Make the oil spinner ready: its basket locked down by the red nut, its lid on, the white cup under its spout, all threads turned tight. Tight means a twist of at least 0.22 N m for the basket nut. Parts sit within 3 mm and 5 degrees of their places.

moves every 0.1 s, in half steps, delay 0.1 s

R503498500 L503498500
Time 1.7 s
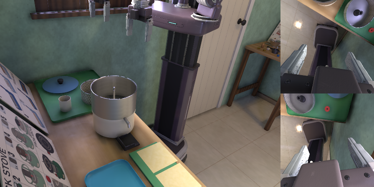C532 R454579545500600500423500564094e488464566 L506584491500600500422500563094e544470506

B503502495
B512508481
B523515463
B533520448
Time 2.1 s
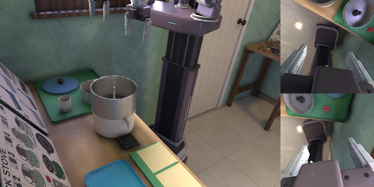C532 R454578546500600499425500566094e487464565 L503583490500600500425500566094e543470504

B540523438
B542525435
B540524438
L500498507 B535521445
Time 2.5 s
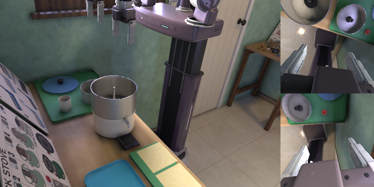C532 R448579544500600500438500579094e486464559 L487584480500600501437500578094e530470490

B525515459
B513508478
hold
R507498509
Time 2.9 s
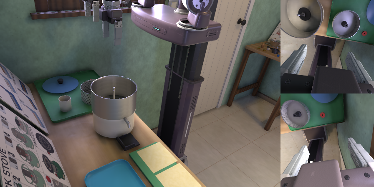C532 R445579544500600500446500584094e484464555 L477584477501600501446500584094e520470481

hold
hold
hold
hold
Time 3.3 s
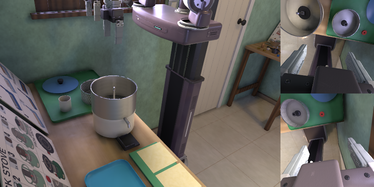C532 R446579546500600500446500584094e484464555 L478584479500600500445500584094e519470481

hold
hold
R506500502500500500464 L506498501
R505508493500498500500 L510498491
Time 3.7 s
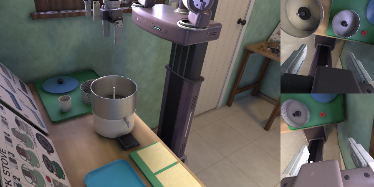C532 R446579545500600500446500584094e484464555 L478584478500600500445500584094e519470481

R505520483500496500500 L516498478
R509540469500492500500 L531500459
R513558455500486500500 L546500439
R515572445499482502500 L559500427
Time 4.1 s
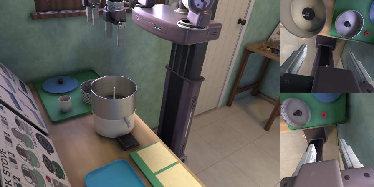C532 R446585541500600500442500582058e480466552 L482584472500600501445500584094e521469479

R517580440499478502500 L568498422
R520584439499476502500 L574498423
R519584441497474501500 L578500425
R517582440497472501500 L580500430
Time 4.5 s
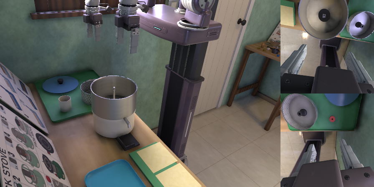C532 R449603528500600501430499572058e469477539 L496584456500600501445499584094e528466471

R517584440497472501500 L584498431
R517586440497472501500 L588498436
R515584439497472501500 L589500440
R518586438499474502500 L593500446
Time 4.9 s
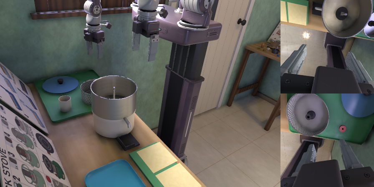C532 R452621515500600500417500556058e463493525 L513584442499600501445498584094e537465464

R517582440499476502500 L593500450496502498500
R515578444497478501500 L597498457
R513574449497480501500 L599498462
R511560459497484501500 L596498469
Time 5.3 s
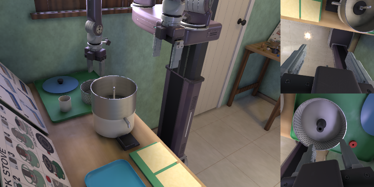C532 R455639503500600501409500541058e463510512 L533584432498600501446499584094e547464460

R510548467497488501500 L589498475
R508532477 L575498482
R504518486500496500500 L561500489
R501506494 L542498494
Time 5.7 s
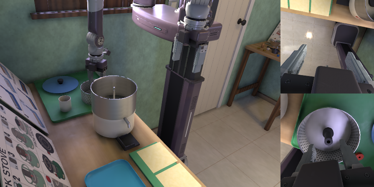C532 R456648496500600500406500535058e465521505 L549584426498600500446499584094e555463457

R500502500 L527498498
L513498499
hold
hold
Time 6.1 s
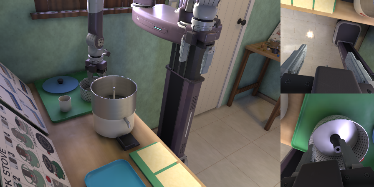C532 R456649495500600500406500534058e465523505 L554584426499600500446500584094e558463456

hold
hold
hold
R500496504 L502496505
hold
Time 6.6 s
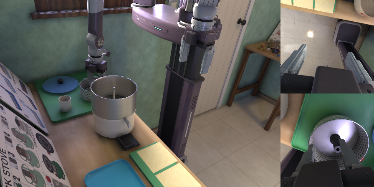C532 R456649495500600500406500534058e465523505 L554584425500600500446500584094e558463456

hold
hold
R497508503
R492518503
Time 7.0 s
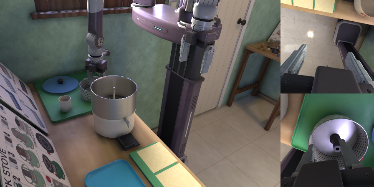C532 R456648496500600500406500534058e465522505 L554584426500600500446500584094e558463457

R488524503
R485528504
R488528508
R491526511497500501500
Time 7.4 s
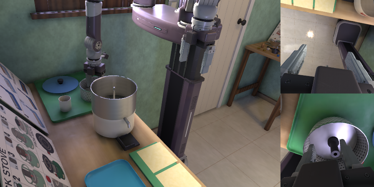C532 R454654496500600501406500534058e463528505 L554584426500600500446500584094e558463457

R493522517
R496518520
R498512519
R501508518
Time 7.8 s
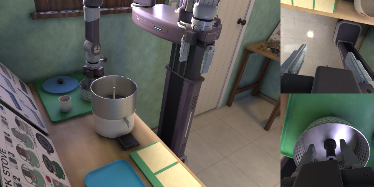C532 R452659499500600500406500534058e461532507 L554584426500600500446500584094e558463457

R504504517e491504501
R504502515e488500497 Le500502504
R503500512e489500495
R503500512
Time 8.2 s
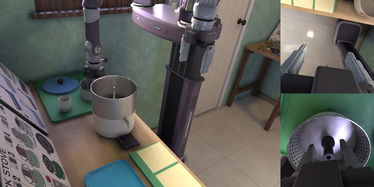C532 R452660502500600500406500534058e459533507 L554584426500600500446500584094e558463457

hold
R504500506
hold
R501498503
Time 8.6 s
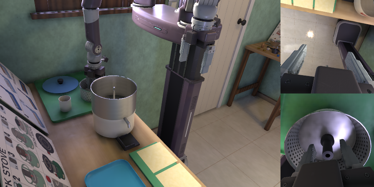C532 R453660503500600500406500534058e458533507 L554584426500600500446500584094e558463457

hold
hold
R501498503500500500460
R501498503500500500460
R501498503500500500460
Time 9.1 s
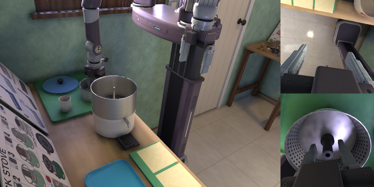C532 R453660503500600500406500534035e458533507 L554584426500600500446500584094e558463457

R501500503500500500474
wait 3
Re505502504
Re509502508
hold
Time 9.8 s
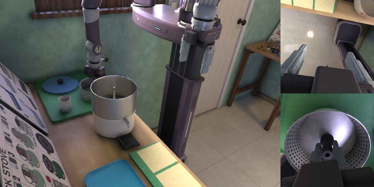C532 R453660503500600500406500534026e458533508 L554584426500600500446500584094e558463457

R501494503e512498512 Le502500501
R501484503e523490523 Le502498496
R501462503501500503500e528470527
R501436503e523444518 Le501498494
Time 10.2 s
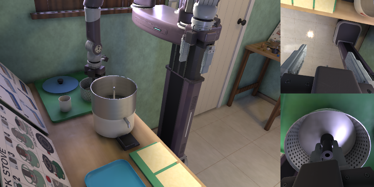C532 R453659503500600500406500534026e461533511 L554584426500600500446500584094e558464458

R503412499502498501500e517420512 Le499498497
R504400495501496498500
R506394492501494498500 L501498503
R508392486500494500500
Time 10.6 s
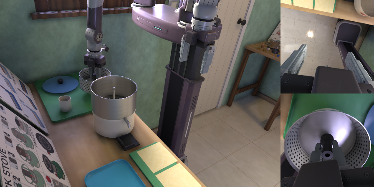C532 R453643503499600500406499533026e466517514 L554584426500600500446500584094e558463457

R513394479500494500500
R519398471501492498500
R524402460501492498500
R528408449500492500500
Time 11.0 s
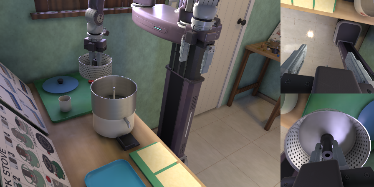C532 R456621498499600500404499528026e473498517 L554584426500600500446500584094e558463457

R535420439500494500500
R541434424498492499500
R546452417499492497500
R548468412498492499500
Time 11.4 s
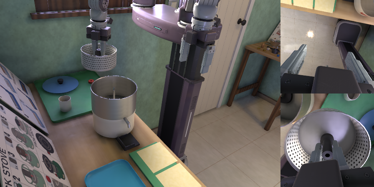C532 R462604485499600501403498523026e483488516 L554584426500600500446500584094e558463457

R551482406498494499500
R553496405498494499500
R553508407498494499500
R550514413498494499500
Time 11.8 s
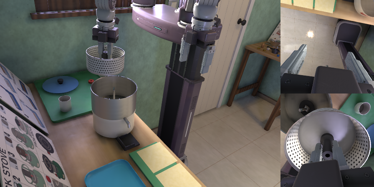C532 R472601466499600501402499518026e490491508 L554584426500600500446500584094e558463457

R544518423498496499500
R535518439498496499500
R529514453
R519508471
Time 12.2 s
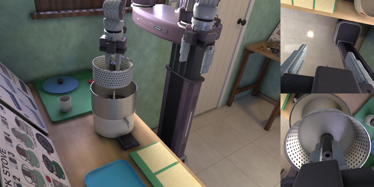C532 R481605449499600502401499515026e495500498 L554584426500600500446500584094e558463457

R512504483
hold
hold
hold
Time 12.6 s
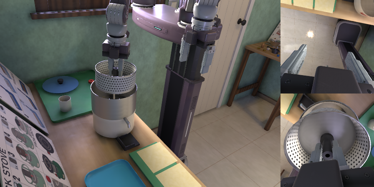C532 R484607445499600501401499514026e496503495 L554584426500600500446500584094e558463457

R499498502
R499500502
R497504503
R497506503
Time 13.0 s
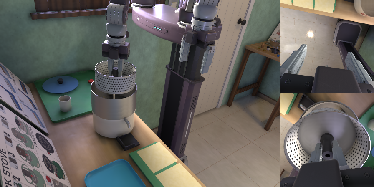C532 R483607444499600501401499514026e496504495 L554584426500600500446500584094e558463457

R498506504
R498508504
R498508504
R498508504
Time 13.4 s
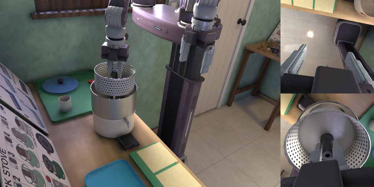C532 R483609445499600501401499514026e496505495 L554584426500600500446500584094e558463457

R501506503
R501508503
R501508503
R500508504
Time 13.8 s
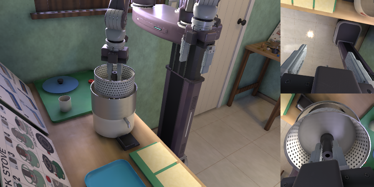C532 R483612445499600501401499514026e495507494 L554584426500600500446500584094e558463457

R500508504
R501508503
R501508503
R501506503
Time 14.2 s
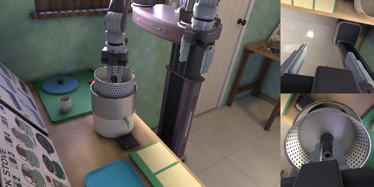C532 R483614445499600501401499514026e495508494 L554584426500600500446500584094e558463457

R500508504
R501508503
R501508503
R501506503498498499500
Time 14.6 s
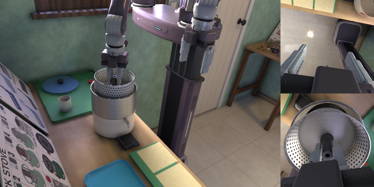C532 R482616445499600501401499514026e495510493 L554584426500600500446500584094e558463457

R501504503
hold
hold
hold
R501500503
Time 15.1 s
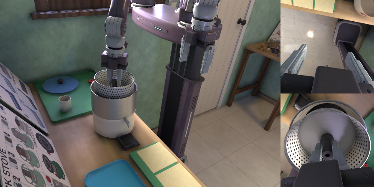C532 R482617445499600500401499513026e495511493 L554584426500600500446500584094e558463457

R501512503
R501526503
R501536503
R501536503
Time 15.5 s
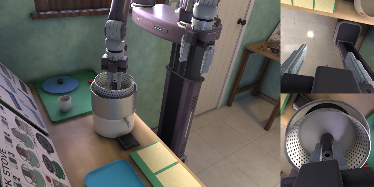C532 R482622445499600500401499513026e495513492 L554584426500600500446500584094e558463457

R501530503
R501522503500506500500
R501514503499518502500
R501508503497528501500
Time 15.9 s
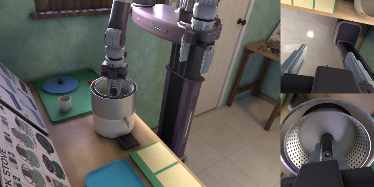C532 R482628445499600501401499517026e494519490 L554584426500600500446500584094e558463457

R501504503498532499500
R501504503500532500500
R501506503500532500500
R501506503500534500500
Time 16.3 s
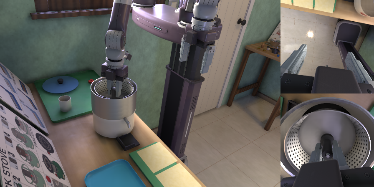C532 R482629445499600500408499539026e494520490 L554584426500600500446500584094e558463457

R500504504500534500500
R500504504498532499500
R500504504498532499500
R500502504500532500500
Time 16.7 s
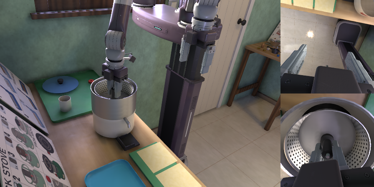C532 R482630444499600500420500561026e494521490 L554584426500600500446500584094e558463457

R501502503500532500500
R501500503500534500500
R500500504500534500500
R500502504500532500500
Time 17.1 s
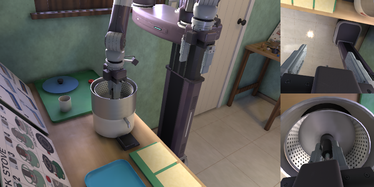C532 R482631445499600500438499578026e494522490 L554584426500600500446500584094e558463457

R501504503500532500500
R501504503499532502500
R500504504500532500500
R500506504500534500500
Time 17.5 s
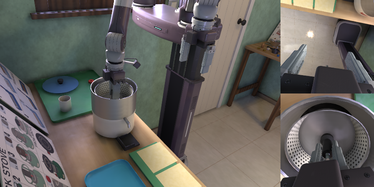C532 R483631445499600500457499590025e494522490 L554584426500600500446500584094e558463457

R499498502500494500500
hold
hold
hold
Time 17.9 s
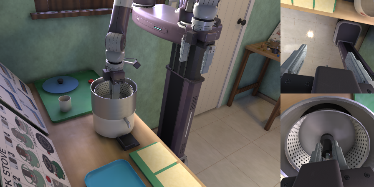C532 R482631444499600500457499590025e494522490 L554584426500600500446500584094e558463457

hold
R501498503499492502500
R501498503500484500500
R501500503500488500500
R501502503500496500534
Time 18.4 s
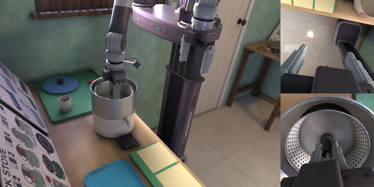C532 R482631444499600500451499587024e495522490 L554584426500600500446500584094e558463457

hold
hold
hold
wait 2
R501486503500500500494
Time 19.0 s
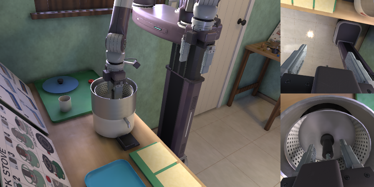C532 R483632444499600500451499587058e495523490 L554584426500600500446500584094e558463457

R499470502
R499444502
R499424508500498500500
R493416521500494500500
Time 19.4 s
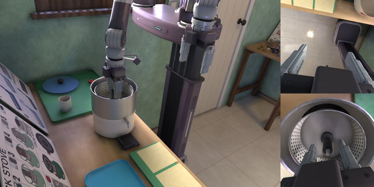C532 R482626444499600500451499587052e495518491 L554584426500600500446500584094e558463457

R484422539500490500500
R471442564500486500500
R461464586501484498500
R457486597503484499500
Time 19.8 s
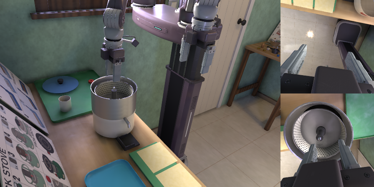C532 R479611452498600499445500583052e493502498 L555584426500600500446500584094e558463457

R453502600502482501500
R453512600502480501500
R453518600502480501500
R457520597502480501500
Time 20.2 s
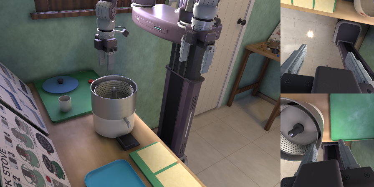C532 R470610472499600499434500575052e487495507 L554584426500600500446500584094e558463457

R457524597502478501500
R457528597500478500500
R455532596500478500500
R455536594502478501500
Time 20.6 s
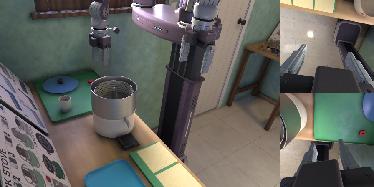C532 R461615491499600499423500564052e478494515 L554584426499600500446500584094e558463457

R459540591502478501500
R460546589502478501500
R460552588502478501500
R461558581500478500500
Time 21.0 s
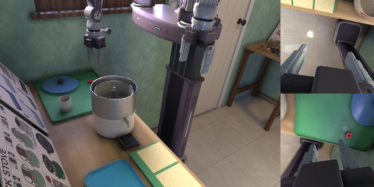C532 R452624510500600499414500551052e467500523 L554584426499600500446500584094e558463457

R464568578500478500500e450562546 Le501500498
R468576569501480503500e458572543 Le502500496
R473582563501482503500e444576528
R479586550499484502500e444580520
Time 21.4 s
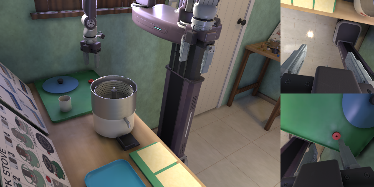C532 R445638526501600500407501537052e456512532 L554584426499600500446500584094e558463457

R485586535499486502500e465584520 Le500504504
R490574519499490502500
R493558510499492502500
R500540504
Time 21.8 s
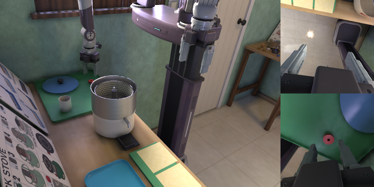C532 R441655533500600500404500527052e448528535 L554584426500600500446500584094e558463457

R499524502499498502500
R499510502
hold
hold
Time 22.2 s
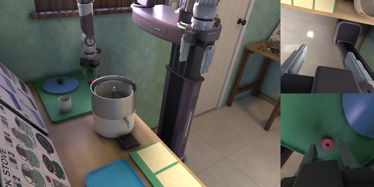C532 R441662534500600500403500525052e447535536 L554584426500600500446500584094e558463457

hold
R502506501
R501512503
R502516505
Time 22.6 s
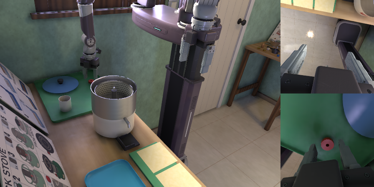C532 R441663534500600500403500525052e447535536 L554584426500600500446500584094e558463457

R502516505e492518499 Le501500498
R502518505e490518498 Le502500496
R500516504500500500500e492518499 Le500500496
R503514503
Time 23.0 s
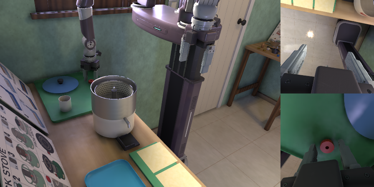C532 R441667535500600500403500525052e446539536 L554584426500600500446500584094e558463457

R501510503
hold
hold
R502500501
hold
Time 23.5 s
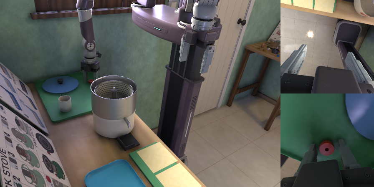C532 R441669535500600500403500525052e445542536 L554584426500600500446500584094e558463457

R502498501500500500460
R502498501500500500460
R502498501500500500465
hold
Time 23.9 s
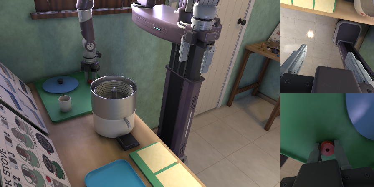C532 R441669535500600500403500525032e446542536 L554584426500600500446500584094e558463457

R501496503
R501486503
R502470501
R505442493502496501500
R509420484502490501500
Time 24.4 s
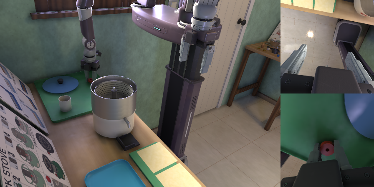C532 R441666535500600500403500525032e446539536 L554584426500600500446500584094e558463457

R519410467500486500500
R527410446501484498500
R533418434501482498500
R535424424501478498500
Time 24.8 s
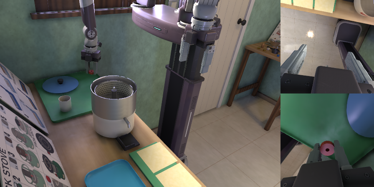C532 R445648528499600500401499516032e450521530 L554584426500600500446500584094e558463457

R538432416501476498500e544436434 Le498500499
R538440416501478498500e541442430 Le499500502
R528456434500482500500e532458446 Le500500504
R517470455500488500500
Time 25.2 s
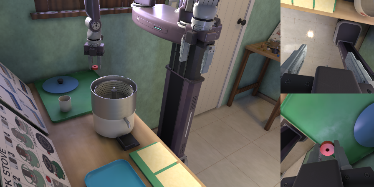C532 R453634512499600500400499501032e458507515 L554584426500600500446500584094e558463457

R513476464498490499500
R513480469501492498500
R514480467500490500500
R519476460500488500500
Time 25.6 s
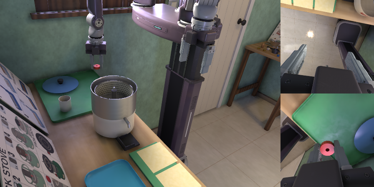C532 R456629503500600500400500493032e463502509 L554584426500600500446500584094e558463457

R529464438502482501500
R540454417502478501500
R546452409500476500500
R547456409498476499500
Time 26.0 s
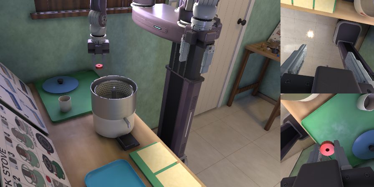C532 R461622490499600501402499481032e472497504 L554584426500600500446500584094e558463457

R546456407498476499500
R546460407498476499500
R548464403499476497500
R547470405499478497500
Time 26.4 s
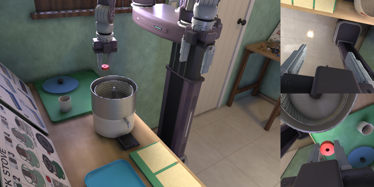C532 R471613470499600501407499464032e485494499 L554584426500600500446500584094e558463457

R546480407498482499500
R542494416498484499500
R532514435498488499500
R523526457498492499500
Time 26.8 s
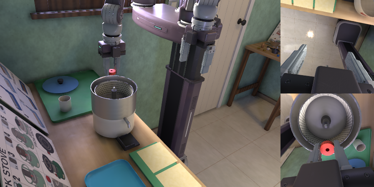C532 R480609450499600501413500451032e493498493 L554584426500600500446500584094e558463457

R510528481498494499500
R504520495
R501510503
hold
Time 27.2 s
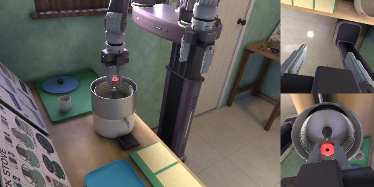C532 R483614444499600501415500447032e494505490 L554584426500600500446500584094e558463457

hold
hold
R498502504
R498506504
R499508506
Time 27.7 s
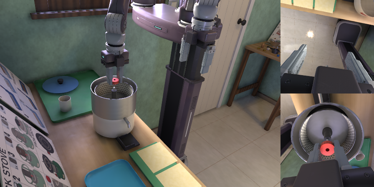C532 R482615444499600500415500447032e494506489 L554584426500600500446500584094e558463457

R499508506
R500508504
R501510503
R501510503
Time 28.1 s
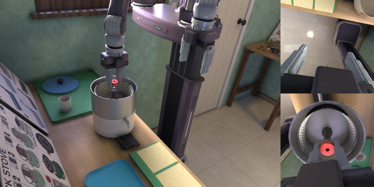C532 R482617444499600500415500447032e494507489 L554584426500600500446500584094e558463457

R501508503
R499508502
R499508502
R500508504
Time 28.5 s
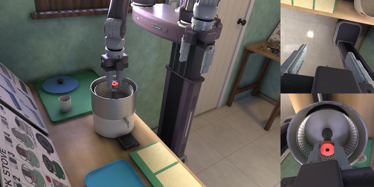C532 R482619444499600500415500447032e494509488 L554584426500600500446500584094e558463457

R500510504
R501510503
R501508503
R501506503
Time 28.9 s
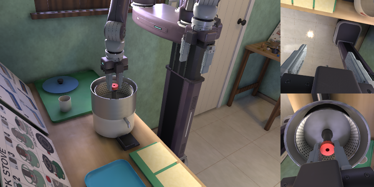C532 R482622444499600501415500447032e494511488 L554584426500600500446500584094e558463457

R501508503
R501498503
hold
hold
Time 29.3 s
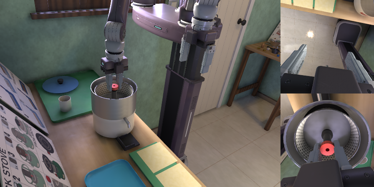C532 R482622444500600500415500447032e494511488 L554584426500600500446500584094e558463457

hold
hold
hold
R501498503500546500500
R501498503500592500500
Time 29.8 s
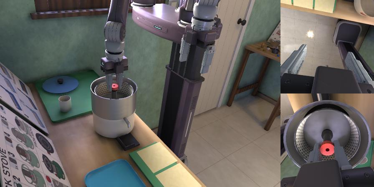C532 R482622444500600500415500447032e494511488 L554584426500600500446500584094e558463457

R499498502497612501500
R499498502499612502500
R499498502499612502500
R499498502499612502500
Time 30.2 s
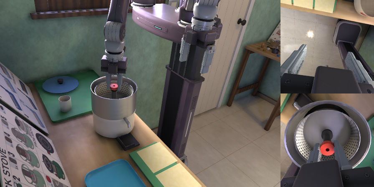C532 R482622444500600500402500518032e494511488 L554584426500600500446500584094e558463457

R498498504499612502500
R498498504499612502500
R498498504499612502500
R498498504499612502500
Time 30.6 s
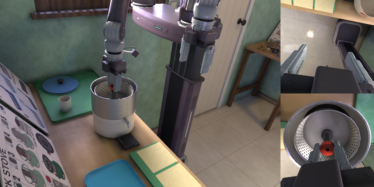C532 R482622444500600500445500584032e493511488 L554584426500600500446500584094e558463457

R500498504499612502500
R500498504499614502500
R500498504499612502500
R500498504499614502500
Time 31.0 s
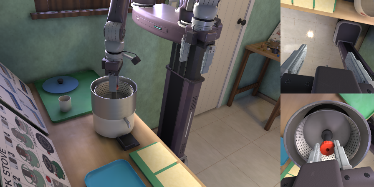C532 R482622444500600500523500597032e493511488 L554584426500600500446500584094e558463457

R500498504499612502500
R500498504499614502500
R500498504499612502500
R500498504499606502500
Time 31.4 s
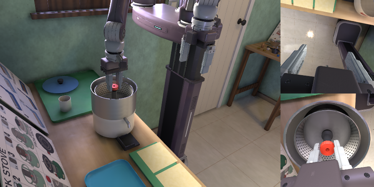C532 R482622444500600500587500549032e493511488 L554584426500600500446500584094e558463457

R500498504499568502500
hold
hold
hold
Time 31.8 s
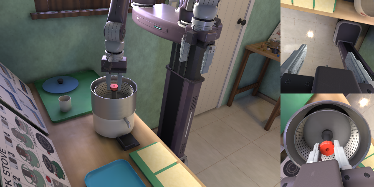C532 R482622444500600500600500500032e494511488 L554584426500600500446500584094e558463457

R500498504502500501513
hold
hold
hold
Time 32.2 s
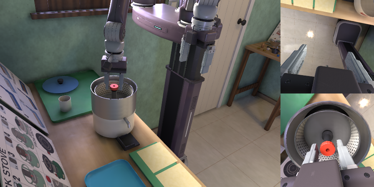C532 R482622445500600500600500500045e494511488 L554584426500600500446500584094e558463457

R501498503500476500500
R501500503500432500500
R501498503500398500500
R501498503500386500500
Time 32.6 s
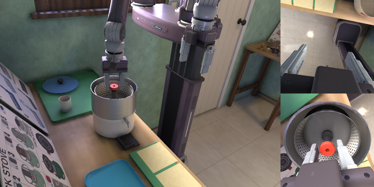C532 R482622445499600501595500531045e494511488 L554584426500600500446500584094e558463457

R501498503500386500500
R499498502501388498500
R499498502501384498500
R499498502501386498500
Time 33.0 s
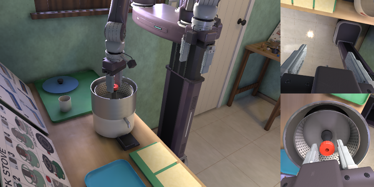C532 R482622445499600501541500591045e494511488 L554584426500600500446500584094e558463457

R501498503500386500500
R501498503500386500500
R501498503501388498500
R501498503501386498500
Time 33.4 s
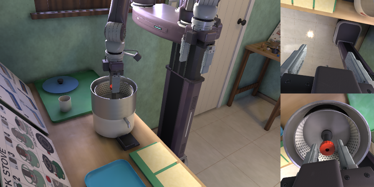C532 R482622444499600500459499591045e494511488 L554584426500600500446500584094e558463457

R500498504501388498500
R501498503500386500500
R501498503500386500500
R501498503500388500500
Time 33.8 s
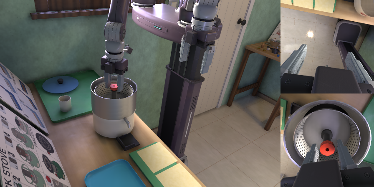C532 R482622445499600500405499532045e494511488 L554584426500600500446500584094e558463457

R501498503500386500500
R499498502500386500500
R501498503500388500500
R500498504500386500500
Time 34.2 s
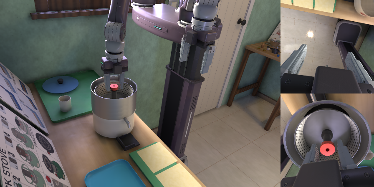C532 R482622444499600500412499452045e494511488 L554584426500600500446500584094e558463457

R500498504500386500500
R499498502500386500500
R499498502500386500500
R501498503500386500500
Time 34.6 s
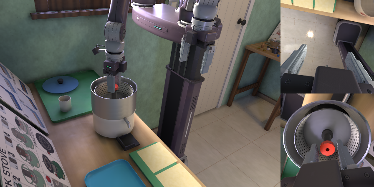C532 R482622444500600500477500403045e494511489 L554584426500600500446500584094e558463457

R501498503500386500500e501496494 Le500500500
R501498503500386500500
R501498503500386500500
R501498503500388500500
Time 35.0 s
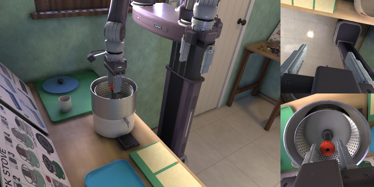C532 R482622445500600500557500418045e494511488 L554584426500600500446500584094e558463457

R501498503500412500500
R501498503500456500500
hold
hold
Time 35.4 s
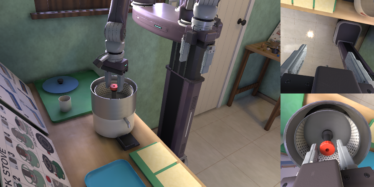C532 R482622444499600500589501455045e494511488 L554584426500600500446500584094e558463457

R499498502500500500460
R499498502500500500460
R500498504500500500460
R500498504500500500490
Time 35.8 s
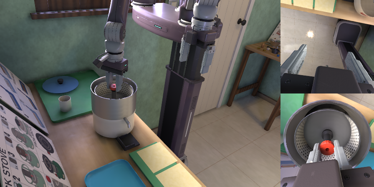C532 R482622444499600500589501455032e494511488 L554584426500600500446500584094e558463457

R500498504500526500490
R500498504500570500490
R501498503500600500500
R501498503499612502500
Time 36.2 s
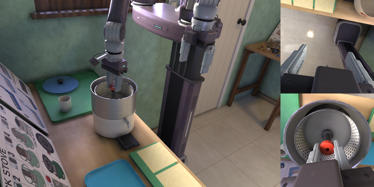C532 R482622444500600500570501429032e494511488 L554584426500600500446500584094e558463457

R501498503499612502500
R501498503499614502500
R501498503500614500500
R501498503500614500500
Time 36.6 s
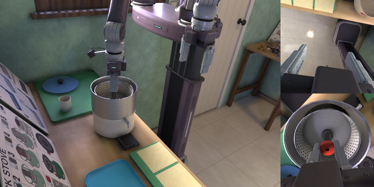C532 R482622444500600500496500400032e494511488 L554584426500600500446500584094e558463457

R501498503499616502500
R501498503499614502500
R501498503499614502500
R501498503498614499500
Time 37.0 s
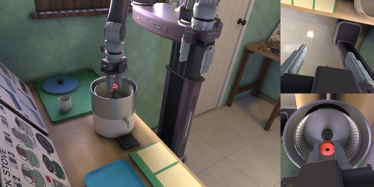C532 R482622445499600501423500436032e494511488 L554584426500600500446500584094e558463457

R501498503497614501500
R501498503499614502500
R501498503499614502500
R501498503499614502500
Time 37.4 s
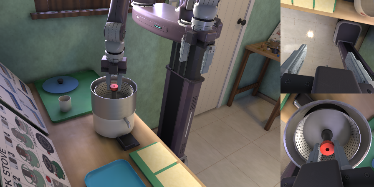C532 R482622445500600500401500514032e494511488 L554584426500600500446500584094e558463457

R499498502499614502500
R499498502499614502500
R499498502499612502500
R499498502499614502500
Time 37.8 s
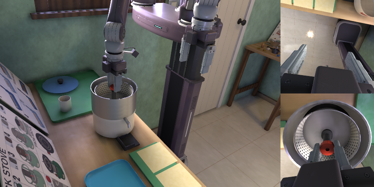C532 R482622444500600500444500583032e494512488 L555584426500600500446500584094e558463457

R499498502499614502500
R499498502499612502500
R499498502499614502500
R498498504499614502500
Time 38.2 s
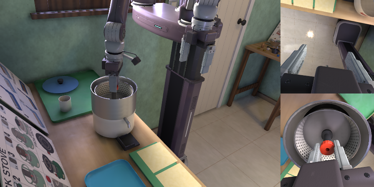C532 R482622444500600500524500597032e494512488 L554584426500600500446500584094e558463457

R498498504499614502500
R498498504501614503500
R500500504499614502500
R500500504499612502500
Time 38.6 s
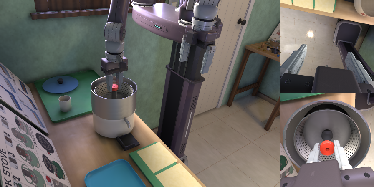C532 R482622444500600500588500547032e494512488 L555584426500600500446500584094e558463457

R500498504500588500500
R500498504500546500500
hold
hold
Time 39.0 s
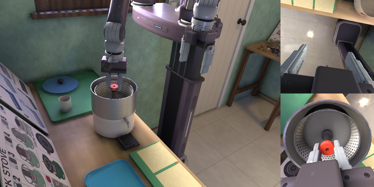C532 R482622444500600500600500499032e494512488 L554584426500600500446500584094e558463457

R500498504500500500513
hold
hold
hold
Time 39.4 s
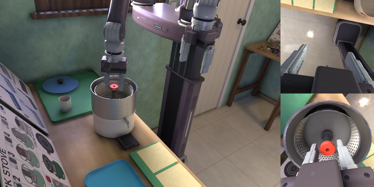C532 R482622445500600500600500498045e494512488 L554584426500600500446500584094e558463457

R502498501500492500500
R502498501500452500500
R501498503500412500500
R500498504500390500500
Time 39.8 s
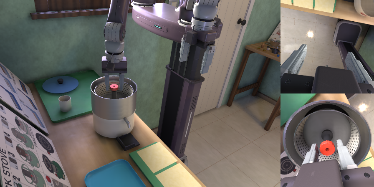C532 R482622444500600500598500521045e494512488 L554584426500600500446500584094e558463457

R500498504500386500500
R501498503500386500500
R501498503500386500500
R499500502501386498500
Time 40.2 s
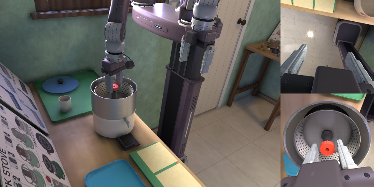C532 R482622444499600500550500586045e494512488 L554584426500600500446500584094e558463457

R499500502501386498500
R501498503500386500500
R501496503500388500500
R500498504500386500500
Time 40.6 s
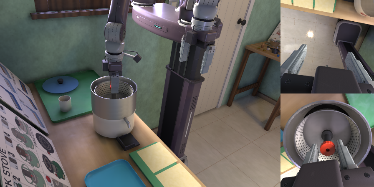C532 R482622444499600500470500595045e494512488 L554584426500600500446500584094e558463457

R500498504501386498500
R501498503501384498500
R501498503500386500500
R501500503500386500500
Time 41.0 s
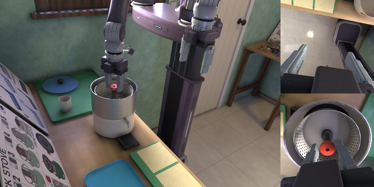C532 R482622444500600500409500542045e494512489 L554584426500600500446500584094e558463457

R501498503500388500500
R501498503500386500500
R500498504500386500500
R500498504500388500500
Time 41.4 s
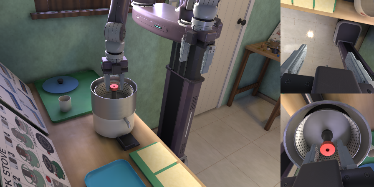C532 R482622444500600500408500461045e494512489 L554584426500600500446500584094e558463457

R499498502500386500500
R499498502500388500500
R501498503500386500500
R501498503500386500500
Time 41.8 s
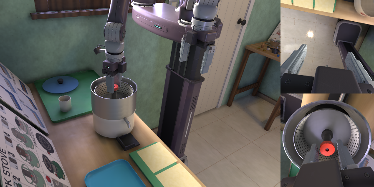C532 R482622444500600500467500406045e494512489 L554584426500600500446500584094e558463457

R501498503500388500500
R501498503500386500500
R501498503500386500500
R501498503500386500500
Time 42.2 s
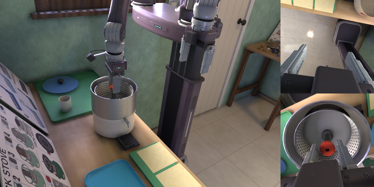C532 R482622444500600500548501412045e494512489 L554584426500600500446500584094e558463457

R499498502500394500500
R499498502500432500500
hold
hold
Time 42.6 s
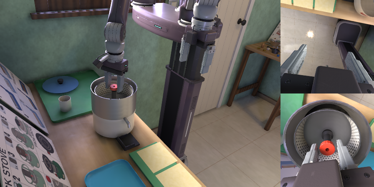C532 R482622444499600500590501456045e494512489 L554584426500600500446500584094e558463457

R500498504498500499460
R501498503500500500460
R501498503500502500460
R501498503500502500490
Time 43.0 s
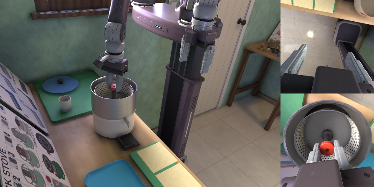C532 R482622444499600500590501456033e494512489 L554584426500600500446500584094e558463457

R501498503500508500490
R501498503500546500490
R501498503498588499500
R501498503499610502500
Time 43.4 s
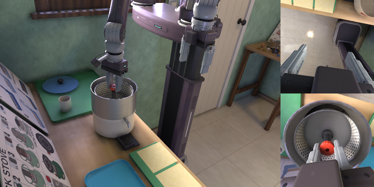C532 R482622444500600500577501437033e494512489 L554584426500600500446500584094e558463457

R501498503499612502500
R501498503500614500500
R501498503500614500500
R501498503499612502500
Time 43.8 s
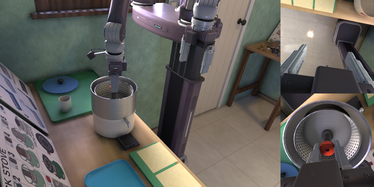C532 R482622444500600500505500400033e494513489 L554584426500600500446500584094e558463457

R501498503499614502500
R501498503500614500500
R501498503498614499500
R501498503497614501500
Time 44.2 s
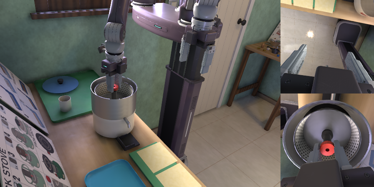C532 R482623444500600501430500429033e494513489 L554584426500600500446500584094e558463457

R501498503499614502500
R501498503500614500500e499496493 Le500500500
R501498503500614500500
R501498503499614502500
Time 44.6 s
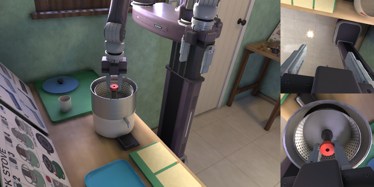C532 R482623444500600501400500504033e494512488 L554584426500600500446500584094e558463457

R501498503497614501500
R501498503497614501500
R501498503499614502500
R501498503500614500500
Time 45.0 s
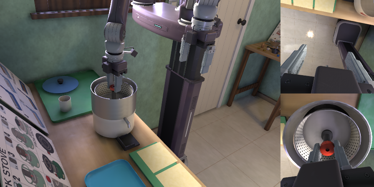C532 R482623444500600500436500577033e494512488 L554584426500600500446500584094e558463457

R501498503500612500500
R501498503500614500500
R501498503499614502500
R501498503499614502500
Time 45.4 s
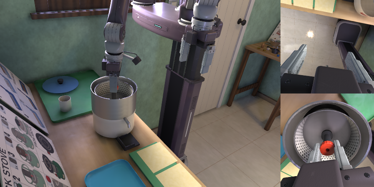C532 R482623444500600500514500599033e494512488 L554584426500600500446500584094e558463457

R501498503500614500500
R501498503500612500500
R501498503499612502500
R501498503499614502500
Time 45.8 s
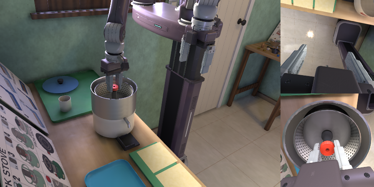C532 R482623444500600501582500557033e494512488 L554584426500600500446500584094e558463457

R501498503497608501500
R501498503497568501500
hold
hold
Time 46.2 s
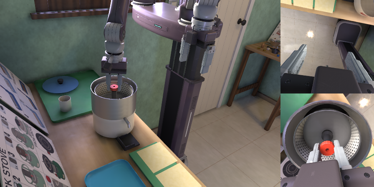C532 R482623444500600500600500499032e494512488 L554584426500600500446500584094e558463457

hold
R501498503500500500513
hold
hold
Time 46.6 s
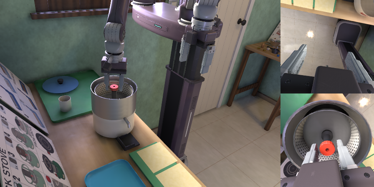C532 R482623444500600500600500499045e494512488 L554584426500600500446500584094e558463457

hold
R498498504500474500500
R498498504500430500500
R501498503500400500500
R501498503500390500500
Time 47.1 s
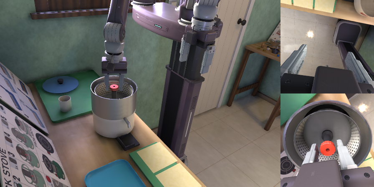C532 R482623444500600500598500522045e494512488 L554584426500600500446500584094e558463457

R501498503500386500500
R501498503500384500500
R501498503500386500500
R501498503501386498500
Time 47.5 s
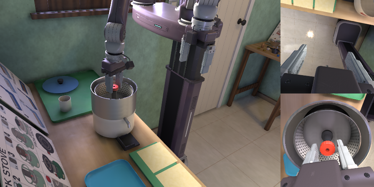C532 R482623444499600500550500586045e494512489 L554584426500600500446500584094e558463457

R501498503501386498500
R500498504500386500500
R500498504500386500500
R501498503500386500500
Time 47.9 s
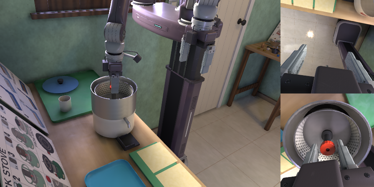C532 R482623444499600500470500595045e494512489 L554584426500600500446500584094e558463457

R499498502501386498500
R501498503501384498500
R500500504500386500500
R501498503500388500500
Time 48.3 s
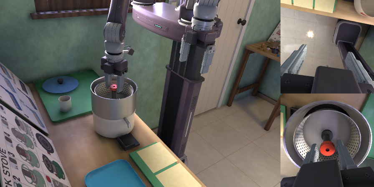C532 R482623444500600500409500542045e494513489 L554584426500600500446500584094e558463457

R501498503500386500500
R501498503500386500500
R501498503500386500500
R499498502500384500500
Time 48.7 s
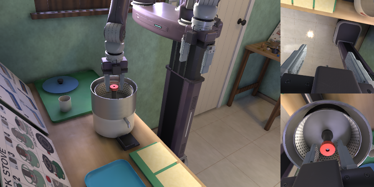C532 R482623444500600500408500462045e494513489 L554584426500600500446500584094e558463457

R499498502500384500500
R501498503500386500500
R501498503500386500500
R501498503500386500500
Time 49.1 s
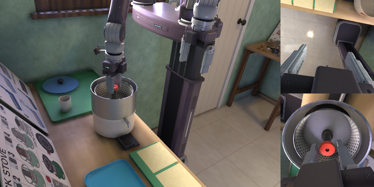C532 R482623444500600500467500406045e494513489 L554584426500600500446500584094e558463457

R500498504500388500500
R501498503500386500500
R501498503501386498500
R501498503501386498500
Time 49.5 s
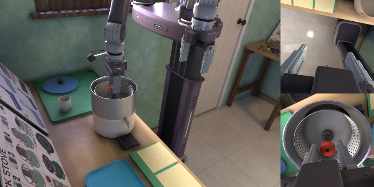C532 R482623444499600500547501412045e494513489 L554584426500600500446500584094e558463457

R498498504498412499500
R498498504498454499500
hold
R501498503
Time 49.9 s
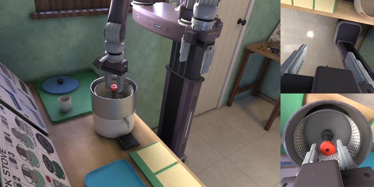C532 R482623444500600500590500455045e494513489 L554584426500600500446500584094e558463457

R501498503500502500460
R501498503500500500460
R501498503500500500467
hold
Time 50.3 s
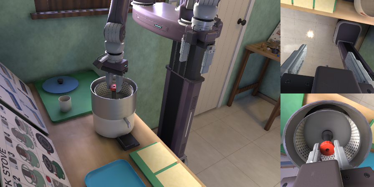C532 R482623444500600500590500456033e494513489 L554584426500600500446500584094e558463457

R501498503500526500500
R501498503499570502500
R501498503499602502500
R501498503499612502500
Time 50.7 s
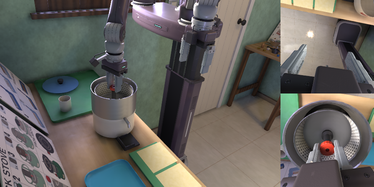C532 R482623444500600500570500429033e494513489 L554584426500600500446500584094e558463457

R501498503500612500500
R501498503500612500500
R501498503500614500500
R501498503500614500500
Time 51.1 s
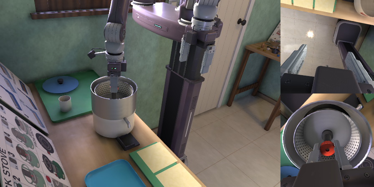C532 R482623444500600500495500400033e494513489 L554584426500600500446500584094e558463457

R501498503499612502500
R501498503499614502500
R501498503500616500500
R501498503500614500500
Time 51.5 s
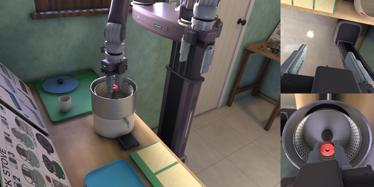C532 R482623444499600500423500436033e494513489 L554584426500600500446500584094e558463457

R501498503499614502500
R501498503499614502500
R501498503497614501500
R501498503497616501500
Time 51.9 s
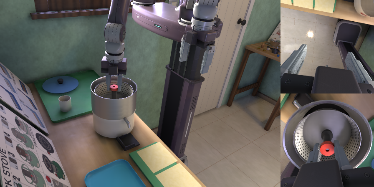C532 R482623444500600501401500514033e494513489 L554584426500600500446500584094e558463457

R501498503499614502500
R501498503500614500500
R501498503499612502500
R501498503499612502500
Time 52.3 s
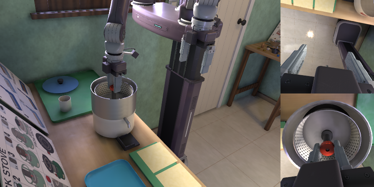C532 R482623444500600500444500583033e494513489 L554584426500600500446500584094e558463457

R501498503500614500500
R501498503500614500500
R501498503499614502500
R501498503499614502500
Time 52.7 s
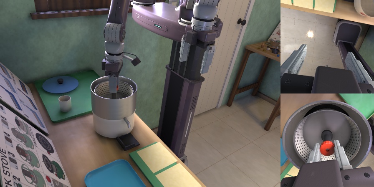C532 R482623444500600500523500597033e494513489 L554584426500600500446500584094e558463457

R501498503499614502500
R501498503497612501500
R501498503497614501500
R501498503499616502500
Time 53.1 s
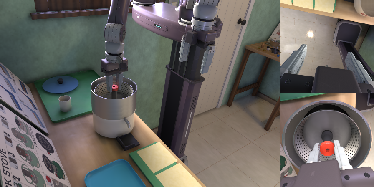C532 R482623444500600500587500549033e494513489 L554584426500600500446500584094e558463457

R501498503499590502500
R501498503499544502500
R501498503500512500500
hold
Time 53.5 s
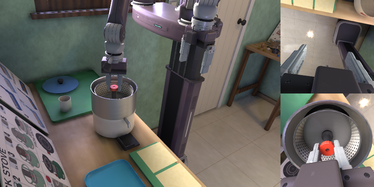C532 R482623444500600501600500499033e494514489 L554584426500600500446500584094e558463457

hold
R501498503500500500513
hold
hold
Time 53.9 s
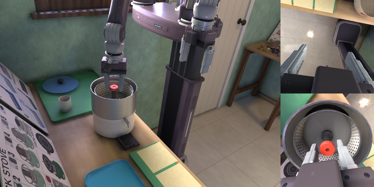C532 R482623444500600501600500499046e494514489 L554584426500600500446500584094e558463457

hold
R500498504498474499500
R500498504498430499500
R499498502500398500500
R499498502500388500500
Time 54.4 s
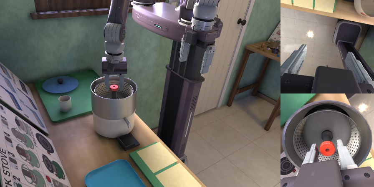C532 R482623445500600500598500521046e494513489 L554584426500600500446500584094e558463457

R501498503500386500500
R501498503500388500500
R501498503500384500500
R501498503501386498500
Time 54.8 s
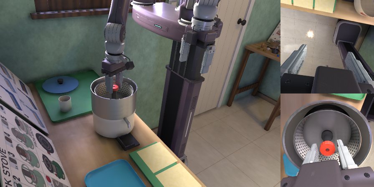C532 R482623444499600500550500586046e494513489 L554584426500600500446500584094e558463457

R501498503501386498500
R501498503500386500500
R500498504500386500500
R500498504500386500500
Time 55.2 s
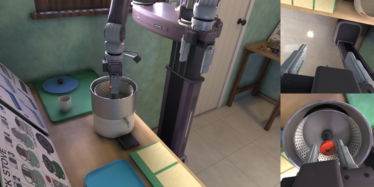C532 R482623444500600500470500595046e494514489 L554584426500600500446500584094e558463457

R499498502500386500500
R499498502500388500500
R501498503501386498500
R501498503501388498500
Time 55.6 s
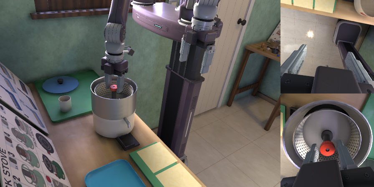C532 R482623444499600500409500541046e494513489 L554584426500600500446500584094e558463457

R501498503500386500500
R501498503500386500500
R501498503500386500500
R499498502500388500500
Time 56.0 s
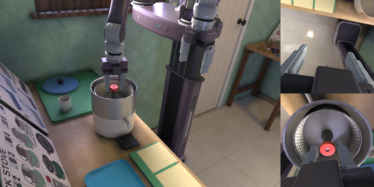C532 R482623444500600500408500460046e494514489 L554584426500600500446500584094e558463457

R501498503500384500500
R501498503500386500500
R501498503500388500500
R500498504500388500500
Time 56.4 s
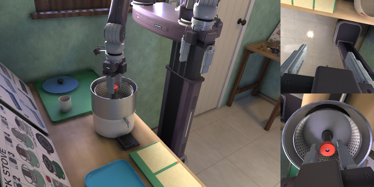C532 R482623444500600500468500405046e494514489 L554584426500600500446500584094e558463457

R500498504500386500500
R499498502500386500500
R499498502500386500500
R501498503501386498500
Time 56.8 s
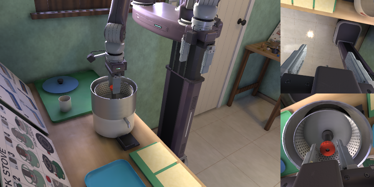C532 R482623444499600500548501412046e494514489 L554584426500600500446500584094e558463457

R501498503501410498500
R501498503498456499500
hold
R500498504500500500500
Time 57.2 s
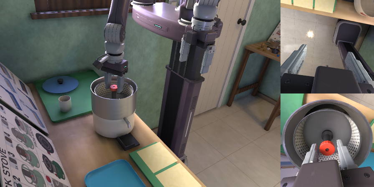C532 R482623444500600500590501456046e494514489 L554584426500600500446500584094e558463457

R501498503500500500460
R501498503500500500460
R501498503500500500467
hold
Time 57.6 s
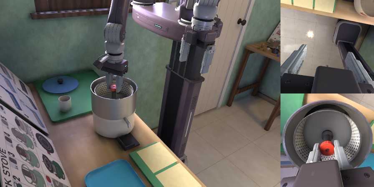C532 R482623444500600500590501457033e494514489 L554584426500600500446500584094e558463457

R501498503500526500500
R501498503500570500500
R501498503499602502500
R501498503499612502500
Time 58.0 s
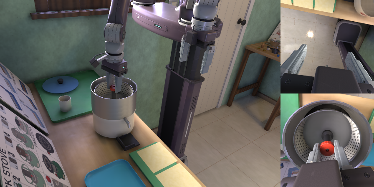C532 R482623444500600500571500430033e494514489 L554584426500600500446500584094e558463457

R501498503499614502500
R501498503500614500500
R501498503500614500500
R501498503499614502500
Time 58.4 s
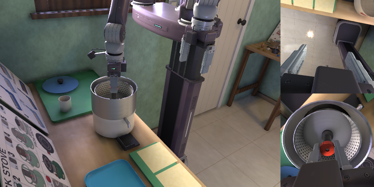C532 R482623444500600500496500400033e494514490 L554584426500600500446500584094e558463457

R501498503499614502500
R501498503500612500500
R501498503498614499500
R501498503497616501500
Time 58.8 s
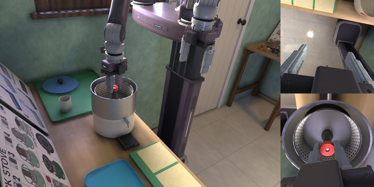C532 R482623444500600501423500436033e494514490 L554584426500600500446500584094e558463457

R501498503499614502500
R501498503499616502500
R501498503499614502500
R501498503499614502500
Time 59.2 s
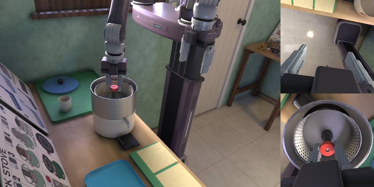C532 R482623444500600500401500514033e494514490 L554584426500600500446500584094e558463457

R501498503499614502500
R501498503499616502500
R501498503499602502500
R501498503499582502500
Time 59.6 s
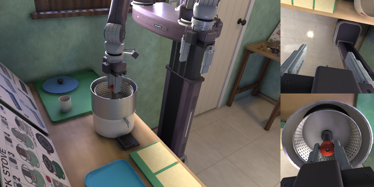C532 R482623444500600500444499583033e494514490 L554584426500600500446500584094e558463457

R501498503499568502500
R501498503500562500500
R501498503500562500500
R501498503500562500500
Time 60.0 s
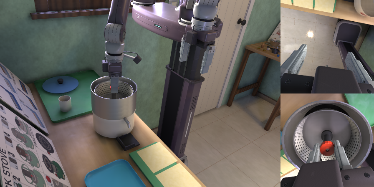C532 R482623444500600501490499600033e494514490 L554584426500600500446500584094e558463457

R501498503499548502500
R501498503499524502500
R501498503498508499500
hold
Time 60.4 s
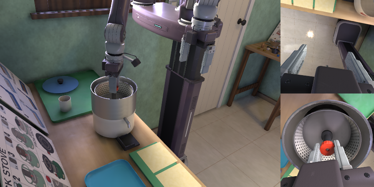C532 R482623444499600501517500599032e494514490 L554584426500600500446500584094e558463457

hold
hold
R501498503500520500500
R501498503500538500500
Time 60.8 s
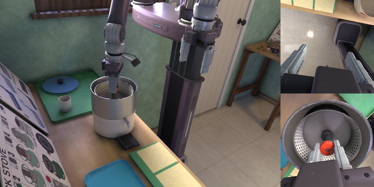C532 R482623444500600500519500598032e494514490 L554584426500600500446500584094e558463457

R499498502499546502500
R499498502499544502500
R501498503500530500500
R501498503
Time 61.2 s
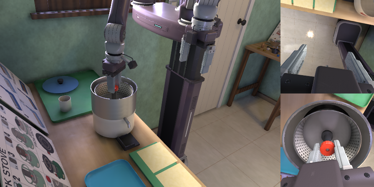C532 R482623444499600500546500589033e494514490 L554584426500600500446500584094e558463457

hold
hold
R501498503500516500500
R501498503500532500500
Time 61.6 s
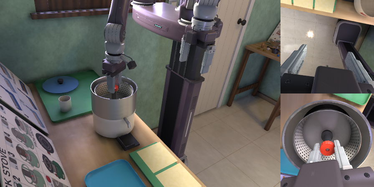C532 R482623444500600500549500587033e494514490 L554584426500600500446500584094e558463457

R500498504499538502500
R498498504499534502500
R501498503500522500500
R501498503
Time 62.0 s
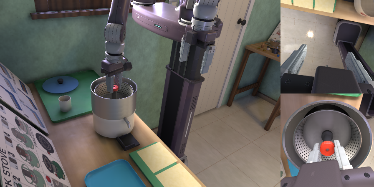C532 R482623444499600500568500573033e494514490 L554584426500600500446500584094e558463457

hold
hold
R501498503500524500500
R501498503498546499500
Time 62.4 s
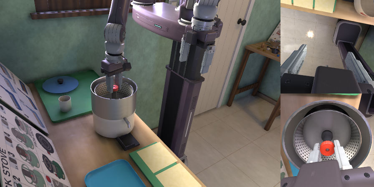C532 R482623444500600501571500571033e494514490 L554584426500600500446500584094e558463457

R501498503497556501500
R498498504500554500500
R500498504500536500500
hold
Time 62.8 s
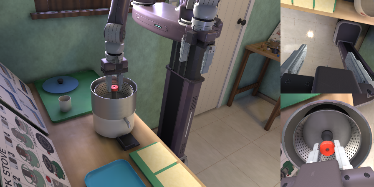C532 R482623444500600500591500541034e494514490 L554584426500600500446500584094e558463457

hold
R501498503500502500500
R501498503500504500500
R501498503500520500500
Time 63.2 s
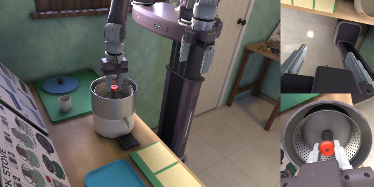C532 R482623444500600500592500538033e494514490 L554584426500600500446500584094e558463457

R501498503500536500500
R501498503500544500500
R501498503500544500500
R500498504500528500500
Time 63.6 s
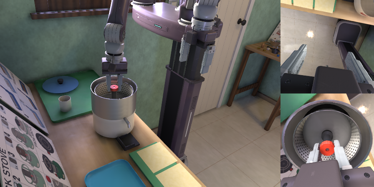C532 R482623444500600500599500514033e494514490 L554584426500600500446500584094e558463457

R500498504
hold
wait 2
R500498504500502500512
hold
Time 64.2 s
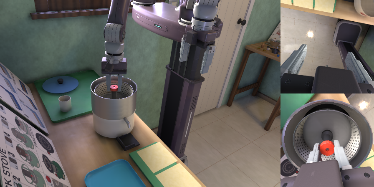C532 R482623444500600500600500507033e494514490 L554584426500600500446500584094e558463457

hold
hold
R501498503499494502500
R501498503500462500500
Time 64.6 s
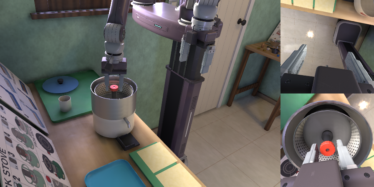C532 R482623444500600500600500506045e494514490 L554584426500600500446500584094e558463457

R501498503500426500500
R499498502500408500500
R501498503500406500500
R501498503500404500500
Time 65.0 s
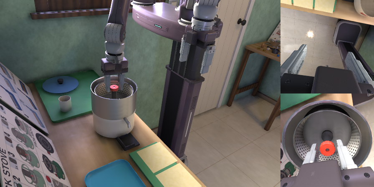C532 R482623444499600500588500548045e494514490 L554584426500600500446500584094e558463457

R501498503501404498500
R501498503501404498500
R501498503500404500500
R500498504500404500500
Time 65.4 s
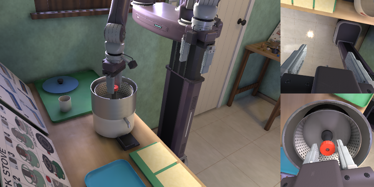C532 R482623444500600500535500594045e494514490 L554584426500600500446500584094e558463457

R500498504500404500500
R499498502501406498500
R499498502501412498500
R501500503500444500500
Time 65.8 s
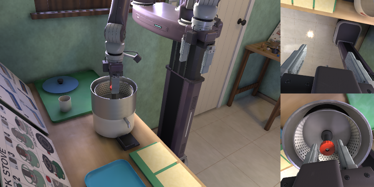C532 R482623444500600500467500594045e494514490 L554584426500600500446500584094e558463457

hold
R501498503500496500500
R500498504500500500460
R500498504500500500460
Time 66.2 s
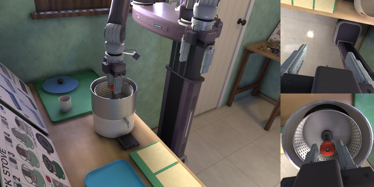C532 R482623444500600500444500583045e494514490 L554584426500600500446500584094e558463457

R501498503500500500466
hold
R501498503500504500500
R501498503500518500500
R501498503500534500500
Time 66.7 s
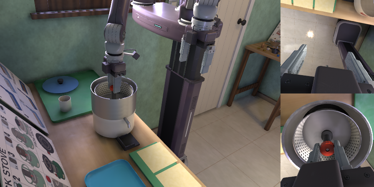C532 R482623444500600500444499583033e494514490 L554584426500600500446500584094e558463457

R501498503500544500500
R501498503499542502500
R499498502499528502500
hold
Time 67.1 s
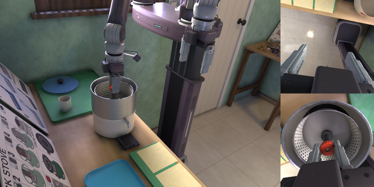C532 R482623444500600501468499595034e494514490 L554584426500600500446500584094e558463457

hold
R501498503498522499500
R501498503498542499500
R501498503500550500500
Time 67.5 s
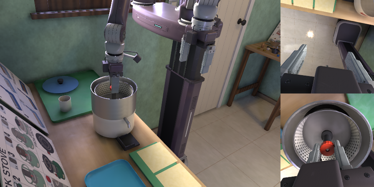C532 R482623444499600500478500597033e494514490 L554584426500600500446500584094e558463457

R501498503500550500500
R501498503500534500500
hold
hold
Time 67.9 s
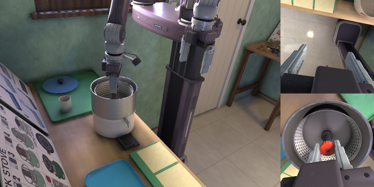C532 R482623444500600500508500600034e494514490 L554584426500600500446500584094e558463457

R501498503500516500500
R501498503500530500500
R501498503499536502500
R501498503499534502500
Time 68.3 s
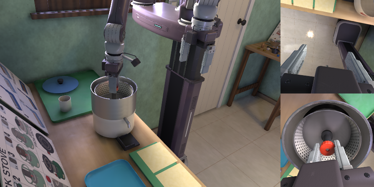C532 R482623444500600501519499598034e494514490 L554584426500600500446500584094e558463457

R501498503500522500500
hold
hold
R498498504500520500500
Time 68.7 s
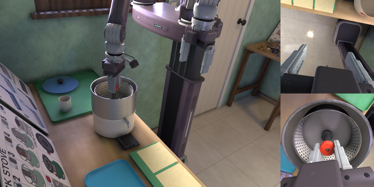C532 R482623444500600500535500594033e494514490 L554584426500600500446500584094e558463457

R498498504500538500500
R501498503500546500500
R501498503499544502500
R501498503499530502500
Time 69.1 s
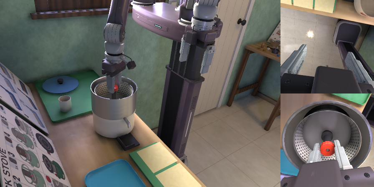C532 R482623444500600501553500585034e494514490 L554584426500600500446500584094e558463457

hold
hold
hold
R501498503498520499500
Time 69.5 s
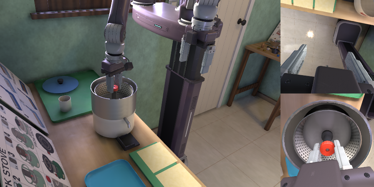C532 R482623444499600500564500577033e494514490 L554584426500600500446500584094e558463457

R501498503498540499500
R501498503500548500500
R501498503500544500500
R501498503500528500500
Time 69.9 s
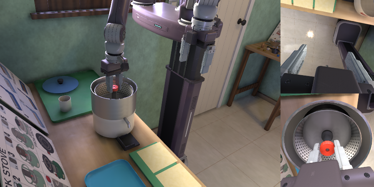C532 R482623444500600500579500561033e494514490 L554584426500600500446500584094e558463457

hold
R500498504500504500500
hold
R500498504500502500525
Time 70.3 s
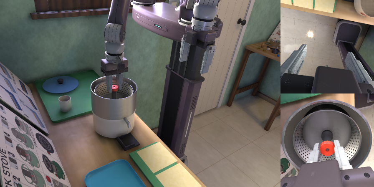C532 R482623444500600500586500552033e494514490 L554584426500600500446500584094e558463457

hold
hold
hold
R499496502
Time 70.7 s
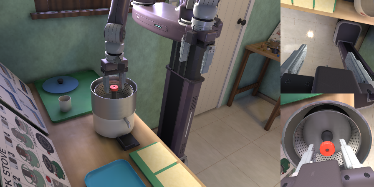C532 R482623445500600500586500551058e494514490 L554584426500600500446500584094e558463457

R501486503
R501470503
R497446507500498500500
R487432514500494500500
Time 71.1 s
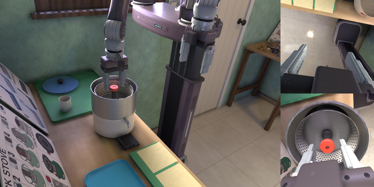C532 R482619444500600500586500551058e494512490 L554584426500600500446500584094e558463457

R466440533500488500500
R446464555500484500500e467450527 Le500500500
R430490568500482500500
R423510574500480500500
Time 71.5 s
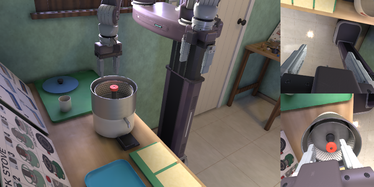C532 R474609453500600499581501559058e491501496 L555584426499600500446500584094e558463457

R422524575502478501500
R421532577502474501500
R425536574500474500500
R427540573500474500500
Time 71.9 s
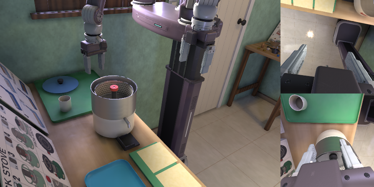C532 R458615468500600500570500572058e479499502 L554584426500600500446500584094e558463457

R427544575502472501500
R427546573501470503500
R426546573499470502500
R426548571499472502500
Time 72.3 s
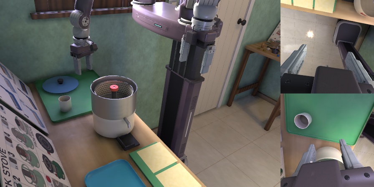C532 R442624483500600500553500585058e467505508 L554584426499600500446500584094e558463457

R426548571499472502500
R428548572500472500500
R428548572500472500500
R427550569501474503500
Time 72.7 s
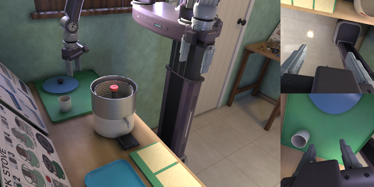C532 R427635498501600499535500594058e454514516 L554584426499600500446500584094e558463457

R427550569501476503500
R430550568499478502500
R431550566499478502500
R437548562501482503500
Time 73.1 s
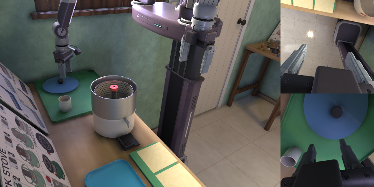C532 R412645512501600499518501598058e444526526 L554584426499600500446500584094e558463457

R448544552501486503500
R461536540499490502500
R474526526499492502500
R486516513
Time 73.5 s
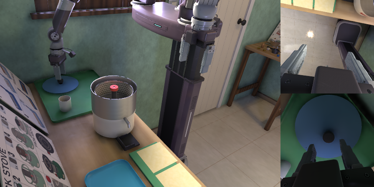C532 R402654522501600499509501600058e439538534 L554584426500600500446500584094e558463457

R495508507501498503500
R499502502
hold
hold
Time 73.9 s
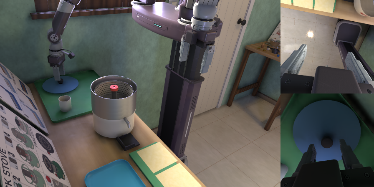C532 R401656523500600500507500600058e439541536 L554584426500600500446500584094e558463457

hold
hold
R502506501 Le502510516
R502514501
R502518501
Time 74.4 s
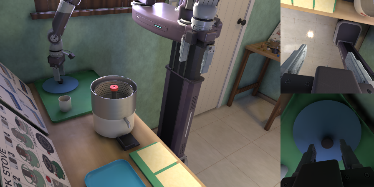C532 R401657523500600500507500600058e439542536 L554584426500600500446500584094e558464458

R499516502
R502520501
R502520501
R502518501
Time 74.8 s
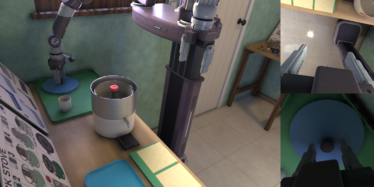C532 R401661523500600500507500600058e439546536 L554584426500600500446500584094e558465459

R504512502
R502504501
hold
hold
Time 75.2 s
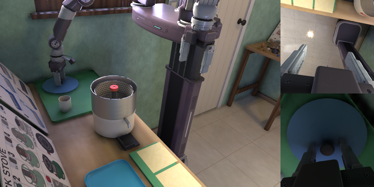C532 R401664523500600500507500600058e439549536 L554584426500600500446500584094e558465459

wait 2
R501498503500500500460
R501498503500500500460
R502498501500500500460
R502498501500500500490
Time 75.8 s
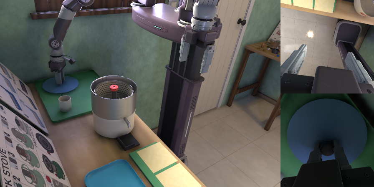C532 R401664523500600500507500600031e439549536 L554584426500600500446500584094e558465459

R500496500500500500490
R500486500500500500490
R502470501
R504444500500496500500
R505418498500492500500
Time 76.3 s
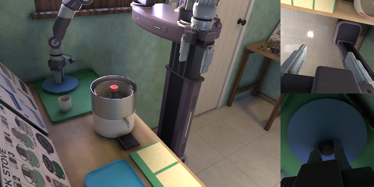C532 R401661523500600500507500600031e439547536 L554584426500600500446500584094e558465459

R509402493500488500500
R519394486501484498500
R529394478501482498500
R538402468501480498500
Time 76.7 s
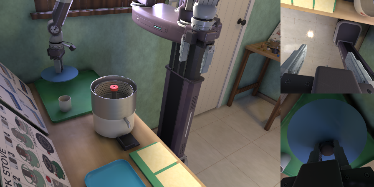C532 R403642521499600500499500600031e440527534 L554584426500600500446500584094e558465459

R546408459501478498500
R556416450501478498500
R563428444501476498500
R567438440501474498500
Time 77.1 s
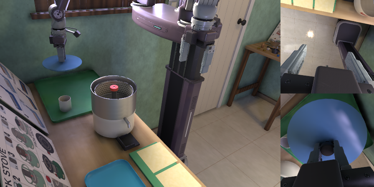C532 R412623513499600500484500599031e448508530 L554584426500600500446500584094e558465459

R571450435499474497500
R575456432499474497500
R578466429499474497500
R578472429500474500500
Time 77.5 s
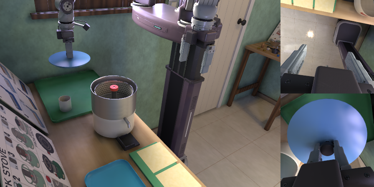C532 R426613499500600500466500594031e458498522 L554584426500600500446500584094e558465459

R582478426500474500500
R582482426498474499500
R582488426499474497500
R581492428499476497500
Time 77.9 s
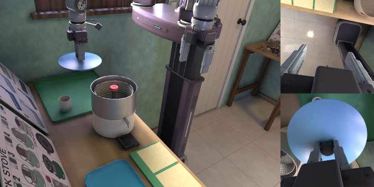C532 R442608483499600500449499586031e470494513 L554584426500600500446500584094e558465459

R582496426498476499500
R582498426498476499500
R582502424498478499500
R582504426498480499500
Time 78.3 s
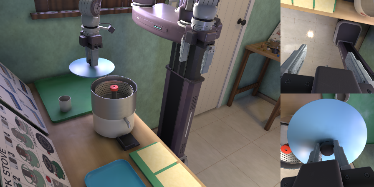C532 R458607467499600500435499576031e480495505 L554584426500600500446500584094e558465459

R577506431498482499500
R573506436498482499500
R562506446498486499500
R549504458498490499500
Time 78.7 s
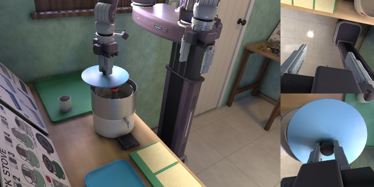C532 R474609452499600501425499566031e490501497 L554584426500600500446500584094e558465459

R532502470
R520502483498496499500
hold
R504498500
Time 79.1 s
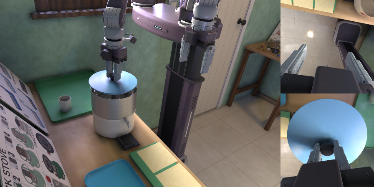C532 R482610444500600500422500563031e495504493 L554584426500600500446500584094e558465460

hold
hold
R501504503
R500510504
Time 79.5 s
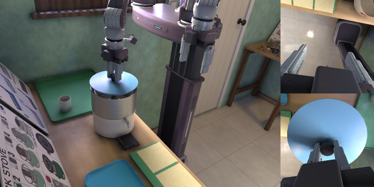C532 R482610444500600500422500562031e495505493 L554584426500600500446500584094e558465460

R500514504
R500514504
R501514503
R501512503
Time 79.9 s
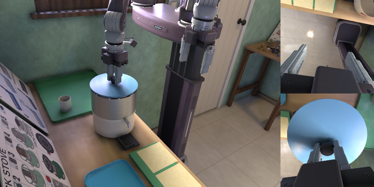C532 R482614444500600500422500562031e495507492 L554584426500600500446500584094e558465460

R501510503
R501508503
R499504502
R499502502
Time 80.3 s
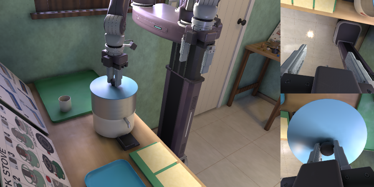C532 R482616444500600500422500562031e494509492 L554584426500600500446500584094e558465460

hold
hold
R499498502
hold
hold
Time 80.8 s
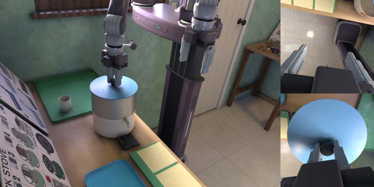C532 R482616444500600500422500562031e494509492 L554584426500600500446500584094e558465459

hold
R501498503
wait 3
R501498503500500500527
hold
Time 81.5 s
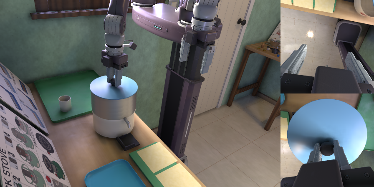C532 R482616444500600500422500562031e494509492 L554584426500600500446500584094e558465459

hold
hold
L500498504500500500490
R500492504 L491498505
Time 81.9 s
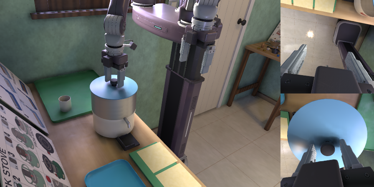C532 R482616444500600500422500562058e494509492 L554584426500600500446500584094e558465459

R500482504 L480500507
R499468506 L455504509499498502500
R496454509 L429506513
R488450528 L406506516501496503500
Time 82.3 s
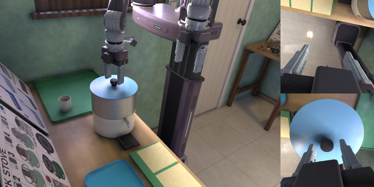C532 R482611445500600500422500562058e495506493 L548585427499600500445500584084e556465459

R475454554 L392504519502496501500
R464466578 L389502525
R458472593 L389502531
R454476602 L392500539
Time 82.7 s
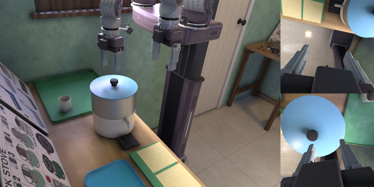C532 R477603456500600499422500562058e492495500 L526586430501600500444500583084e546467459

R453478604 L393498546500504504500
R456482603 L397498547499508506500
R456482603 L397498547498510510500
R453484604 L395506542496514516500
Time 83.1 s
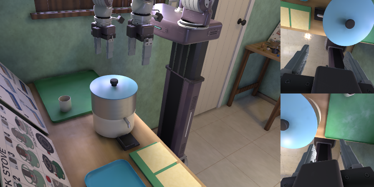C532 R467599477500600499422501562058e487485512 L504586439499600499447500585084e535469462

R453486604 L391520536491518520500
R454488602 L392534534490522524500
R454488602 L395540538491522527500
R455486600 L400544540490522528500
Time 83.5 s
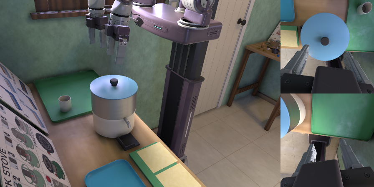C532 R457596498500600499422501562058e481479524 L481592446486599494458500591084e523474465

R454488602 L402548541492522529500
R456490599 L404550546492522529500
R459490596 L407550549492520529500
R464490585 L409554555494518530500
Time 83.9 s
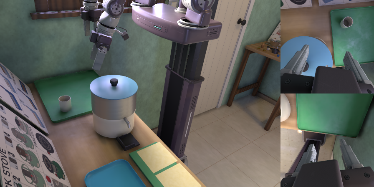C532 R448593519500600499422501562058e476475536 L461603454467594491473500596084e512484468

R471492568 L416556555496514529500
R480494548 L421562553496508529500
R487496531 L424570546496502529500
R493498517 L431576540495496528500
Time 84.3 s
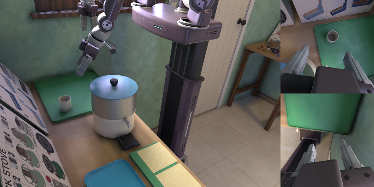C532 R442592532500600499422500562058e473474545 L443616464449586490480500598084e505502475

L439582537495494526500
L454588531495494522500
L468588523497494516500
L479582513498492510500
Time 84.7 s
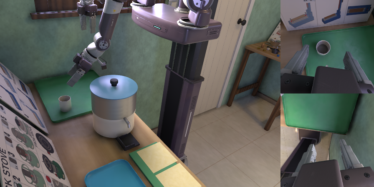C532 R441592534500600500422500562058e473473546 L430634471437576485476500597084e496523481

Re496502498 L488570502499492506500e555616508
Re494500498 L498552495499494502500e560592502
Re494500498 L504534495e536558498
L503518497
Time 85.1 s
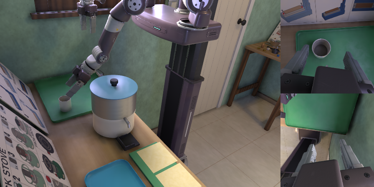C532 R441592534500600500422500562058e473473546 L428647472436575481471500596084e501544484

hold
hold
hold
hold
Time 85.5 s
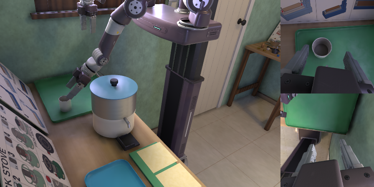C532 R441592534500600500422500562058e472473546 L428649471436574481471500596084e501547483

hold
hold
R503498497 L502498496
L502498494
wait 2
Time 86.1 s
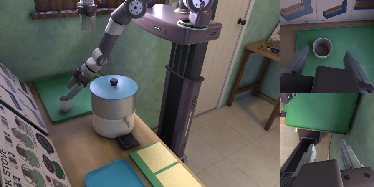C532 R442592533500600500422500562058e472473546 L428649471436574481471500596084e501547483

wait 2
L501502498
L499504497
L499506497
L499508497
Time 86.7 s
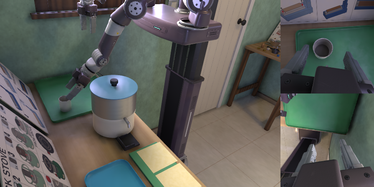C532 R442592533500600500422500562058e472473546 L427650470436574481471500596084e501548483

L500508496
L500508496
L497506497
L499506497
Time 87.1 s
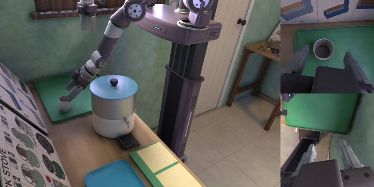C532 R442592533500600500422500562058e472473546 L427652470436574481471500596084e501550482

L499506497
L497506497
L498508495
L500508496
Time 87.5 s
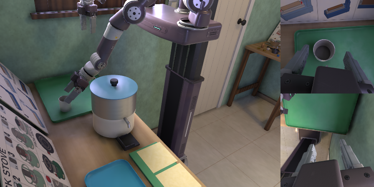C532 R442592533500600500422500562058e472473546 L426654469436574481471500596084e500552482

L499508497
L499508497
L497508497
L497506497
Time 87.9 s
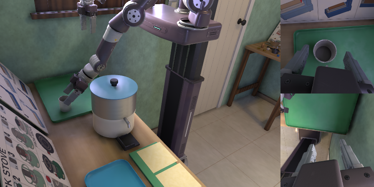C532 R442592533500600500422500562058e472473546 L425656468436575481471500596084e500554482

L500506496
L500506496
L498508495
L500508496
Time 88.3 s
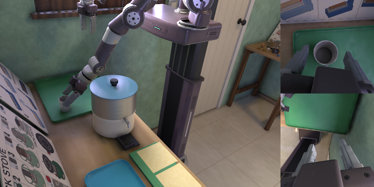C532 R442592533500600500422500562058e472473546 L424658468436574481471500596084e500557481

L497506497
L499506497
L497506497
L499506497
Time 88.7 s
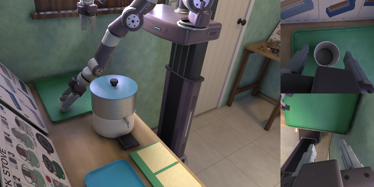C532 R442592533500600500422500562058e472473546 L423660467436574481471500596084e499559481

L501506498
L501502498
hold
hold
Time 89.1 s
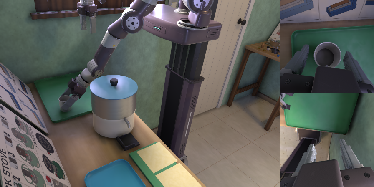C532 R442592533500600500422500562058e472473546 L422661466436574481471500596084e499561480

L502498501499500502460
L502498501499500502460
L503498499500500500460
L503498499500500500490
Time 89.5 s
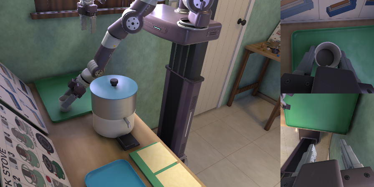C532 R442592533500600500422500562058e472473546 L422661466436574481471500596054e499561481

L503498499500500500490
L502490501500500500490
L501478503
L507470518
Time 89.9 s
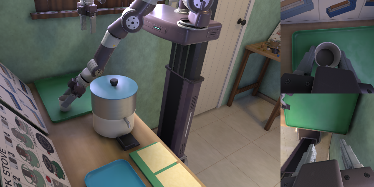C532 R442592533500600500422500562058e472473546 L422660466436574481471500596053e499561480

L515468537
L539472551500504500500
L569478558500510500500
L591484556500514500500
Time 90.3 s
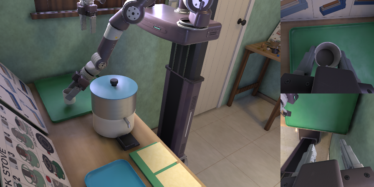C532 R442592533500600500422500562058e472473546 L428654475435574482473500596053e500553484

R505496498500500500500e498498499 L602490550500516500500e555468519
Re502500501 L605494545500518500500e548470516
Re504502502 L606496541500522500500e527470514
Re506502502 L608500537500526500500e511470509
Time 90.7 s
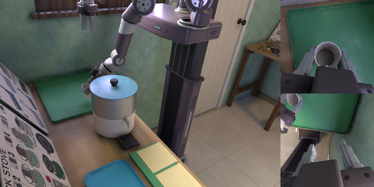C532 R442592533500600500422500562058e472473545 L448652485434574489485501599053e510545489

Re506500502 L610498534502530501500e503478503
L610498527502536501500
Re504500502 L608498518502538501500e490494478
L609498505500540500500
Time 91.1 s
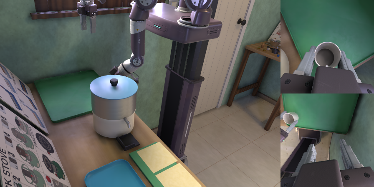C532 R442592533500600500422500562058e473474546 L471651491433574505508501600053e512539490

Re504500502 L605498493500540500500e478512430
Re504500502 L600496475502538501500e491516389
Re504500502 L600496460503536499500e525514350
L596496443502532501500
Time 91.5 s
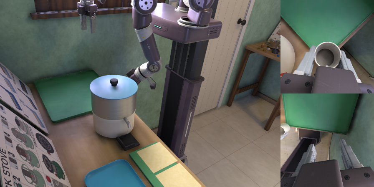C532 R442592533500600500422500562058e474474546 L492651489437575523535501594053e509541476

L591494430502524501500
R504498500 L580494419500514500500
L573494410
L561498402498498499500
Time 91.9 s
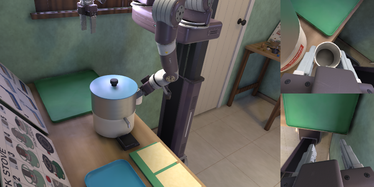C532 R442592533500600500422500562058e474474546 L509650474441574532548500588053e528541441

L552502398498492499500
L538506395499490497500
L525510391499490497500
L509514393499492497500
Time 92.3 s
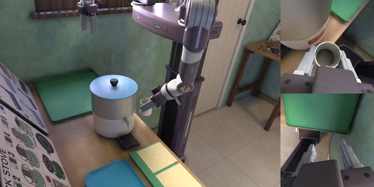C532 R442592533500600500422500562058e474474546 L519650453439574529544500590053e550539424

L495518395
L482518414
L477516431500502500500
L480512455
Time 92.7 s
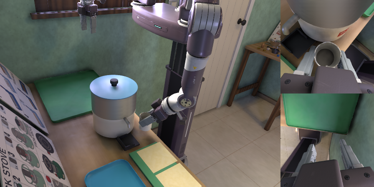C532 R442592533500600500422500562058e474474546 L517654433439574528542500591053e552541417

L486506472
L492502488497500501500
hold
hold
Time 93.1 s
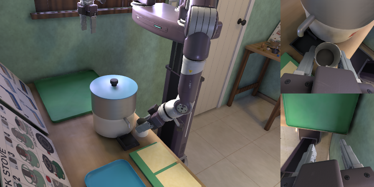C532 R442592533500600500422500562058e474474546 L514656427439574528543500590053e550543415

hold
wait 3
L500498504
hold
hold
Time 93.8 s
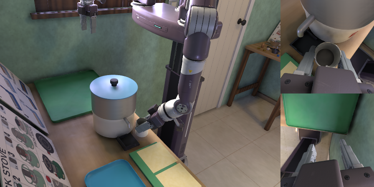C532 R442592533500600500422500562058e474474546 L514656428439574528542500591053e550543415

Re509506504 L500500500
L495502496
L489506491
L483506484
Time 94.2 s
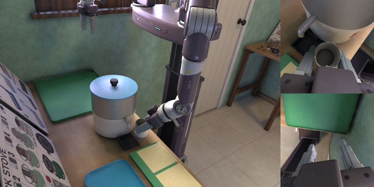C532 R442592533500600500422500562058e475475547 L513656427439574528543500591053e549544415

L477508482
L475504483
L473502482
L474500485
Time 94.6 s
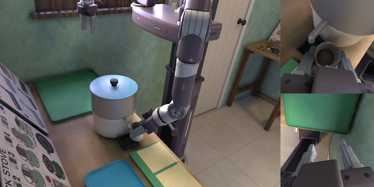C532 R442592533500600500422500562058e475475547 L508658423439574529543500590053e545546415

L474500485
L476500485
L479500489
L483502488
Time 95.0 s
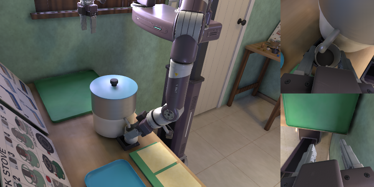C532 R442592533500600500422500562058e475475547 L503659419439574529543500590053e541547415

L488504493
L494504498
L498502499
L502502501
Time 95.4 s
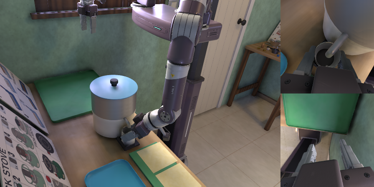C532 R442592533500600500422500562058e475475547 L500660418439574529543500590053e540549415

hold
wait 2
L504502502
hold
L504502502498500499512
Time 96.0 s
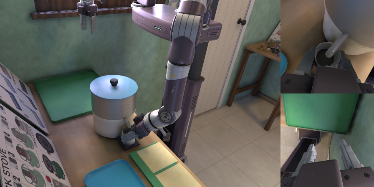C532 R442592533500600500422500562058e475475547 L500660418439574529543500591053e540549415

hold
hold
hold
L501496503
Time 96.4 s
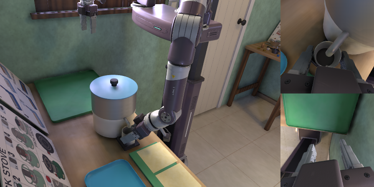C532 R442592533500600500422500562058e475475547 L501660417439574528543501591065e540549415

L509488499
L518476493
L532458486
L546446483
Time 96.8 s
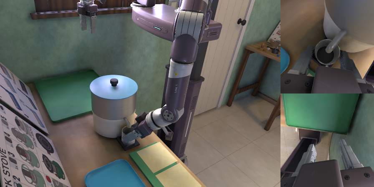C532 R442592533500600500422500562058e475475547 L503657416439574528542501591065e541547415

L557444489
L561452500
L561464509
L556474515
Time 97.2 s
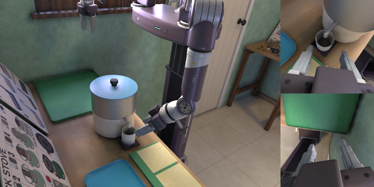C532 R442592533500600500422500562058e475475547 L515646414439574528542501591065e550536412

L541482515
L526490511
L514496508
hold
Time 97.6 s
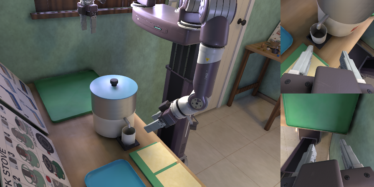C532 R442592533500600500422500562058e475475547 L523643416439574528542501591065e558532412

hold
hold
hold
hold
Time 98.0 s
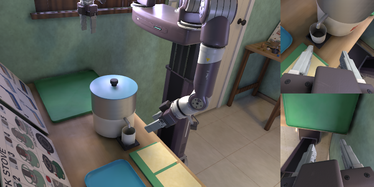C532 R442592533500600500422500562058e475475547 L523643417439574528543501591065e558532412

hold
hold
hold
hold
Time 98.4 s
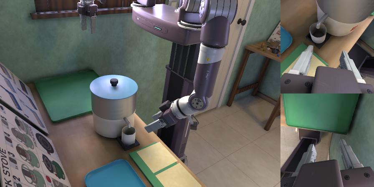C532 R442592533500600500422500562058e475475547 L523643417439574528543501590065e558532412

done
